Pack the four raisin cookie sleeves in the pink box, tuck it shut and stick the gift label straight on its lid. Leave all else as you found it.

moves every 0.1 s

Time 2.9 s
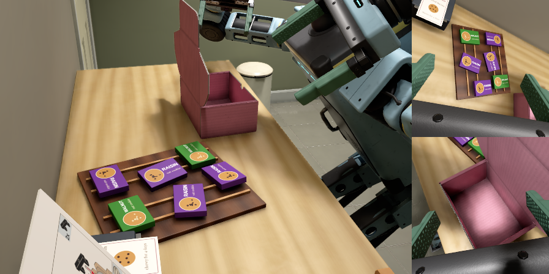C529 R509575526485567428401488510110e507593618 L525551388425564515485461591110e609579377

hold
B495500500
B483500499
B468499498
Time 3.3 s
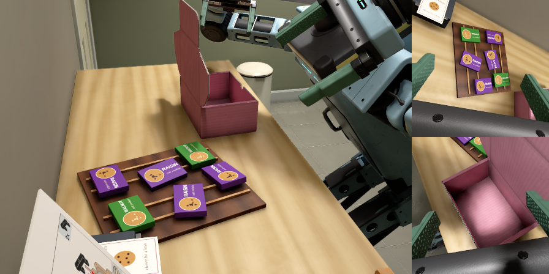C529 R513575526485567428401489510110e509593618 L528552388425565515485461591110e612579377

B454499497
B446499497
B444499497
B448498497
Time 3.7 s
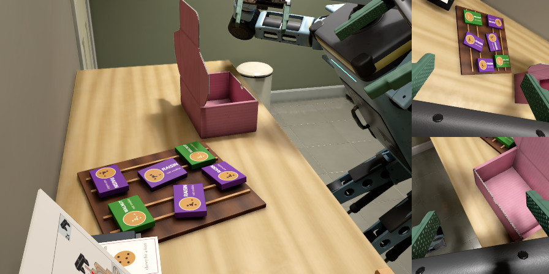C529 R537575531484567428401488511110e532593622 L551551393425564516486461591110e632579380

B457499497
B470499498
B486500499
hold
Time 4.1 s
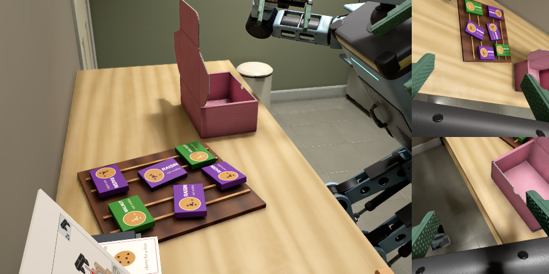C529 R548574533483567428401488511110e547593625 L562551395425564516486461591110e645579382

hold
hold
hold
hold
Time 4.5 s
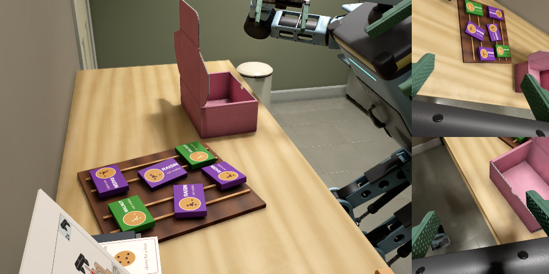C529 R547575533484567428401488511110e546593625 L561551395425564516486461591110e645579382

hold
hold
hold
R491498502500500500460 L500507504499504500466
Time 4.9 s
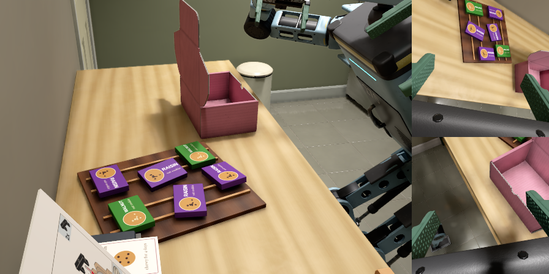C529 R547575533484567428401488511110e546593625 L561551395425564516487462591109e645579382

R480496505501499499460 L499515508498508501500
R468495508501498498460 L497523511497511501500
R459495510501498498460 L496527514495514501500
R454495512502498498460 L494530516494516500500
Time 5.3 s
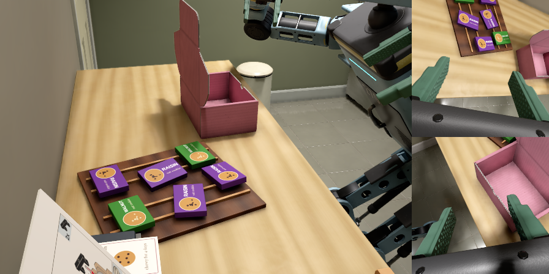C529 R532572537488569429401491508059e546594625 L560562400428565526505467594076e637591380

R453496513502498498469 L492531517494517500500
R453496512502499498500 L491531517494518499500
R452497512502499498500 L489530518494518499500
R452498513502498498500 L487528517493517498500
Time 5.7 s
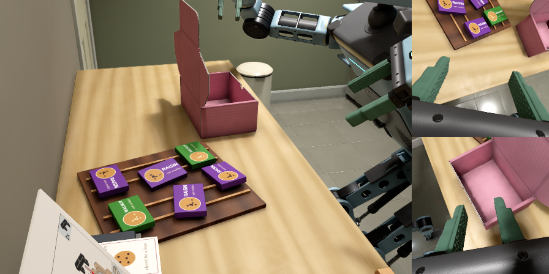C529 R511571542492571430400494505035e544591621 L555575408437568538530476592076e630602381

R452499513502498498500 L484527517493516498500
R452500513502498498500 L482525517493516498500e502490499
R454500512501499498500 L481523515493515498500e492492500
R458500511501499499500 L480520513493514497500e476503502
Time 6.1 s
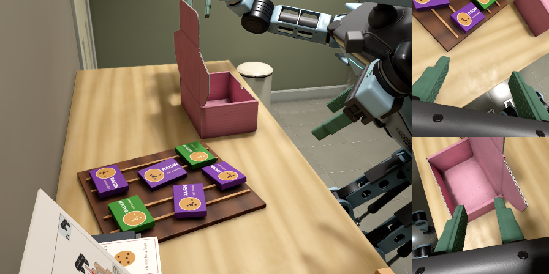C529 R493571547497573431400498502035e542585613 L549584415448574543548483586076e629600380

R462499510502499499500 L479518513493513497500e464508505
R467500508502499499500 L476518512492513497500
R474499506 L472518513491513497500e456505511
R482500504501500500500 L468517515490514496500e458497512
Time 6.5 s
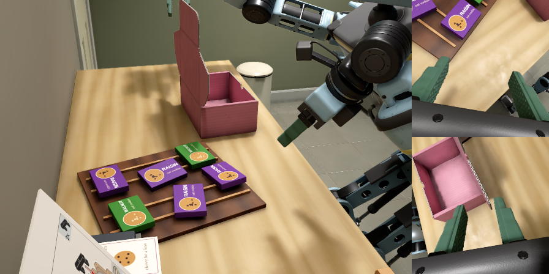C529 R478571552500574433400500500035e541574602 L536593421463582542566492575076e611603384

R491500502 L466515515489514495500e460488513
L464514514489513495500e461483515
L462513514489513495500e463480517
L462512514489513495500e466479519
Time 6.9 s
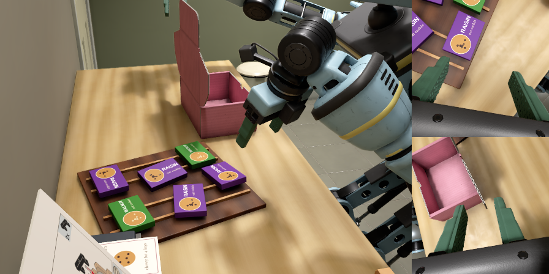C529 R477571552500574433400500500035e542571599 L522598427476590535578497562076e594597391

L463512513489513496500e465476522
L468511511490511496500e472479521
L476509508493508497500e480485517
L484506505496505499500e487488511
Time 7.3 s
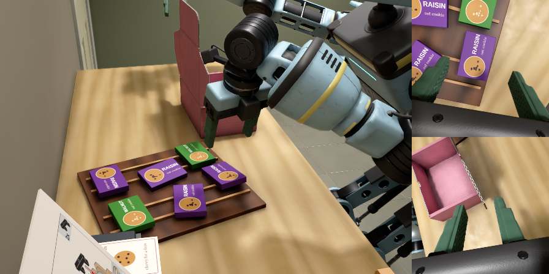C529 R477571552500574433400500500035e542571600 L508602432488596524588500547076e581588400

L493503502498502500500e494495505
Le498499501
hold
L500500500
hold
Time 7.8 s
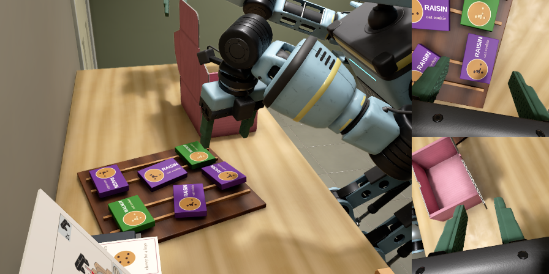C529 R477571552500574433400500500035e542571599 L507603432488597523589500547076e580586401

Le503492498
Le505488497
Le505486498
Re500501500 L500500500e506487498
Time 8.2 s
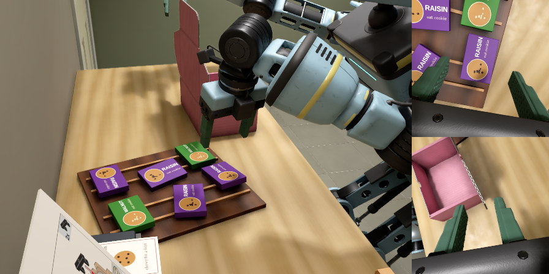C529 R477570552500574433400500500035e542571599 L507603432487597523588500547076e582583400

R500500500 Le506487498
hold
hold
hold
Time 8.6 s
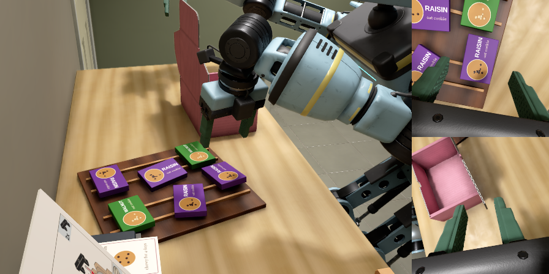C529 R477570552500574433400500500035e542571599 L507603432487596523588500547076e583580400

L500509500
L501518500
L501525500500499501500
L501527500500499501497
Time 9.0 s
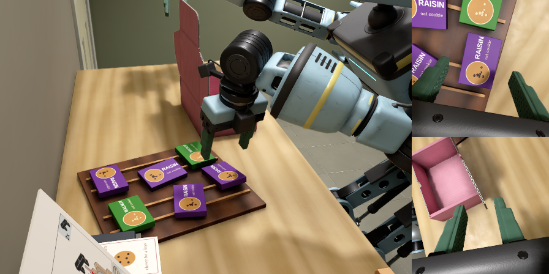C529 R477570552500574433400500500035e542571599 L507611432487596523588501547076e584583398

L501526501e506507494
L500524501500500500497e505505496
L500520501e503508497
L499517501500499500497
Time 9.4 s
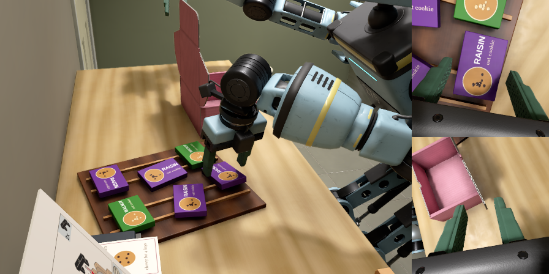C529 R477570552500574433400499500035e542571599 L508620433486596523588501547070e586586396

L499516501
L499512501500500500497
L500507501
L500502500500500500497
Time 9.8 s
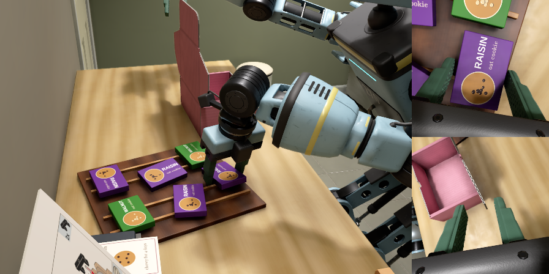C529 R477570552500574433400500500035e542571599 L507625433486596523588501548061e586589395

hold
L500500500500500500497
hold
L500500500500500500497
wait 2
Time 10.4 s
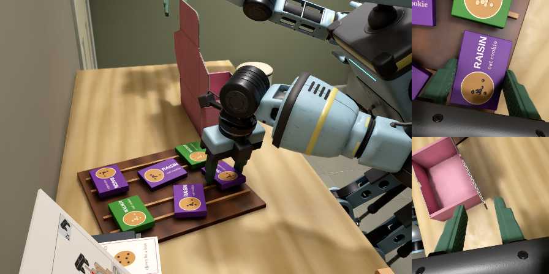C529 R477570552500574433400500500035e542571599 L507625433486596523588501548057e586589395

L501489500
L501478501
L504468507500497501500
L507466514500493501500
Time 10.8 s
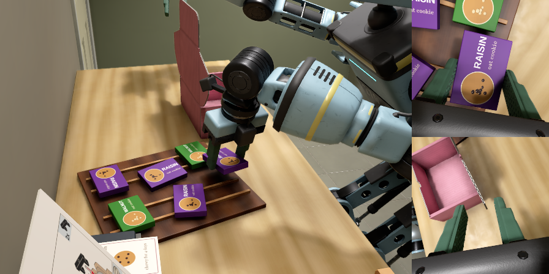C529 R477570552500574433400500500035e542571599 L509615435485596522586502551057e586586396

L511470524501488501500
L514479532501484501500
L515484536501482501500
L515486536501482501500e499489503
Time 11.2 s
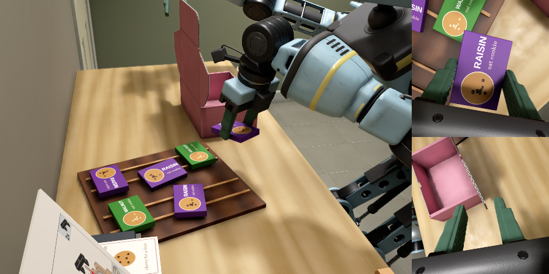C529 R477570552500574433400500500035e542571599 L514607447479596519574503567057e587582396

L514488536501482501500e497487505
L512489537501482501500e492487509
L508490537501482501500e489486512
L504492537502482501500
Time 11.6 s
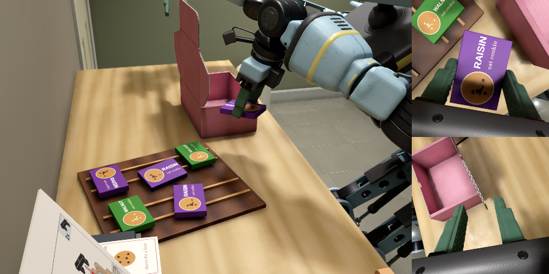C529 R477570552500574433400500500035e542571599 L519602462472595514553504585057e583576400

L501494537502482501500
L499496537501482501500
L496497537501482501500
L493498537501481501500
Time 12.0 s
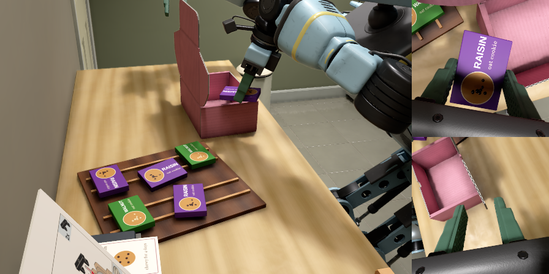C529 R477570552500574433400500500035e542571599 L518600480466594506525503597057e575570410

L491499537501481502500
L490500537501482502500
L488501537502482501500
L486502537502482501500
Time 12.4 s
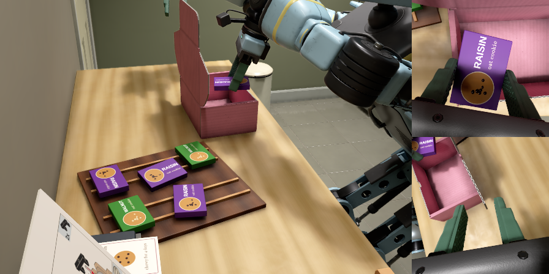C529 R477570552500574433400500500035e542571599 L513600497463593498497501600057e566566426

L485502536501483502500e485490542
L486503534500484502500
L489502527501487501500
L492502519501491501500
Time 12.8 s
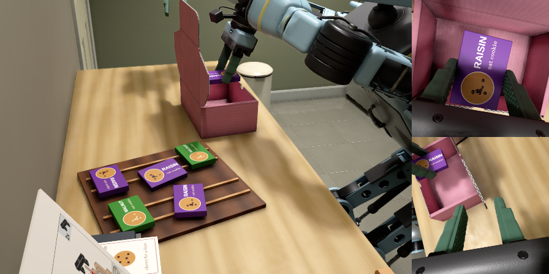C529 R477570552500574433400500500035e542571599 L508601510463592490475500597057e560563444

L495501509
L499500503500499500500
L500500500
hold
L499502500
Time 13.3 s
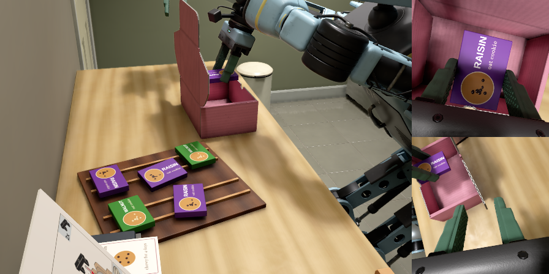C529 R477570552500574433400500500035e542571599 L507601511463592489473500596057e559563447

L497511499
L495522498500499500500
L491534497
L489542496500499500500
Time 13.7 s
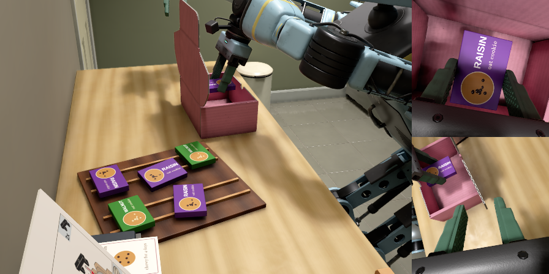C529 R477570552500574433400500500035e542571599 L505610511463592489472500596057e558567446

L490542497
L492536497500499500500
L494527498
L496519499
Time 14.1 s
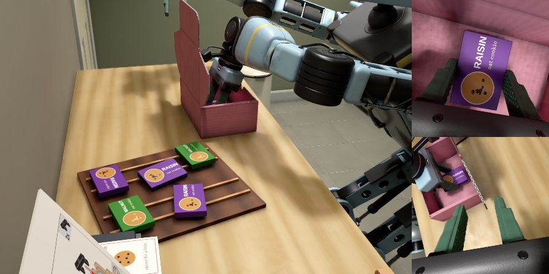C529 R477570552500574433400500500035e542571599 L501625509463592489471500596057e555576445

L499510500
L500503500500500500519
hold
L500502499500500500500
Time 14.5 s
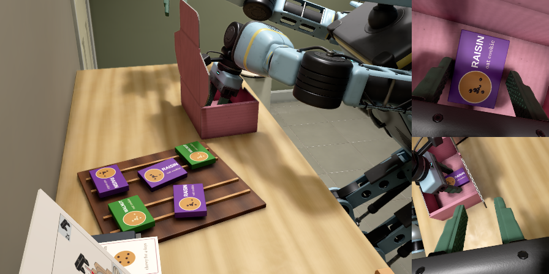C529 R477570552500574433400500500035e542571599 L501628510463592489471500596075e555577446

hold
hold
hold
L501491499
L503478499
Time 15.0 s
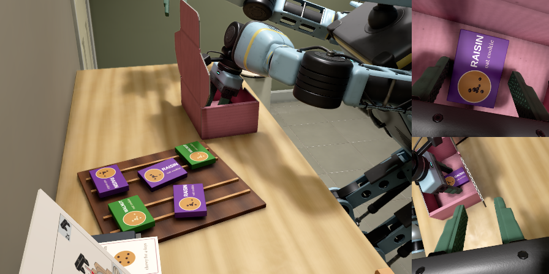C529 R477571552500574433400500500035e542571599 L501627509463592489471500596076e555576445

L506462501e506478500
L510454502500500500527e508473501
L514452495500501500500
L516458483500501501500
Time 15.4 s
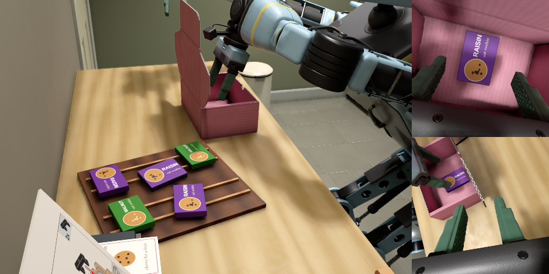C529 R477570552500574433400500500035e542571599 L505608509462592489472500596091e558566445

L517472467500502501500
L517486455499503501500
L515495449499503502500
L513497448499503502500
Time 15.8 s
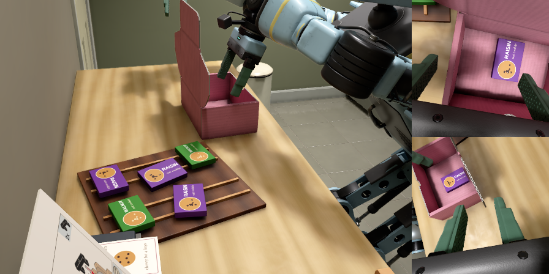C529 R477570552500574433400500500035e542571599 L512600491460591490475500597103e566564427

L508499447499503501500e527506454
L503501446499503501500
L498503446499503502500
L493504447499502502500
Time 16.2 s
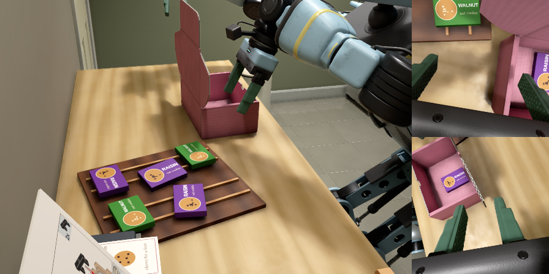C529 R477570552500574433400500500035e542571599 L514600468457590491480500598103e577568409

L489505448500502502500
L486506448500503502500e523513476
L483507448499503502500e521512480
L482508450499503502500e518511484
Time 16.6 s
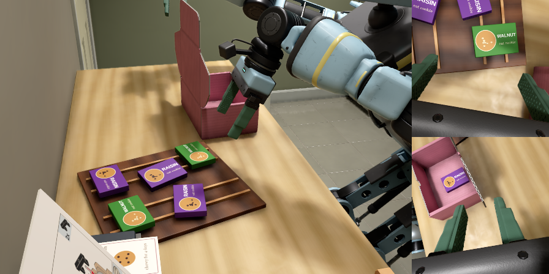C529 R477570552500574433400500500035e542571599 L508603445454589493484500599103e587574398

L481508450499503502500
L480507450499502502500
L480508452499502502500
L481508456499503502500
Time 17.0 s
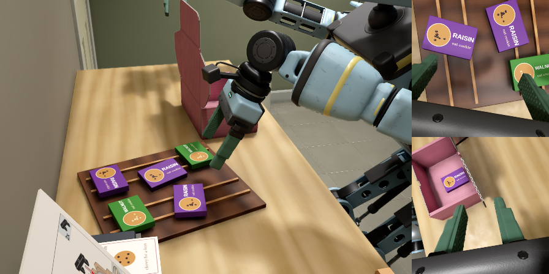C529 R477570552500574433400500500035e542571599 L499606424452588494488501599103e592579393

L485506465
L490504475500501501500
L495502488
hold
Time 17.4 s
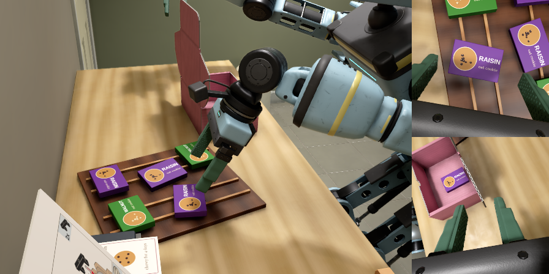C529 R477570552500574433400500500035e542571599 L494609413451587495491501600103e593581392

L500499500499500501500
hold
hold
L497508500501500500500
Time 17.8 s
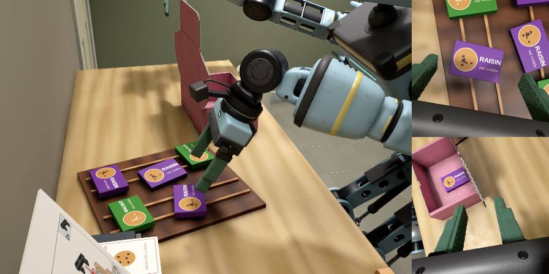C529 R477570552500574433400500500035e542571599 L494608413450587494491502600103e593581392

L495517499501500500497
L494523498
L494523497500499500497e499506499
L495521498e498504500
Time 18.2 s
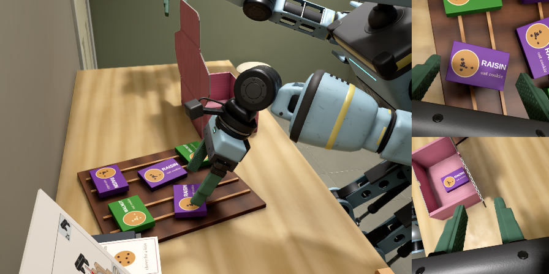C529 R477570552500574433400500500035e542571599 L492617412450587495490501600097e592584392

L496518499501500500497e499504500
L496516500
L497512500500500500497
L499507500
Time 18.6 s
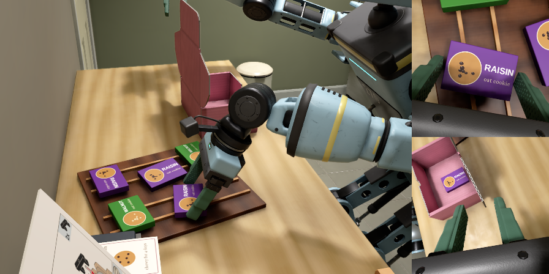C529 R477570552500574433400500500035e542571599 L490624412450587495490500600091e592586392

L500502500500500500497
L500500500
L500500500500500500497
hold
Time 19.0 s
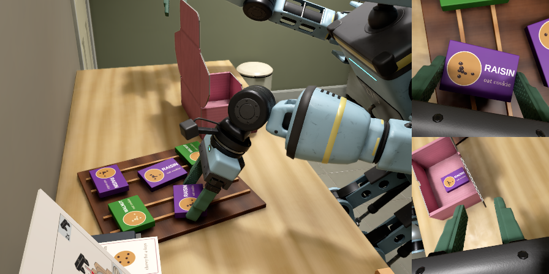C529 R477570552500574433400500500035e542571599 L490624412450587495490500600085e592586392

L500500500500500500497
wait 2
L501489500
L503477502
L508468510
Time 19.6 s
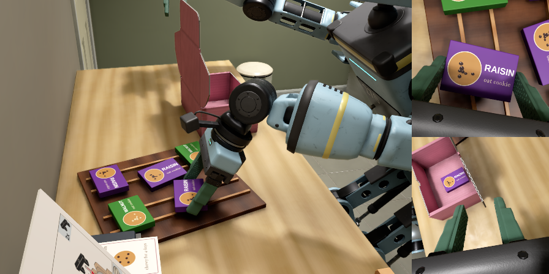C529 R477570552500574433400500500035e542571599 L491620412450587495490500600084e592585392

L515467518500499500500
L523474529500498500500
L529483538500497500500
L531488543500497500500e505491499
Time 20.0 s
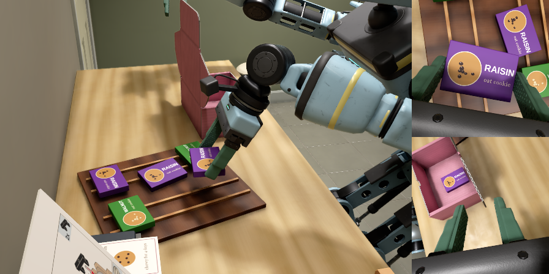C529 R477570552500574433400500500035e542571599 L500609424450586494488500599084e594581392

L530490545500497499500e500490502
L526491548500497499500e492489507
L521492551500497499500e485487512
L515492553e478486518
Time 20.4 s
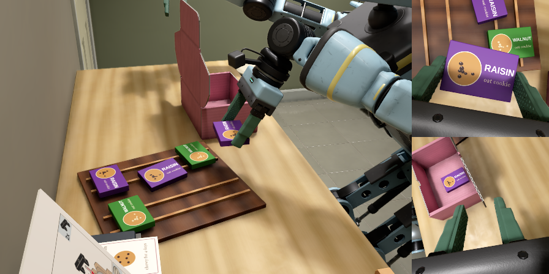C529 R477570552500574433400500500035e542571599 L512604444450586491483500599084e591576395

L509494554501497499500e473484524
L502495555501497499500e469484530
L498496555500497500500e467485535
L494497555500497500500e468485539
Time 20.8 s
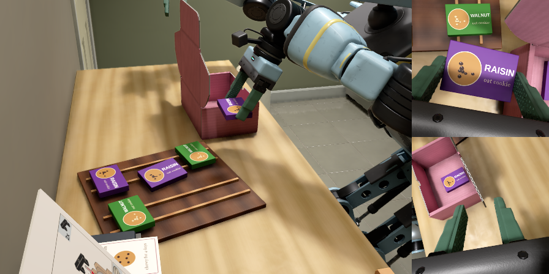C529 R477571552500574433400500500035e542571599 L514602467451587489479500598084e578569407

L490497554500497500500
L488498554500498499500
L487498554501498500500
L486499552501497500500
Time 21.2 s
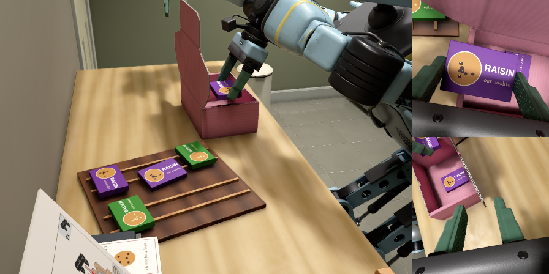C529 R477570552500574433400500500035e542571599 L509601491452587487474500597084e566564427

L487499548
L490499538500499500500
L493499527500499500500
L496499513
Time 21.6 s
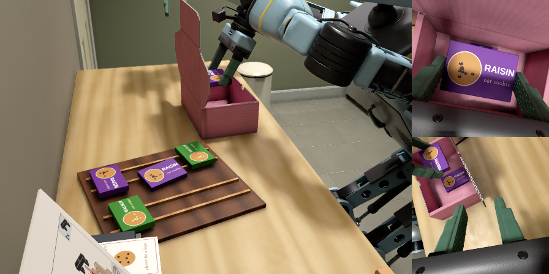C529 R477570552500574433400500500035e542571599 L505600508453587486472500596084e559563444

hold
L500500500500500501500
L500500500
hold
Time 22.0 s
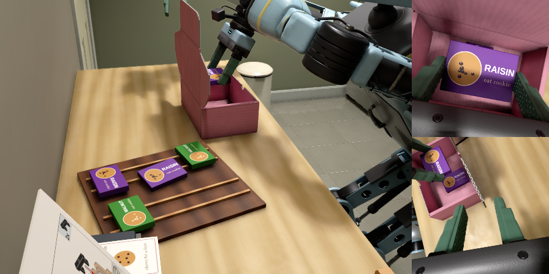C529 R477570552500574433400500500035e542571599 L504600509452587486471500596084e559563446

hold
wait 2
L499500499
hold
hold
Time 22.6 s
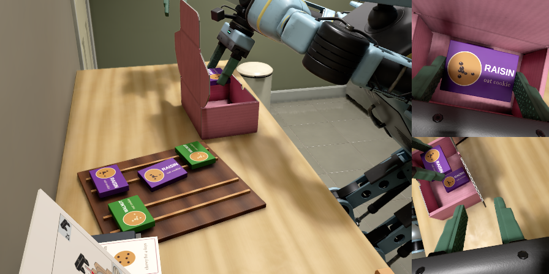C529 R477570552500574433400500500035e542571599 L504600509452587486472500596084e559563445

hold
L498509500
L495520499
L492532497
L491539497e495516497
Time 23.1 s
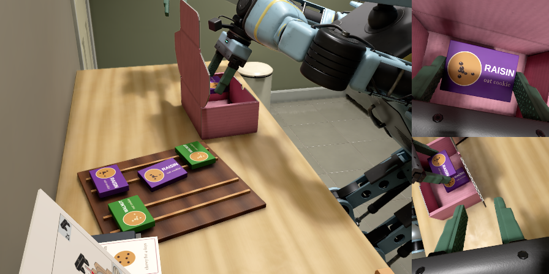C529 R477570552500574433400500500035e542571599 L502608508452587486472500596084e558568444

L492538498500501500500
L493531499
L495524499
L497517499
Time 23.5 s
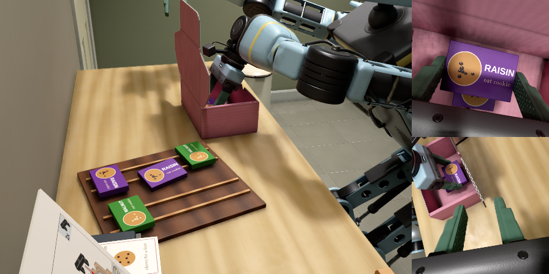C529 R477570552500574433400500500035e542571599 L499622507452587486472500596084e556574444

L499509500
L500503500500500500519
hold
hold
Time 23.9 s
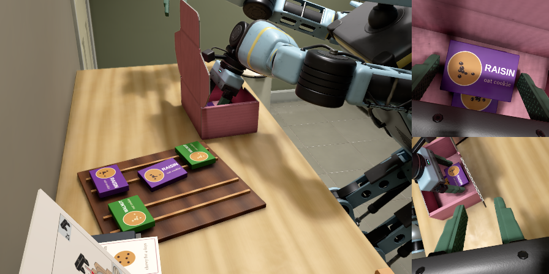C529 R477570552500574433400500500035e542571599 L499625507452587486473500596103e556575444

hold
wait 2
L501488500
L504475501
L508461502
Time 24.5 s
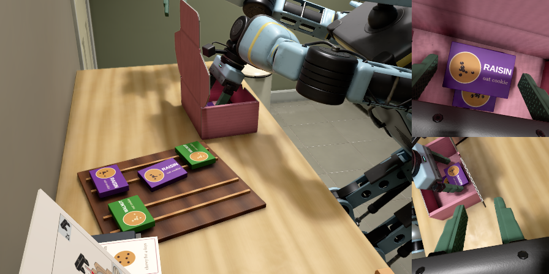C529 R477571552500574433400500500035e542571599 L499621507452587486472500596103e556573444

L512455499500500500473
L514458485501498501500
L516468468501497501500
L514482454502496500500e519492459
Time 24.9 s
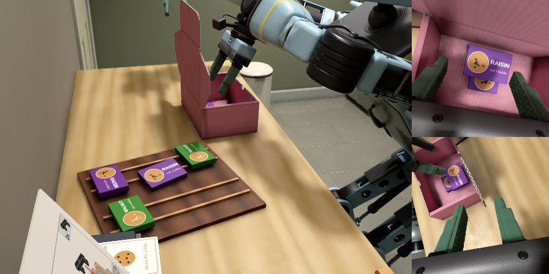C529 R477570552500574433400500500035e542571600 L505602501451586486470499595075e561565437

L512492447502495501500e522498454
L512497445501495501500e524502454
L512497445501495501500
L511497445502495501500
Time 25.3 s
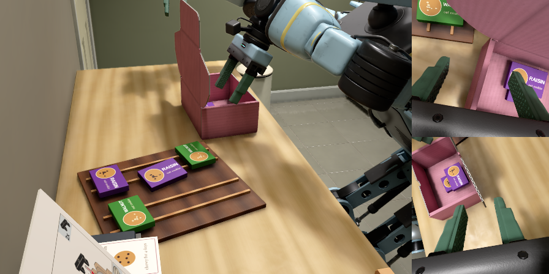C529 R477570552500574433400500500035e542571599 L510600478451586485464496593076e571565417

L509498445502495501500
L505499445501494501500
L499501445502493501500e528509471
L488504448502493501500
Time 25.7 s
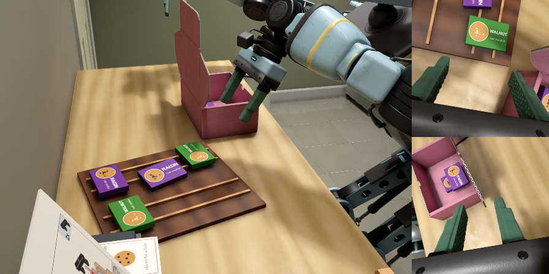C529 R477570552500574433400500500035e542571599 L512599454451586483456492589076e584570402

L477506452502493501500
L465510462502493501500
L455512473503493502500
L450513484502493502500
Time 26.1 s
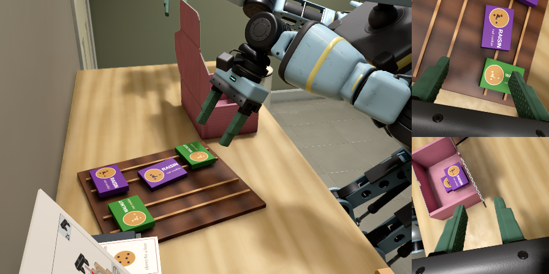C529 R477570552500574433400500500035e542571599 L498603437451586482447488584076e584575400

L451512492501494501500e475502522
L460510498501496501500
L472507501501497501500
L485504502
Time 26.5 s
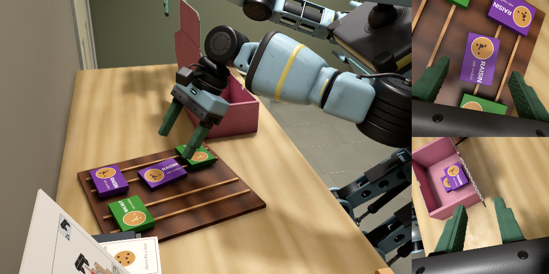C529 R477570552500574433400500500035e542571599 L481608435452586480441486580076e574576409

hold
hold
hold
hold
hold
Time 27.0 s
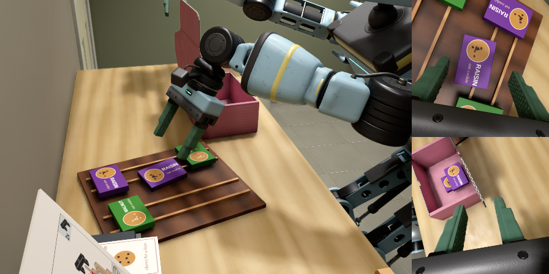C529 R477570552500574433400500500035e542571599 L480608435452585480441486580076e574576410

hold
hold
L500500501
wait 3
L498509499
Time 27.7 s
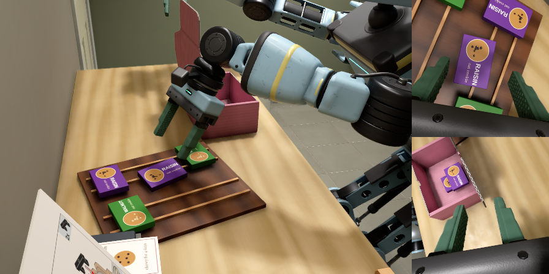C529 R477570552500574433400500500035e542571599 L480608435452585480441485580076e573576410

L495517498499500500497
L493523498
L493523498499500500497
L495522498
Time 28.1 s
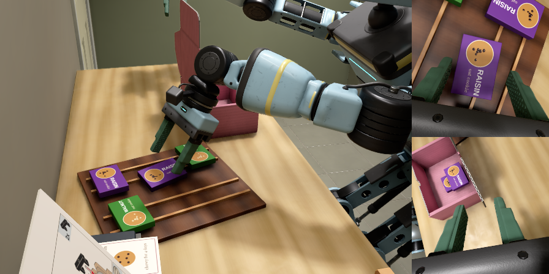C529 R477570552500574433400500500035e542571599 L477618434452585479441487580070e572580410

L496519498500500500497
L496516498
L497513498500500500497
L498508499
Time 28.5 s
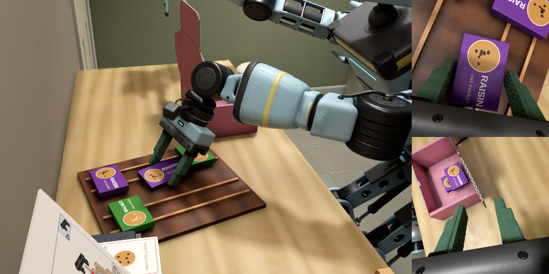C529 R477570552500574433400500500035e542571599 L476624434452585479441487580064e571583410

L499502500500500500497
hold
L500501500500500500497
hold
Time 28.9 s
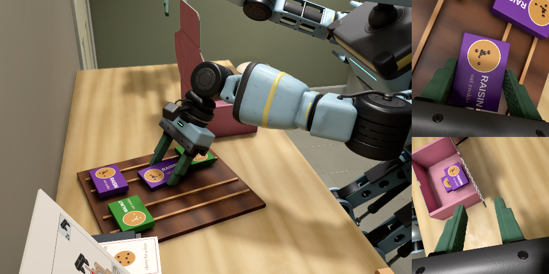C529 R477570552500574433400500500035e542571599 L476624434452585478441487580058e571584410

L500501500501500501497
hold
hold
L500491501
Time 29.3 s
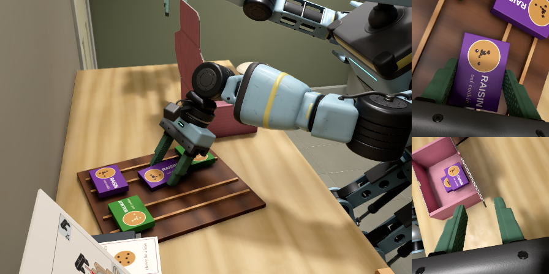C529 R477570552500574433400500500035e542571599 L476624434452585479441486580057e572584410

L502480502
L510469502500501500500
L520467503e510482493
L533473504499503500500
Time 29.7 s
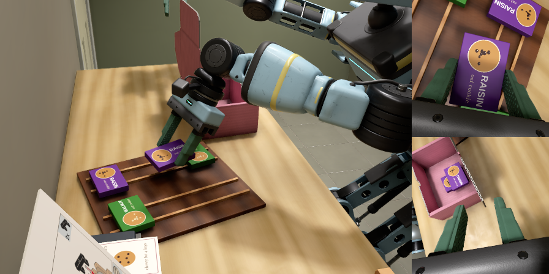C529 R477570552500574433400500500035e542571599 L482611435451585479442487581057e574578408

L544482505498504499500
L549488505498504499500
L550489507499504499500
L549490512499505499500e525494483
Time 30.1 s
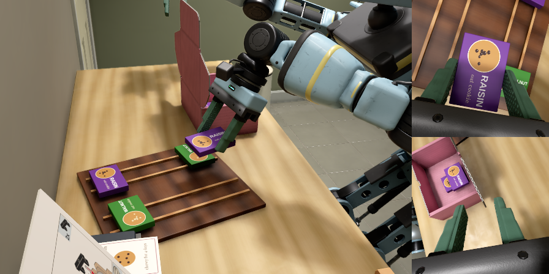C529 R477570552500574433400500500035e542571599 L503606437451585480447489584057e585576399

L546490519498506499500
L538492530497506498500
L528493540498506498500
L515494549498506499500
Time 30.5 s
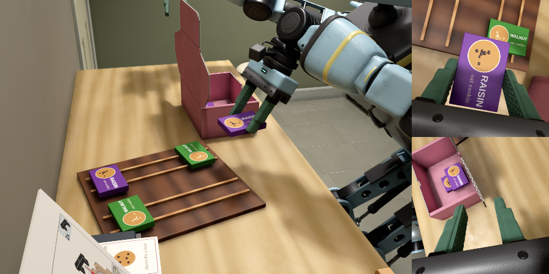C529 R477570552500574433400500500035e542571599 L518602451450585482455492589057e589573397

L504495552498506499500e473484527
L496497552498505499500e469484534
L491498551499505499500e469487537
L488499551499505499500
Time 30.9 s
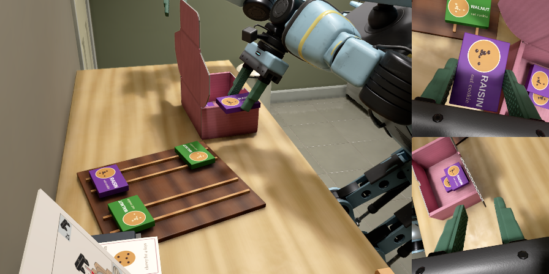C529 R477570552500574433400500500035e542571599 L516601474450585483462496592057e576567411

L486499551499505499500
L486499551499505499500
L486499550499504500500
L486499548498504500500
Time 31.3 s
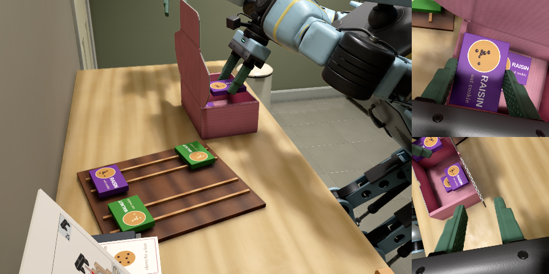C529 R477570552500574433400500500035e542571599 L510601496449585484468498595057e565564429

L487499545499504500500e485494543
L490499535499504500500
L493499524
L496499512
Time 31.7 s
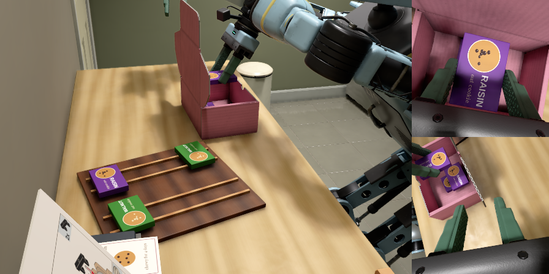C529 R477570552500574433400500500035e542571599 L506600509449585485472500596057e560562444

L499500504
hold
hold
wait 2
L497508499
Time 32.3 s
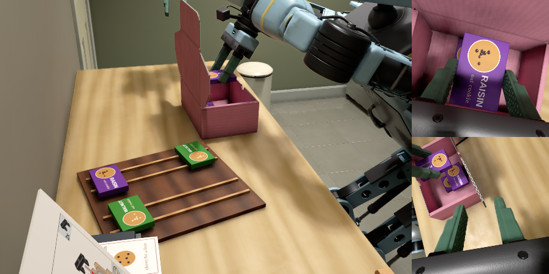C529 R477570552500574433400500500035e542571599 L506601510449585485472500596057e560562445

L494518498
L491528497
L490533497
L491532497
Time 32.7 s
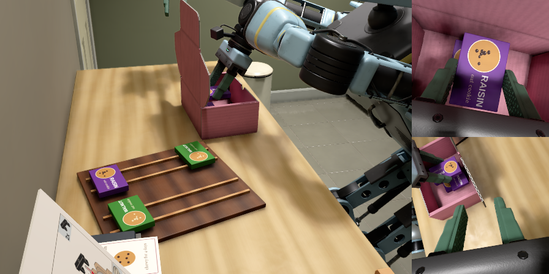C529 R477570552500574433400500500035e542571599 L502613508449585485472500596057e558568444

L493527498
L495521499
L497515500
L499508500
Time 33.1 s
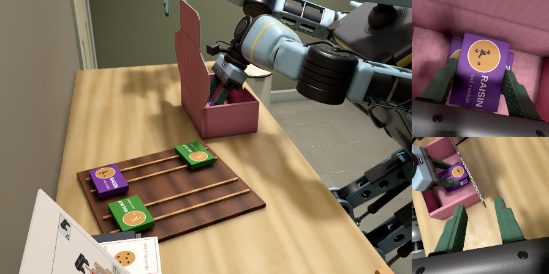C529 R477570552500574433400500500035e542571599 L500621508449585485472500596057e556574444

L500503500500500500519
hold
hold
hold
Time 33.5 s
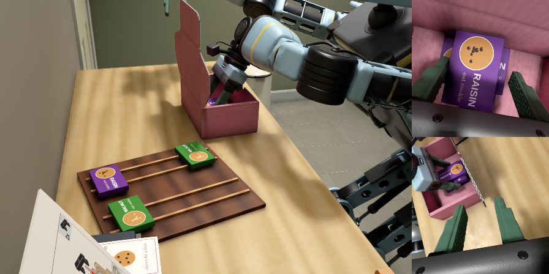C529 R477570552500574433400500500035e542571599 L500621508449585485472500596076e556574444

hold
hold
L501489500
L504477501e504485501
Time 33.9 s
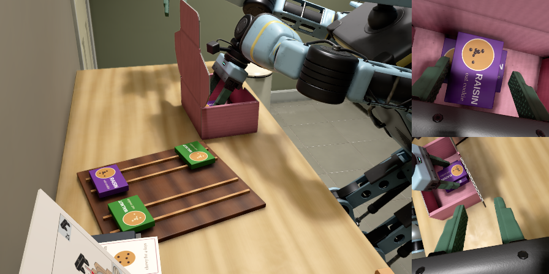C529 R477571552500574433400500500035e542571599 L500618508449585485472500596076e556573444

L509463501
L514456498500500500527
L517459483
L518469466499499501500
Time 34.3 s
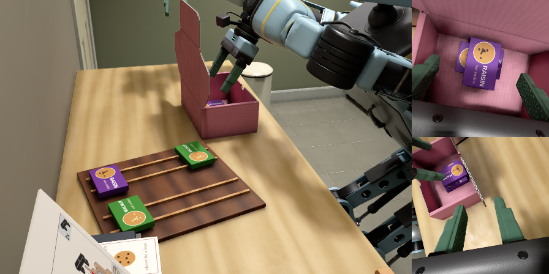C529 R477570552500574433400500500035e542571599 L506602503449585485472500596103e560564441

L516478454499498502500
L515483450499498502500
L515485448499498502500e526496457
L515486449499498502500e529497458
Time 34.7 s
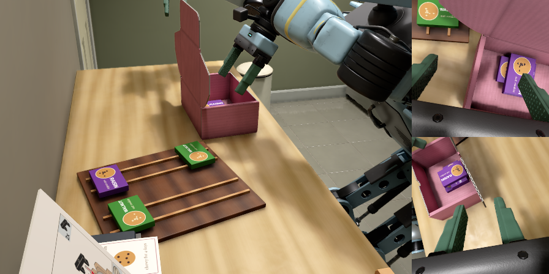C529 R477571552500574433400500500035e542571599 L513594482446582482469500595103e570562422

L514486449499498502500e529501461
L512487448499498502500e530504463
L506488446499498502500e530507466
L500491446498497502500e527511470
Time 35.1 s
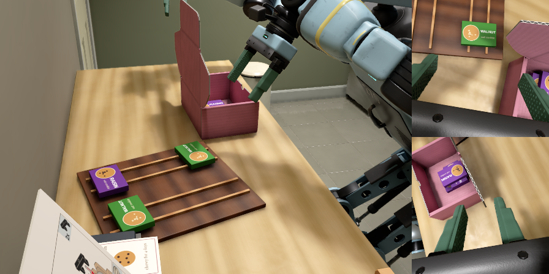C529 R477570552500574433400500500035e542571599 L517588459444581480467500594103e583563406

L488496449498497503500e522511477
L477502453498497503500
L465508461499497503500
L457512470499497503500
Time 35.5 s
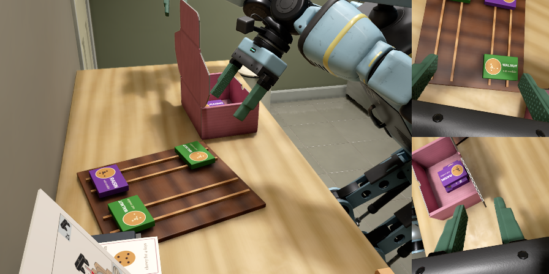C529 R477570552500574433400500500035e542571599 L505590440442578476462500593103e589569399

L451515480499497502500
L449518487499498502500e478506515
L448519491499498503500e475506519
L448519493499498503500e472507523
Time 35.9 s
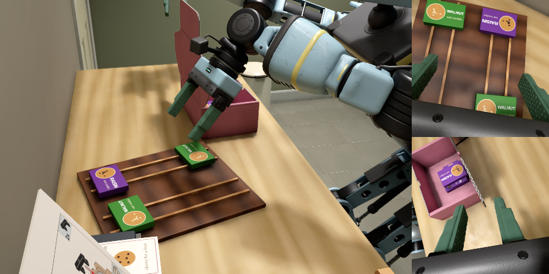C529 R477570552500574433400500500035e542571599 L484597434441576473459501591103e580572404

L448520494499498503500
L448519495499498503500
L450519495
L453518495499499502500
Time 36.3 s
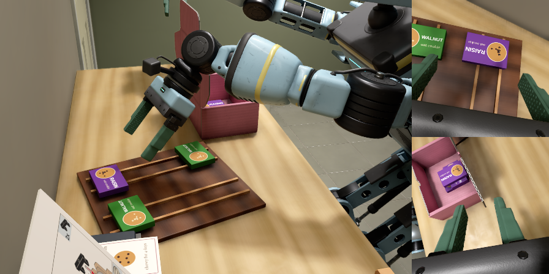C529 R477570552500574433400500500035e542571599 L462605431440574471457501590103e568576417

L462515496499499503500
L473510499499499502500
L486504501
L495502502500500501500
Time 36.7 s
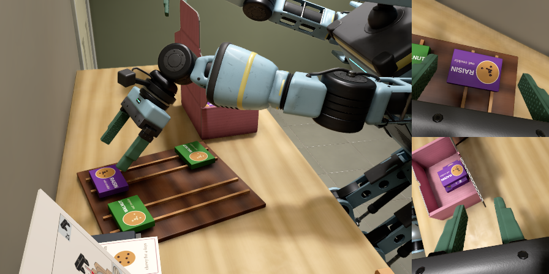C529 R477570552500574433400500500035e542571599 L452609430439573469456501590103e561580428

hold
hold
L499507500
L498514498500500501497
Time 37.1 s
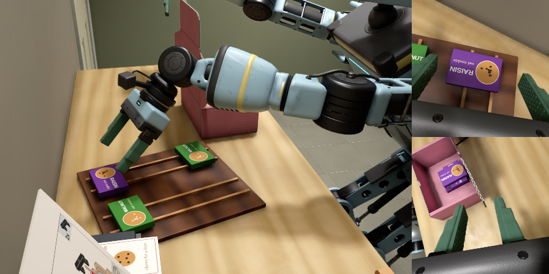C529 R477570552500574433400500500035e542571599 L452611430438572469456501590101e561581427

L496520497
L496520497501499500497
L496518498
L496516497500500500497
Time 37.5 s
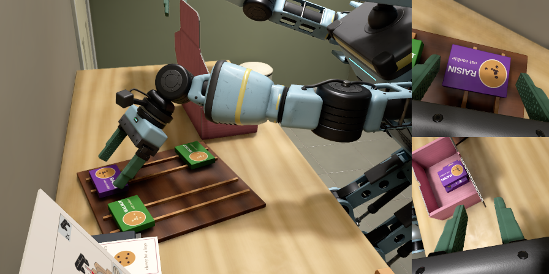C529 R477570552500574433400500500035e542571599 L450619428438572469455500590094e560585428

L496514498
L497511498500500500497
L498507499
L499503500500500500497
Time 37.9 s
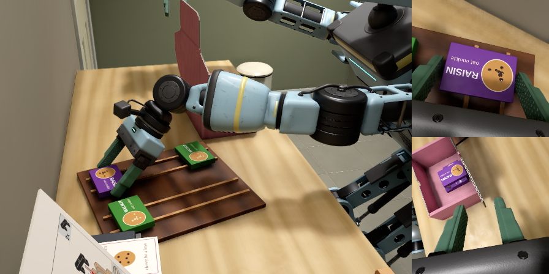C529 R477570552500574433400500500035e542571599 L449623428438572469456500590091e559587429

hold
L500499500500500500497
hold
L500500500500500500497
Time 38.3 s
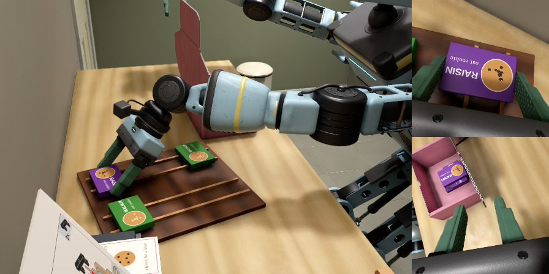C529 R477570552500574433400500500035e542571599 L449623428438572469456500590085e559587429

hold
hold
L502488501
L505476502
L514468503
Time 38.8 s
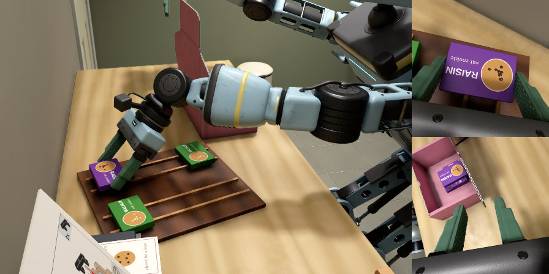C529 R477570552500574433400500500035e542571599 L450618428438572469456500590084e559585428

L525469504500501500500
Re500500500 L537477504e525483464
L544487505500502500500e531487460
L550493505500502500500
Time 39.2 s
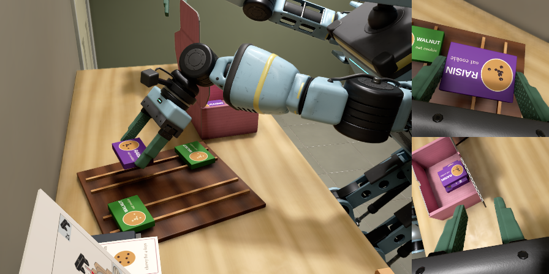C529 R477570552500574433400500500035e542571599 L464608430437572470457500590084e569578414

L553494506500502500500
L555493507500502500500
L555494508500502499500
L554493512500502499500e529495478
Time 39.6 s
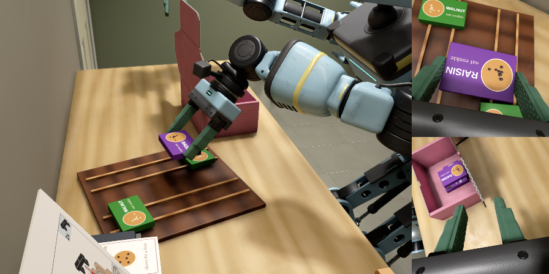C529 R477570552500574433400500500035e542571599 L488606433436571472460500592084e583577400

L552494517500502499500e525494483
L547494526500503499500e516495490
L542495534500503499500e505493499
L533495543501502499500e493489508
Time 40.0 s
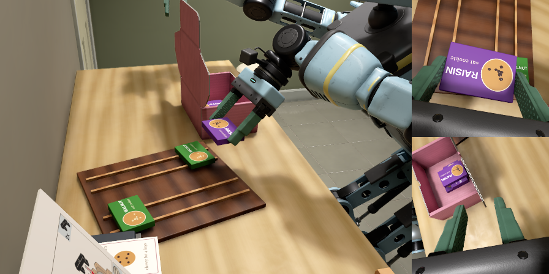C529 R477570552500574433400500500035e542571599 L508603443435571474464500593084e590575396

L523495551501503499500
L512497555500503499500
L503498556500502499500
L496498556500502499500e466485540
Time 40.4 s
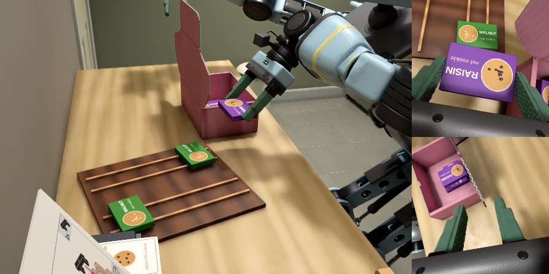C529 R477570552500574433400500500035e542571599 L515601466434572477467500594084e579569406

L493499556500502500500e468486544
L492499556500502500500e471489544
L491498555501503500500e474492546
L491498554
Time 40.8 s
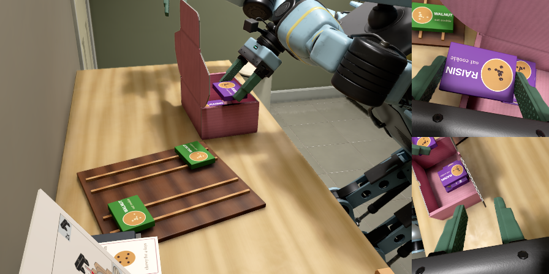C529 R477570552500574433400500500035e542571599 L511600490434572479470500595084e566564426

L492499552500502500500
L494499544500502500500
L495499532
L497499518
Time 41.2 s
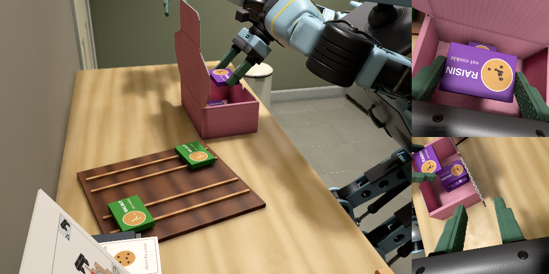C529 R477571552500574433400500500035e542571599 L509600507433572480472500596084e560563443

hold
L500500501500501500500
hold
hold
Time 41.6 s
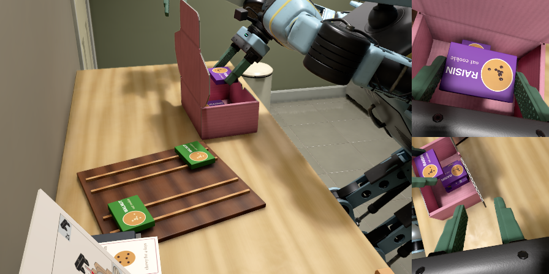C529 R477570552500574433400500500035e542571599 L508600510433572481473500596084e559563445

L498508499
L496519498
L494528498
L493533498e495515499
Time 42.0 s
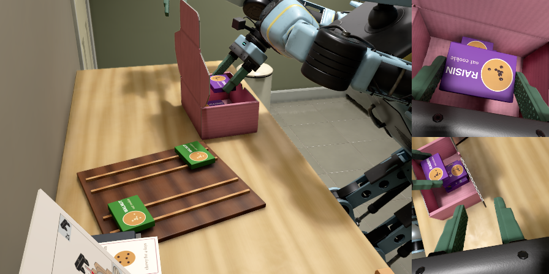C529 R477570552500574433400500500035e542571599 L507607510433572481473500596084e558567444

L494530499e496512500
L496523499
L498513500
L500505500500500500519
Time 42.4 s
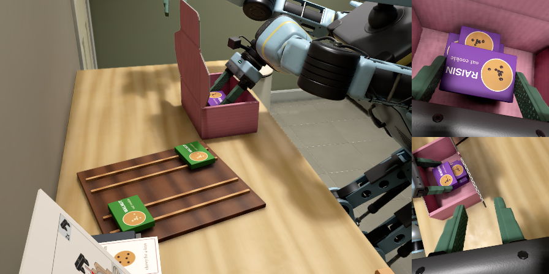C529 R477570552500574433400500500035e542571600 L505617509433572481473500596084e557572444

hold
hold
hold
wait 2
L501490500
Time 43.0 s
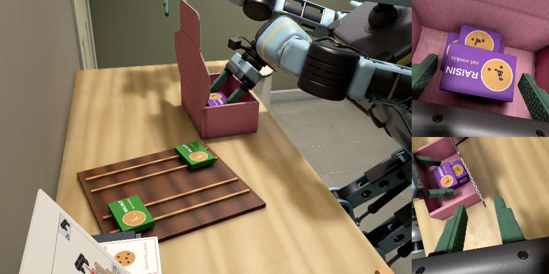C529 R477570552500574433400500500035e542571600 L505617510433572481473500596103e557572444

L503478500
L509466501500501500500
L513461499500504500460
L511463490500510500460
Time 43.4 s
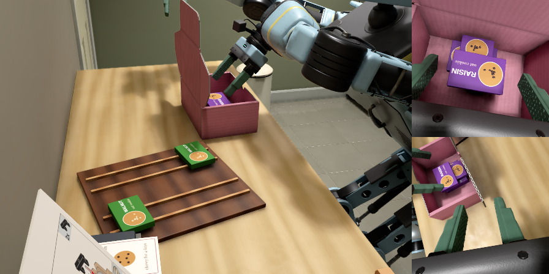C529 R477570552500574433400500500035e542571599 L508604510433572483475500597096e559565442

L505470480500515500460
L500477475500517500460e519496459
L499480475500518500468
L499481476500518500500
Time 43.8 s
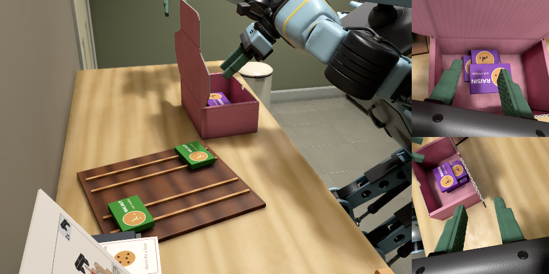C529 R477571552500574433400500500035e542571599 L509593500431572499499501600039e567563426

L499481475500518500500
L499482475500518500500
L499482475500518500500
L498483475500518500500
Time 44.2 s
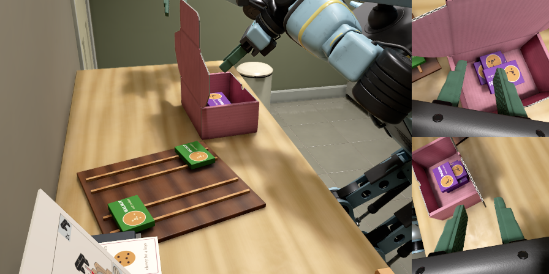C529 R477570552500574433400500500035e542571599 L509586491433573515523501597035e575567411

L498484475500518500500
L498485476499518500500
L498486476499518500500
L497487476500518500500e510506489
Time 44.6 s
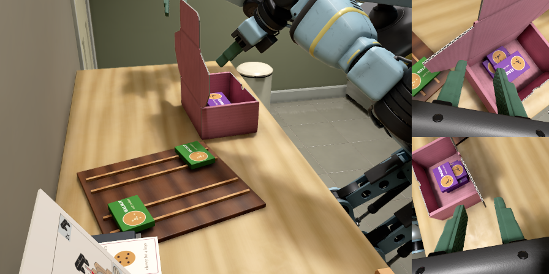C529 R477570552500574433400500500035e542571599 L508579479441573534551501586035e582572403

L495489476500518500500e507506492
L494492477499518500500e504505495
L493495477499517500500e500506498
L492498479500517500500
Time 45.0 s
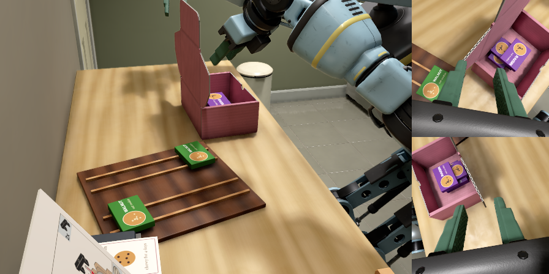C529 R477570552500574433400500500035e542571599 L506575469453574548572501569035e584574400

L491502481500516500500
L491503486500513500500
L493504490500509500500
L496503495499505500500
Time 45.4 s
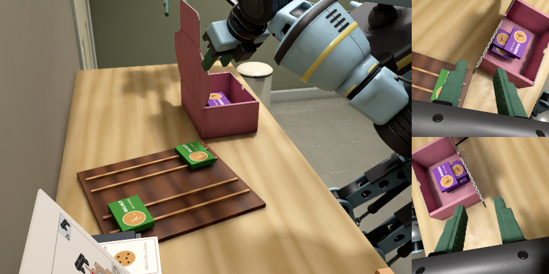C529 R477570552500574433400500500035e542571599 L502576462464574557584500554035e581577402

hold
hold
hold
R501508495
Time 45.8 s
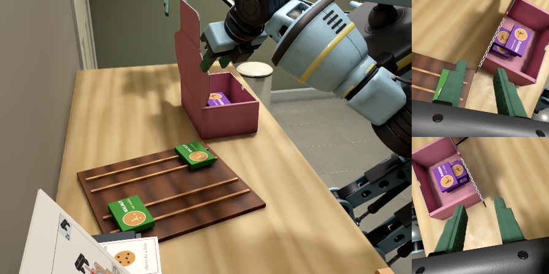C529 R477571552499574433400500500035e542571599 L502576462465574557585500553035e581577402

R503517490 L499502501
R505525485500501500500 L496508507500499500500
R506528481 L493515513
R504526482 L491519515
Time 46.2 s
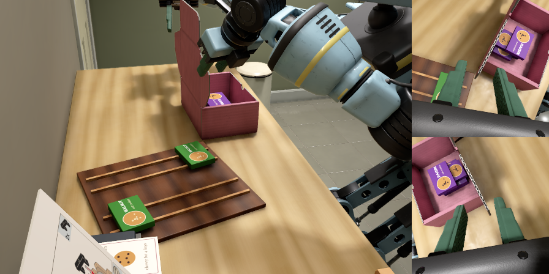C529 R479580546499574433400499501035e540582604 L500580465464574556585500553035e580578403

R501520484500500500479 L490519515500500500479
R500515486 L491517513
R500512488 L493514511
R500507493 L496508506
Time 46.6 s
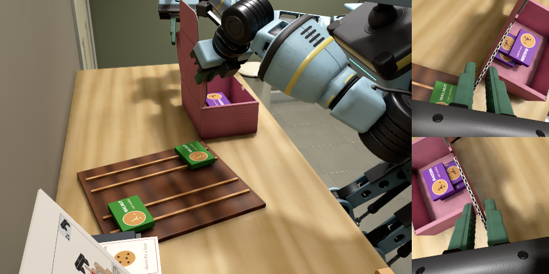C529 R479587540499575433400499501014e539588603 L497587470464574557585500553015e577581405

hold
hold
L500501500500500500497
L500501500500500500496
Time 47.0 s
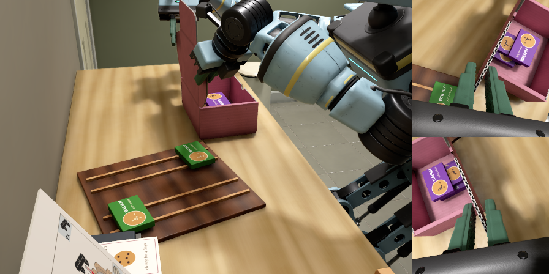C529 R479588539499575433400499501014e539588603 L497587471464574557585500553012e577581405

hold
hold
R503500500502503500495 L502501502498496499496
R507500501505507499500 L505501504496493497500
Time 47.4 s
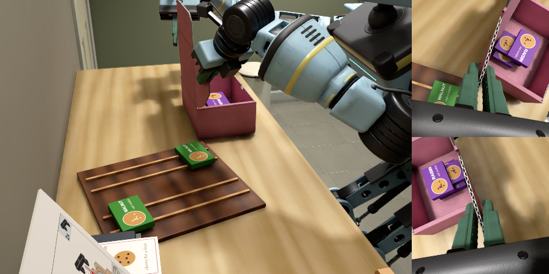C529 R480588539497576435400499504009e539588604 L497587471463575554583500556007e577581405

R511500501507511499497 L509502506494489496497
R512500500508514499500 L512501508493486495500
R513500500508516499497 L512501507493484493500
R513500499508517498500 L511501508494483493500e499482507
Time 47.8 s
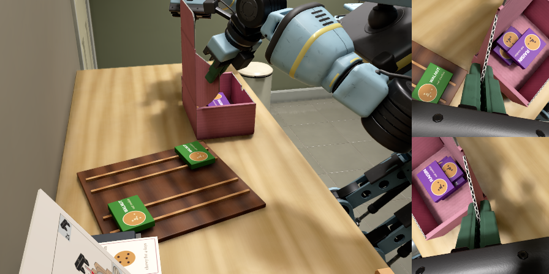C529 R485588539485582445403500526003e540589609 L502588474459582539569500573003e577576405

R510502498508517498500 L509500509494482494497e498481509
R508502497508517498504 L507501509495482494500e495482512
R508502496508518498500 L505502509496483494500
R508502495508518498500 L505503508496483495504
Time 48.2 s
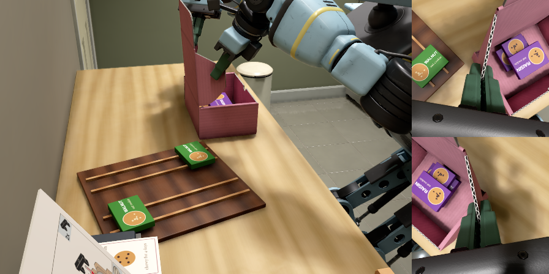C529 R488588539476586455413501548003e541588610 L504587476455586525549500587003e577569409

R508501494506517499500 L506503508496483495500
R508502494504517500500 L506504509496483496500
R508503494503518501500 L505504509497482498500
R508503493502518501500 L505504509498482499500
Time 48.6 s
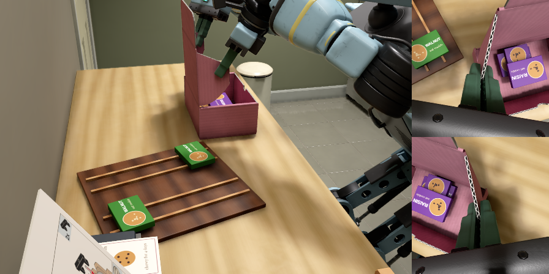C529 R492588537463587467432498573003e541586610 L506587480451587508519502598003e575565413

R508503493501518501500 L504505509499482500500
R508504493500517502500 L504506509500482501500
R508504493499517503500 L504506509500482502500
R508505493498517503500e500496498 L504507508500483503500
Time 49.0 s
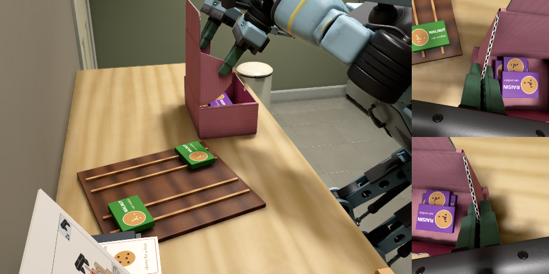C529 R495589535450583477455498589003e541586609 L508588483445583494492502600003e573561419

R508506493497516504500e501493501 L505508508500483505500
R509507494496515506500e501497502 L505509508500484506500e496492513
R510509495494512508500e501503505 L506511508500487509500
R510511497494509511500e501509508 L508513506499490512500
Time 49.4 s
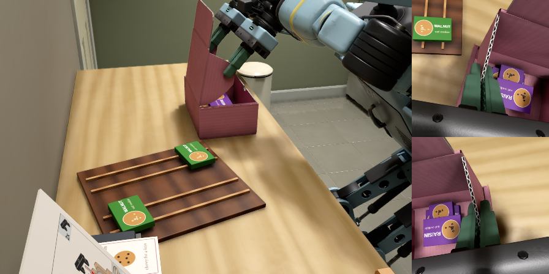C529 R499591533434573484476500597003e541584610 L510590486435573481471499596003e571557423

R510513499494505513500e502515513 L509515505497494514500
R510515501494501514500e503519515 L509516504496497515500
R509516502494500515500 L509517503495499515500
R508517502494499515500 L508518503494500515500
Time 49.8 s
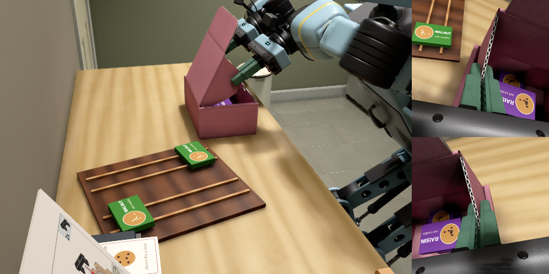C529 R503596534416551481479502598003e542591616 L514596488418552474468496595003e570557425

R506517502496498514500 L507517502493501514500
R505517503497497513500 L506517501493502513500
R504515502498497510500 L504514501493502509500
R503512502499497506500 L502511500494502505500
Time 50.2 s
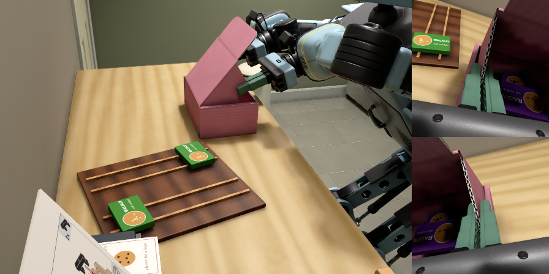C529 R505600535408532477476500597003e545599622 L517600488409533473471498596003e567560429

L500507500497501501500
hold
hold
R500505501501499497527
hold
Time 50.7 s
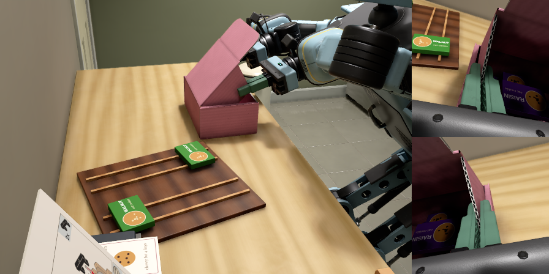C529 R505602535407529476475499597006e545601623 L518601488408529474472498596003e566560429

R500504501500499498500
hold
R499500499
hold
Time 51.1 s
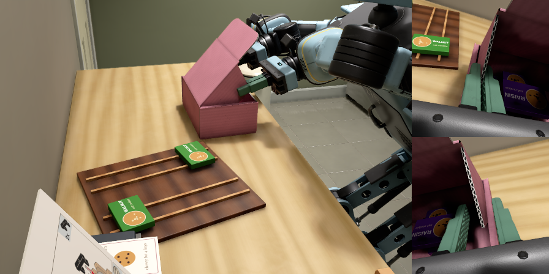C529 R506603535408531475474500597030e545601623 L517601488408529474472499596003e566560429

R503498501500499498500
R511493503501499494500
R519487505502500490494e498481498
R525482504503500486500
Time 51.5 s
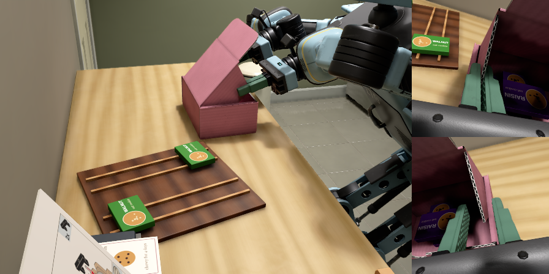C529 R510599536411538475473501596030e545597623 L517601488408530474472499596003e566560429

R527478499501498483500
R524476489498495482494
R521474482496493482500e497473485
R520474478495493483494e499468488
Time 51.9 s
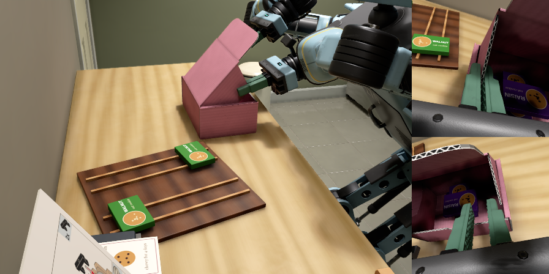C529 R520590533423557470470508595018e543587618 L517601488408530474472499596003e566560429

R520473478495493483500
R520473478494493483496
R519472478494493483500
R520472479494492483497
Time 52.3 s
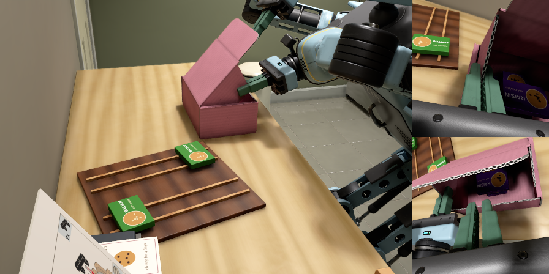C529 R530577523446572457464527589006e542577610 L517601488408530474472499596003e566560430

R516474479494492483500
R508478479494493483500
R499483479494493484500
R490487479494493485500
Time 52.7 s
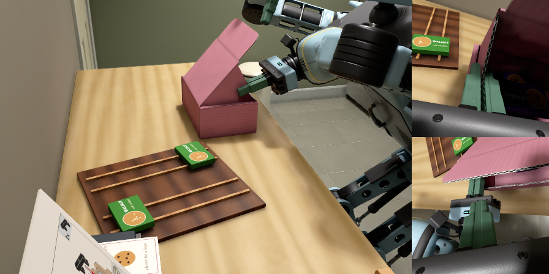C529 R534567515467578446463542583000e541575601 L517601488408530474472499596003e566560430

R486491482495494487500
R486495486496496490500
R490497491497498494500
R495499496499499497500
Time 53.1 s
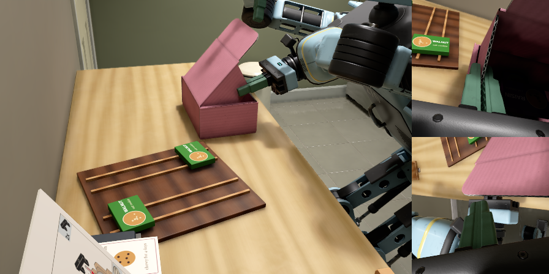C529 R529564508486578439466554577000e540576595 L517601488408530474472499596003e566560430

hold
hold
hold
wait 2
R498500500
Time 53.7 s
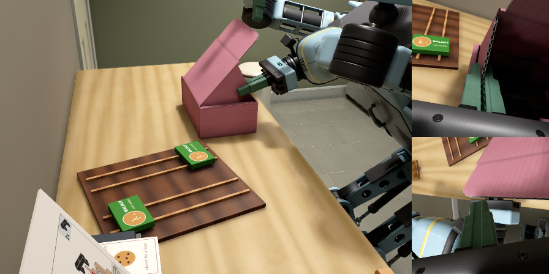C529 R529564507487578439466555577000e540576594 L517601488408530474472499596003e566560430

hold
hold
hold
R497506501500499500500
R494511501500498500500
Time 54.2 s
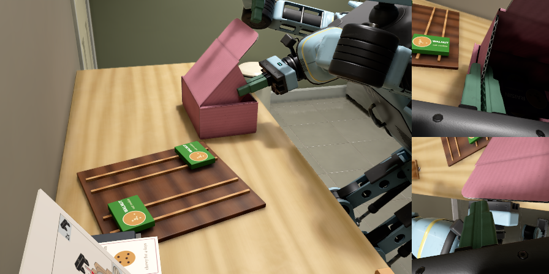C529 R528564507488578439466555576000e540576595 L517601488408530474472499596003e566560430

R494513501500498501500
R498513501499498502500 L498503499499500498527
R503511502499499503500
R505511502499500504500 L500502500500499498500
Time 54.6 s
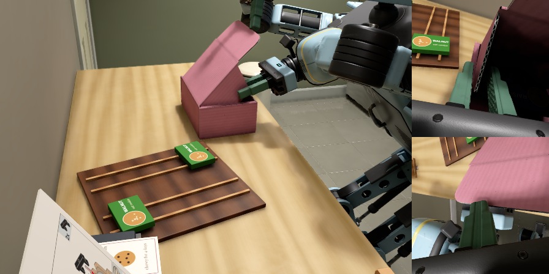C529 R528569508486577437462554575000e539581597 L517602488408530473472500596026e566560429

R503508501 L510499503501499496500
L520498505502501493540
L523495499504505491540e513494484
L521492491506509491540e524495466
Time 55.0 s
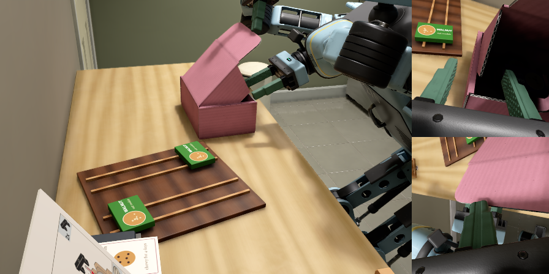C529 R528571508485576437461554574000e539582598 L525600488411541479476499597065e568558427

L514491483508512492540e531509449
R500501499 L507491478509514493535e536525440
L502492476509515493500e542530442
L499492477508515494500
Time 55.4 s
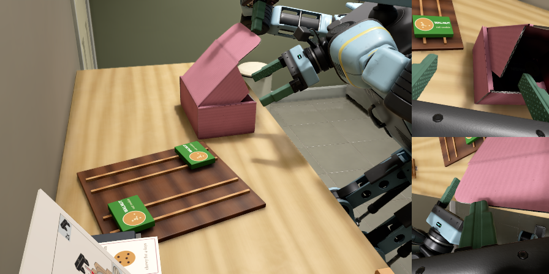C529 R528571508485576437461554575000e539582598 L528597479415552503496487599105e584566404

L496492479508515494500
L492494481509515494500
L488495483509515494500
L485496485509515494500
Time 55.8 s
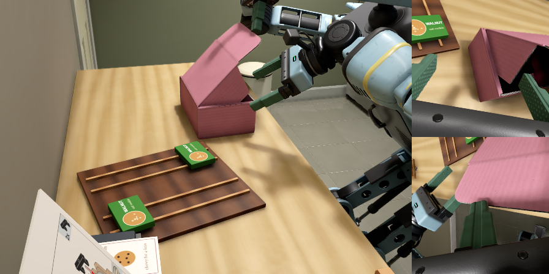C529 R528571508485576437461554575000e539582598 L525594472422557526514476596105e601576389

L481497486509515494500
L478497487509515494500
L477498489509515494500
L478499492509515494500
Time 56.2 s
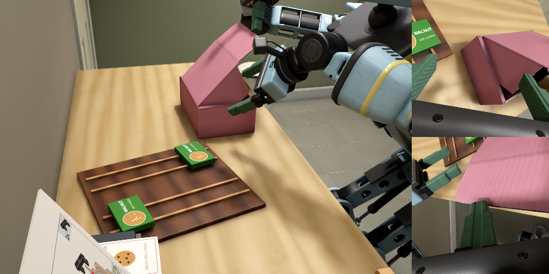C529 R528571508485576437461554575000e539582598 L515593466439559552533459585105e604581387

L479499497509516494500
L479500502509516494500
L480501508509515494500
L481502512509515494500e471505515
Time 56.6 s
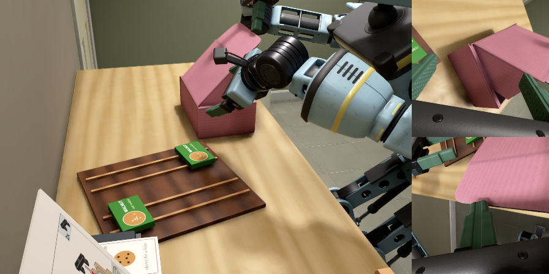C529 R528571508485576437461554575000e539582598 L506593468459556572546444569105e595585391

L482502517509515494500
L483503520508515494500
L484504522508514494500
L485503522508513495500
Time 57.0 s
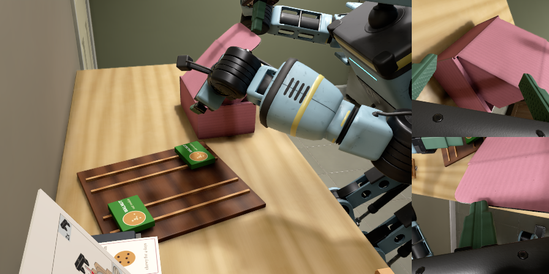C529 R528571508485576437461554575000e539582598 L499594477481548585554432550105e580588400

L488502517507511496500
L491502512505508497500
L496501506
hold
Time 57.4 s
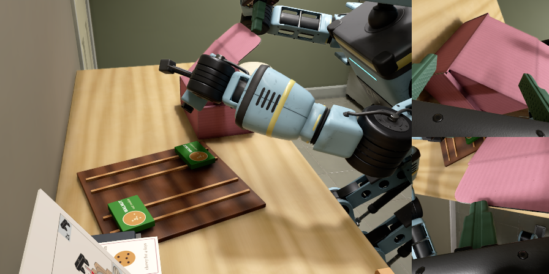C529 R528571508485576437461554575000e539582598 L496595482492544590556427541105e572590408

hold
L499500500
hold
L499501502500500499500
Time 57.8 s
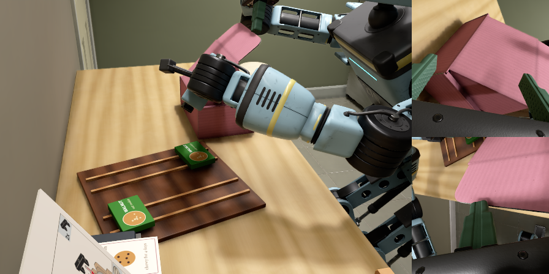C529 R529571508485576437461554575000e539582598 L496595482491544589555427541105e572590408

L499503510
L498506521500499498500
L497510533500499497500
R500502500500500501500 L497511538500499497500
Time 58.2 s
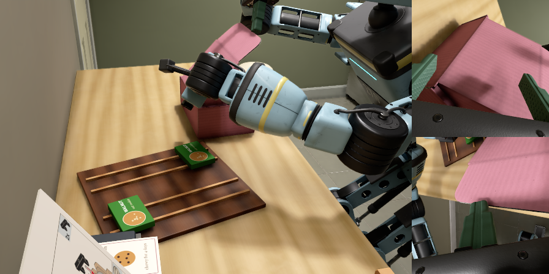C529 R529571508485576437461554575000e539582598 L495598492492544589552426541105e569591411

R503507501500500503500 L499509533
R507513502499500506500 L501506523
R508518502498500509500 L501504512500500501500
R507521501497500511500
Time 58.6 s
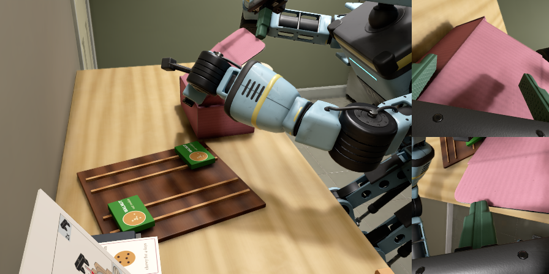C529 R532576509477573435455551573000e539586602 L495600501491544589553426542105e567592415

R505522501497501511500
R502523500498501511500
R499525500498501512500
R497525499498501512500
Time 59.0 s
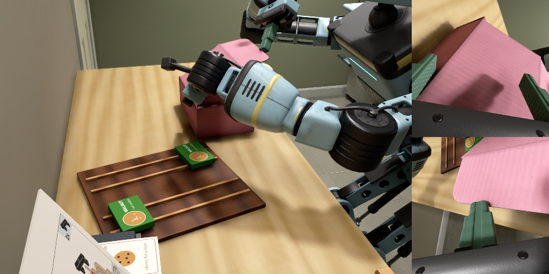C529 R534584510465565432447546571000e540593607 L495600500491545589553427542106e567592415

R496524499497500512500
R495523499497500512500
R493523499497501512500
R492521498497501512500
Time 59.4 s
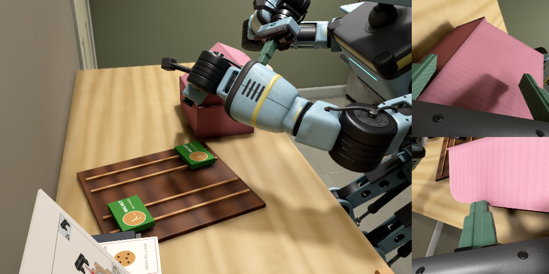C529 R533593509455556430440539570000e541601612 L495600501491545589553426542105e567592415

R490520498498500511500
R489519498498500510500
R487517497498500510500e505517508
R485515497498500509500e505515507 Le500498499
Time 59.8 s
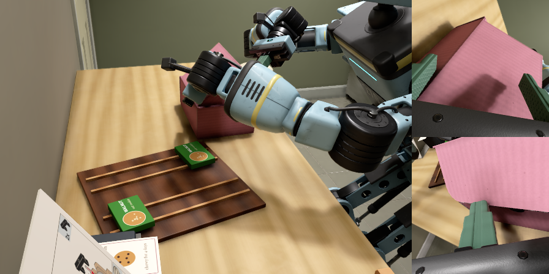C529 R528601508447545428434532568000e544610615 L495600501491544589553426542105e567592415

R483513496498500507500e504513504
R484510497499501505500
R490505498
hold
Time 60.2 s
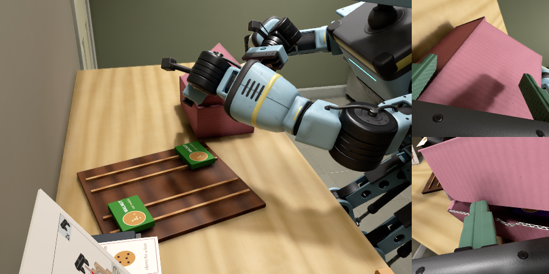C529 R522605507443540428432527568000e545614616 L495600501491544589553426542105e567591415

R499501500
R499501500
hold
L502502502500502502500
L503505503500503505500
L504508504500505508500
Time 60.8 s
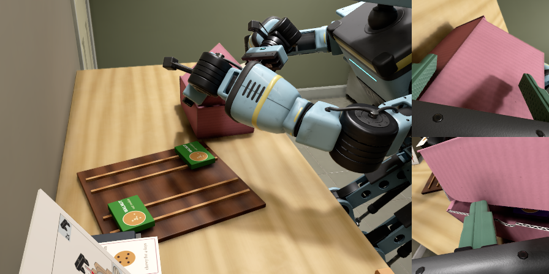C529 R522605507443540428432528568000e545614616 L496601501491544589558430541105e567592414

L505510505499506510500
R500501500 L505511505499506510500
R502500501 L505514504499505510500
R503500501 L504516503498505509500
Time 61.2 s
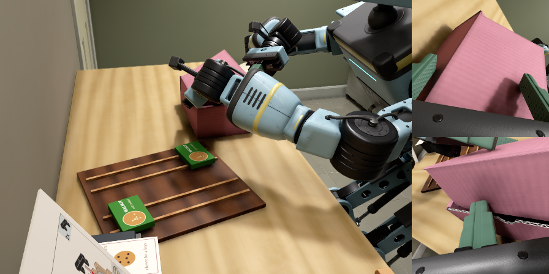C529 R523605507444540428432528568000e545614616 L497605503491543590571439536106e567595414

R504501501 L503517502498504507500
R504501501 L502518502498503505500
R504501501 L502518502498502503500
hold
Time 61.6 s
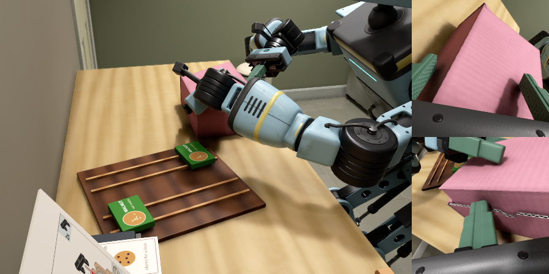C529 R525606507444540428432528568000e545615617 L498609503491543590576445534105e568599413

R501500500 L501507501
L501505500499501500500
hold
hold
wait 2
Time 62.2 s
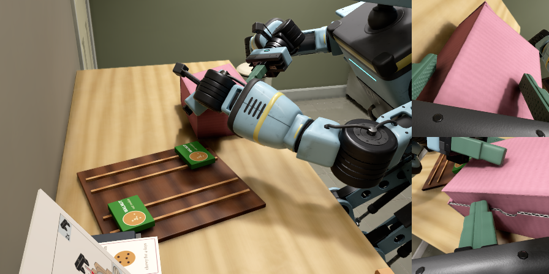C529 R525606508443540428432528568000e545615617 L498610504491543590576445534105e568599413

R503495506501499500500
R506489512503498501500
R502483512508496502500 L501504500
R495480509512494502500
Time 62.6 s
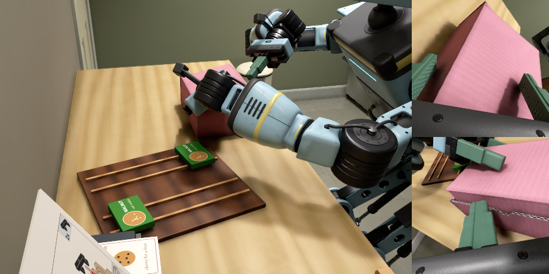C529 R526600512446545429429521567000e545610619 L498610504491543590576445534105e568599413

R489482506515493502500
R486488503515492502500e497468498
R483496499514492502500
R481505497513494502500 L501503499
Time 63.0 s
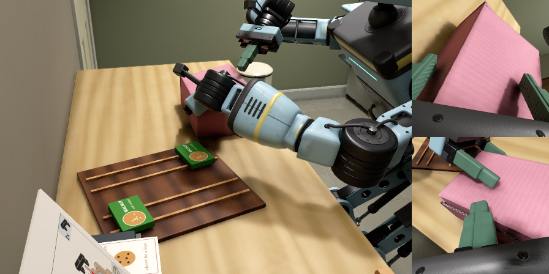C529 R521596513451557434422506562000e543597619 L498610504491543590576445534105e568599413

R487514497509496501500 L502498491
R494520499504498501500 L503491480498501500500
R499521500 L503482468495500504500
R502522501 L503477461491499507500
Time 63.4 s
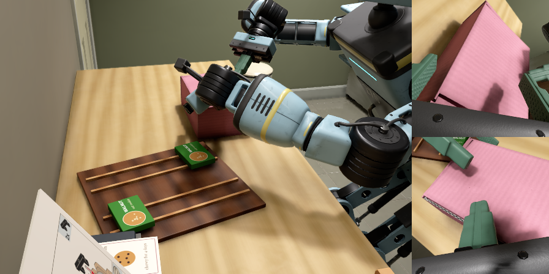C529 R517604512453561437420500559000e543599618 L499605494489547587578449537105e571596410

R502520501 L503479459487499509500
R501517500 L502484460485498511460
R501512500 L501491460485498512460e516481485
R500511500 L500496459485499511460e517485486
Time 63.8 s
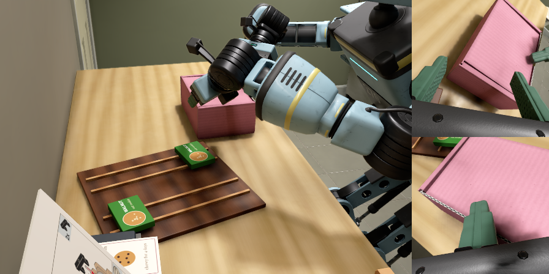C529 R518608512452559435420499559000e544603619 L500599476478562575584472547074e578588403

R499502500502497498500 L498501458485499511460e518489486
R497492500503494497500 L498503457486498511463
R490480504503490498500 L499506456486498511500
R482471509502486500500 L499504456485498512500
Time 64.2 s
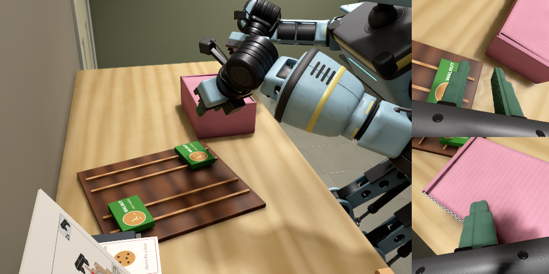C529 R515602514461563433413500550000e544600620 L499600457465572560585498553030e586585396

R471476517501485500500 L499505456485498511500
R463484521500485499500 L499505456485498511500
R461488522500485499500 L498505456485498511500
R464490520501486500500 L498504455485498512500
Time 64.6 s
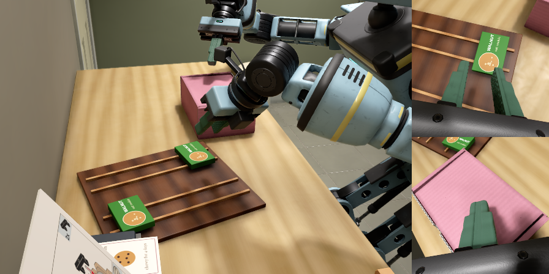C529 R500595522478564426404501529000e545598622 L498602437450576542582524552030e594585391

R472492516501489501500e498497495 L499504455485498512500e522500489
R481494511501493501500e497494494 L500504455485498511500
R490497506501496500500 L500502456485498511500
R497499501500499500500 L499502456485498512500
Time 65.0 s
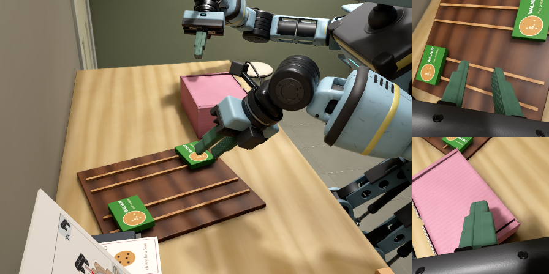C529 R493593527485564425402500520000e543596619 L498603418436573524574549546030e604586386

L499503456486498512500
L499502455486498511500
L499502455485498511500
L500502456485497512500
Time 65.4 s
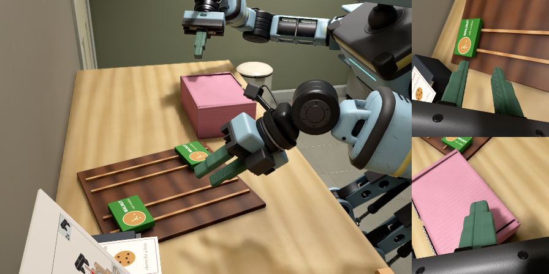C529 R493593526485564425402500520000e543596619 L497604399424564508562570535030e612589383

L500502456485497512500
L500501456485498511500
L500501456485498511500
L499502456486498512500
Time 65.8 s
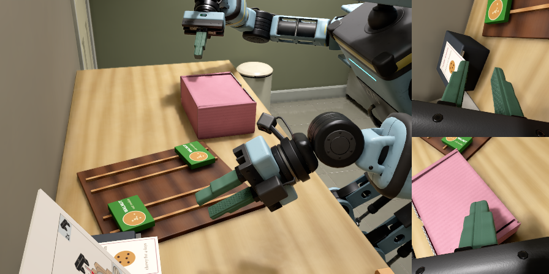C529 R493593526484564425402500520000e543596619 L497604382415552494550584521030e620592381

L495505457486498511500
L489509462488498509500e500500499
L485512474492499506500e491501502
L484512487e486501502
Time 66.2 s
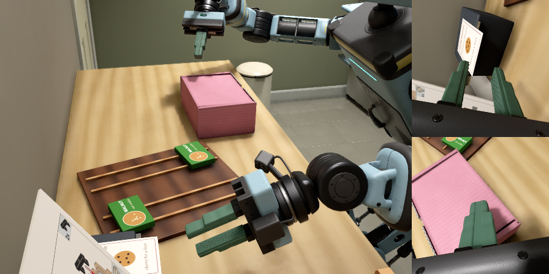C529 R493593526484564425402500520000e543596619 L492609366409538485537593506030e620593381

L490510496e490502502
L496501499500499501500
hold
L500500501500500500500
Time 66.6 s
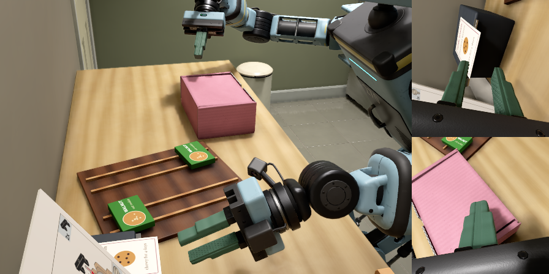C529 R493593526484564425402500520000e543596619 L490610365409537484537593506030e618594382

hold
hold
L492500499
L483501498500501500500
L479502497
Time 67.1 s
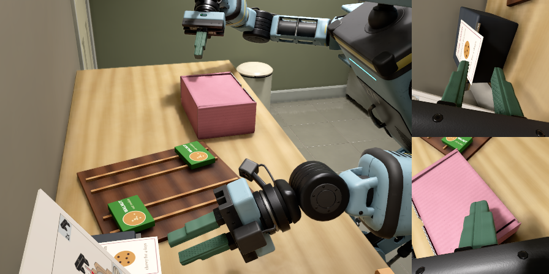C529 R493593526484564425402500520000e543596619 L487610365408537485537593506030e614594383

L480502497
L482502497
L485502498500500500479
L491499498
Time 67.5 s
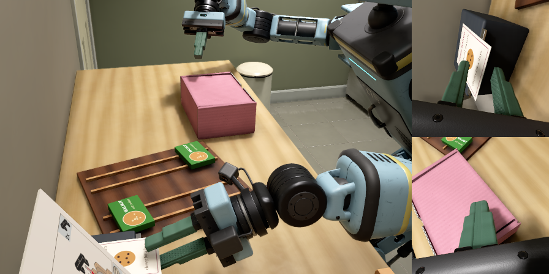C529 R493593526484564425402500520000e543596619 L478611364408537485537593506022e606594385

L497496499
L500496500
hold
hold
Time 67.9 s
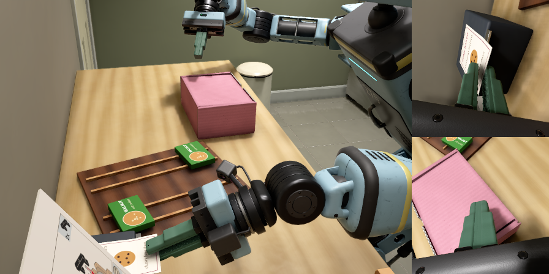C529 R493593526484564425402500520000e543596619 L478610364408537485537593506008e605594386

hold
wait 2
L500500500500500500497
hold
L500500500500500500497
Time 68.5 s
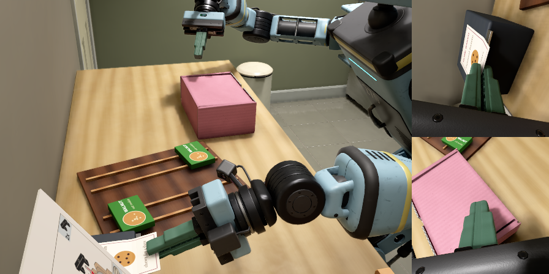C529 R493593526484564425402500520000e543596619 L478610364408537485537593505002e605594386

hold
hold
hold
L505501501
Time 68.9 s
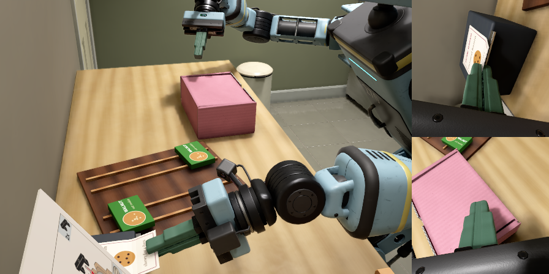C529 R493593526484564425402500520000e543596619 L478609364408536485535593505000e605594386

L510495501
L516485503
L518475503
L518469505
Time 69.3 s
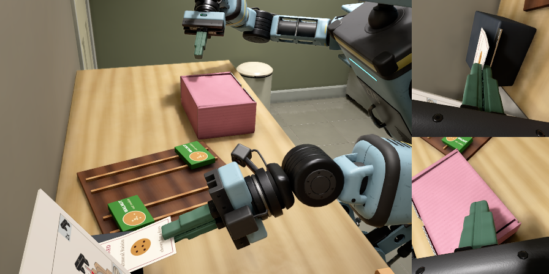C529 R493593526485564425402500520000e543596619 L484601365408537485537593506000e610592384

L519461506
L518462517
L515472535
L510485548e508495498
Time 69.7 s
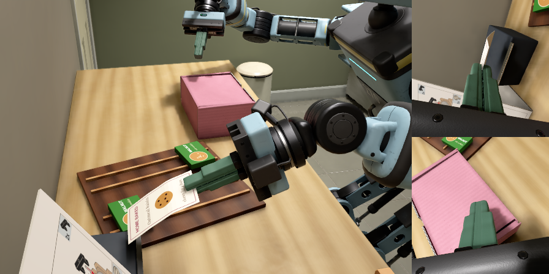C529 R493593526485564425402500520000e543596619 L492588375408537485537593506000e616589382

L507494553500499500500e503496501
L506498555e498497502
L506499555501499500500e493497502
L506499555
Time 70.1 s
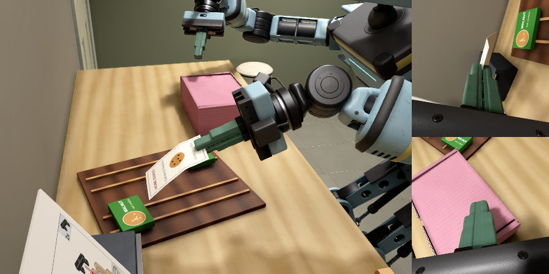C529 R493593526485564425402500520000e543596619 L495586399409537483536593507000e616588382

L506499556500499499500
L506499556
L506499556500499500500
L506499555e475490510
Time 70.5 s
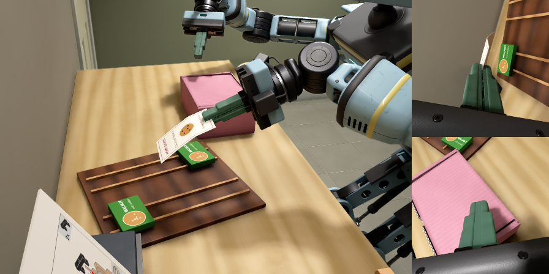C529 R493593526484564425402500520000e543596619 L497586420409537482536593507000e607586385

L506499555
L506498555500499499500
L506500555
L506499555500499500500
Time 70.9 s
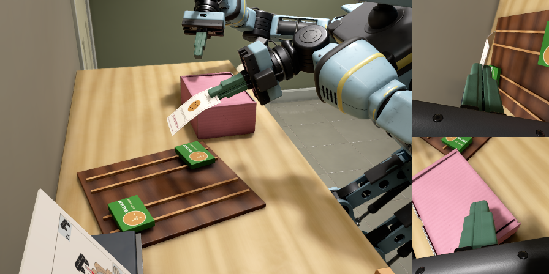C529 R493593526484564425402500520000e543596619 L501585447409537481537593507000e593582392

L506499555500499500500e462485529
L506498556e462483534
L506498556500499500500e463484537
L506499555
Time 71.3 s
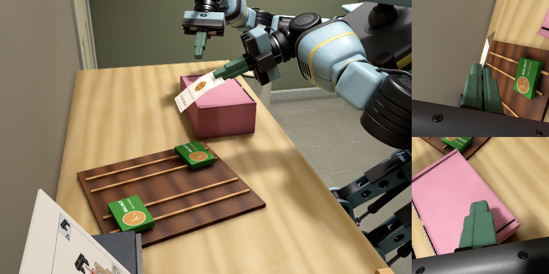C529 R493593526485564425402500520000e543596619 L503585468409537479536593508000e577575406

L506498555500499499500
L507499555
L507500556501499500500e477479550
L507503554e483476551
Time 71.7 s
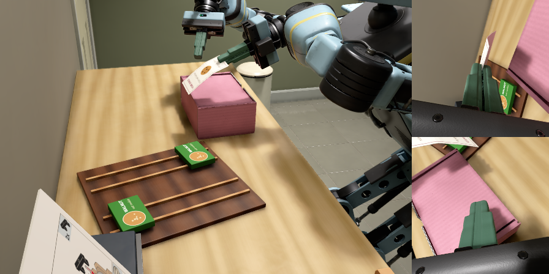C529 R493593526485564425402500520000e543596619 L507584495410537478536593509000e564569427

L508505552500499500500e488476551
L508507545e491484545
L507507533
L504506520
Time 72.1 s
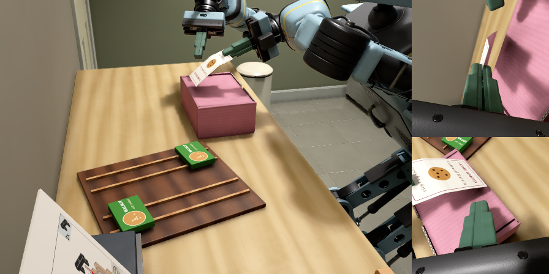C529 R493593527485564425402500520000e543596619 L510587512410537477536593509000e560562446

hold
hold
L500500499
L500500500
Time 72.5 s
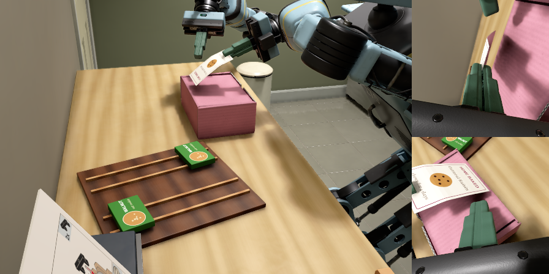C529 R493593526484564425402500520000e543596619 L510587513410537477536593509000e559562448

L500505499
L501514498500501500500e500501498
R500502496 L504520498e501498499
R500505488 L507519500e501497502
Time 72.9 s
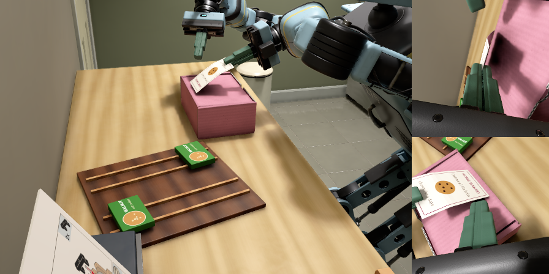C529 R493593526484564425402500520000e543596619 L511592513410537478536593509000e559562448

R502510478 L508519502
R503513469 L508519502
R503515465 L507518502e497504505
R503516465 L506518502e500496507
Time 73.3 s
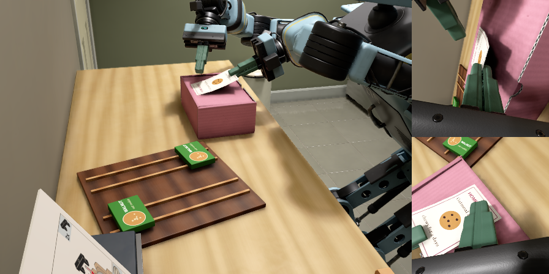C529 R494599512485564425402500520000e541598612 L515601513410537478536593509000e558564450

R502517473 L504514502e501494505
R501517485 Le501497503
R500516494 L501501500
R501513499
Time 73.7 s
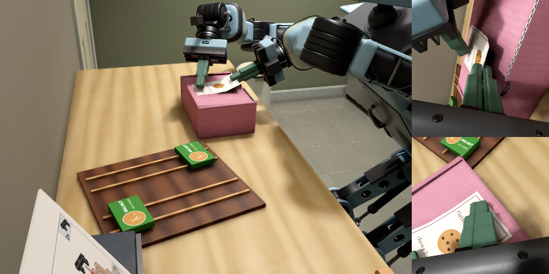C529 R494606506484564425402500520000e540601607 L515604514410537478536593509000e558562451

R501509500
hold
hold
hold
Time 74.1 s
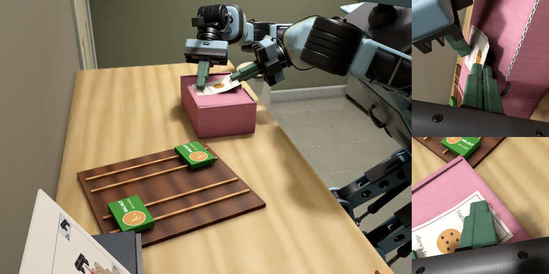C529 R495607506484563424402500520000e540602608 L515604514410537478536593509000e558562451

L500500500500500500510
hold
hold
hold
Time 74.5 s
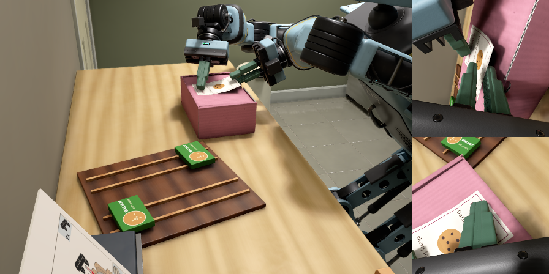C529 R495607506484563424402500520000e540602608 L516604514410537478536593509010e559562451

R502506501 L504498501
R507505502 L512495503
R512504504 L520491504
R515504505 L525488502
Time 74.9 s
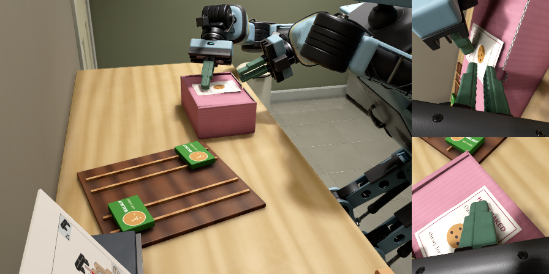C529 R498607507484563424402500520000e541603610 L522601515410537478536593509010e559561453

R518504505 L527485492
R519504505 L526481477
R520504505 L524479466500500499540
R520505505 L523478461500500500540
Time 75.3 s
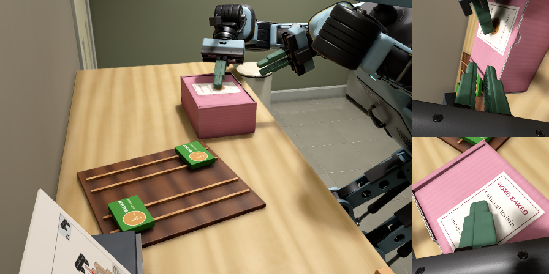C529 R507607509484563424402500520000e542604614 L533593504410537479536593509018e563556445

R520504505 L520477460500500500540
R520504505 L515477461500499500540e525489458
R518500506 L510480466499499500540
R515494507 L507485475
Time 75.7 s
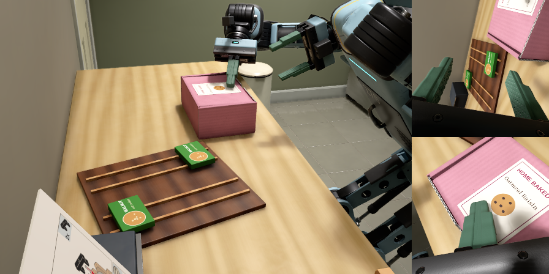C529 R515607511484564425402500520000e544604619 L539584489410537478536593509076e573552427

R510483510501500500540 L504491485500500500500
R505471514500500500540 L501496494
R503465522500500500540
R501464533500500500540
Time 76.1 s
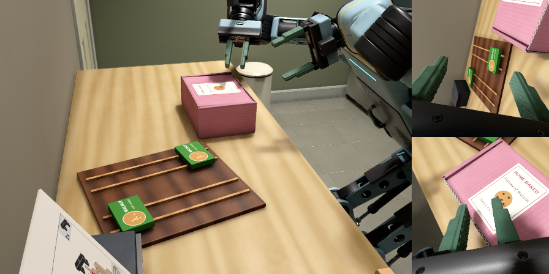C529 R517594519484564425402500521036e545599623 L540582486410537478536593509080e576552422

R501465540500499500540 L500500500
R501467541500499500537
R501472535e511485519
R500478526
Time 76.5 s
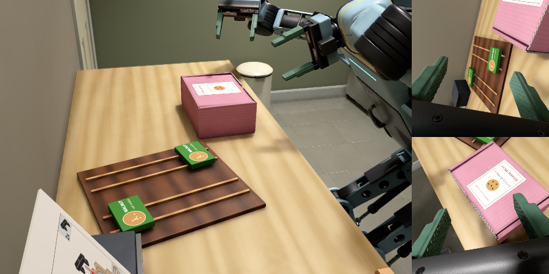C529 R518581535484564425402500520080e550593632 L540582486410537478536593509080e576552422

R500487516
R500495507
hold
hold
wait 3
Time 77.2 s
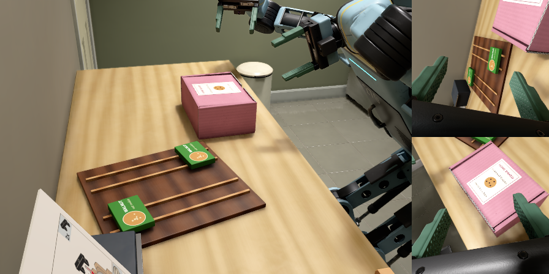C529 R518579538485564425402500520080e551591634 L540582486410537478536593509080e576552422

R500500499
hold
hold
hold
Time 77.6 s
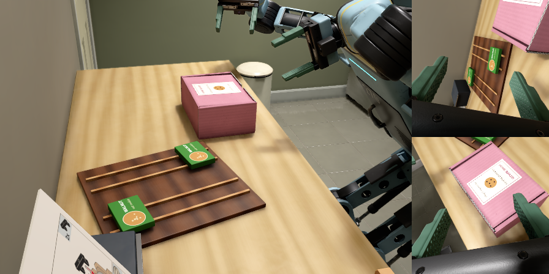C529 R518579538485564425402500520080e551591634 L540582486410537478536593509080e576552422

hold
hold
hold
hold
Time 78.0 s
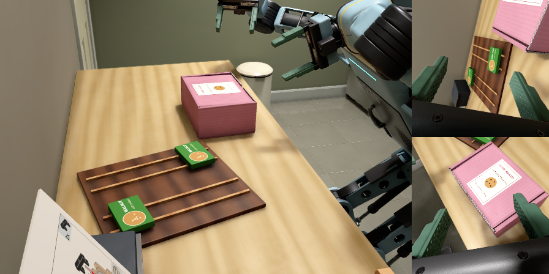C529 R518579538485564425402500520080e551591634 L540582486410537478536593509080e576552422

hold
hold
hold
hold
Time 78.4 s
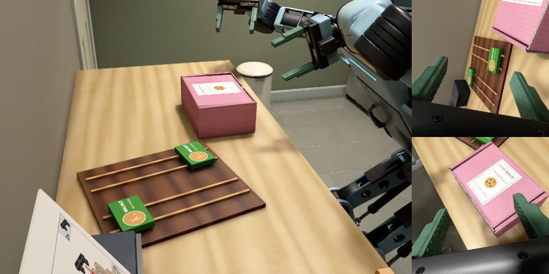C529 R518579538485564425402500520080e551591634 L540582486410537478536593509080e576552422

done
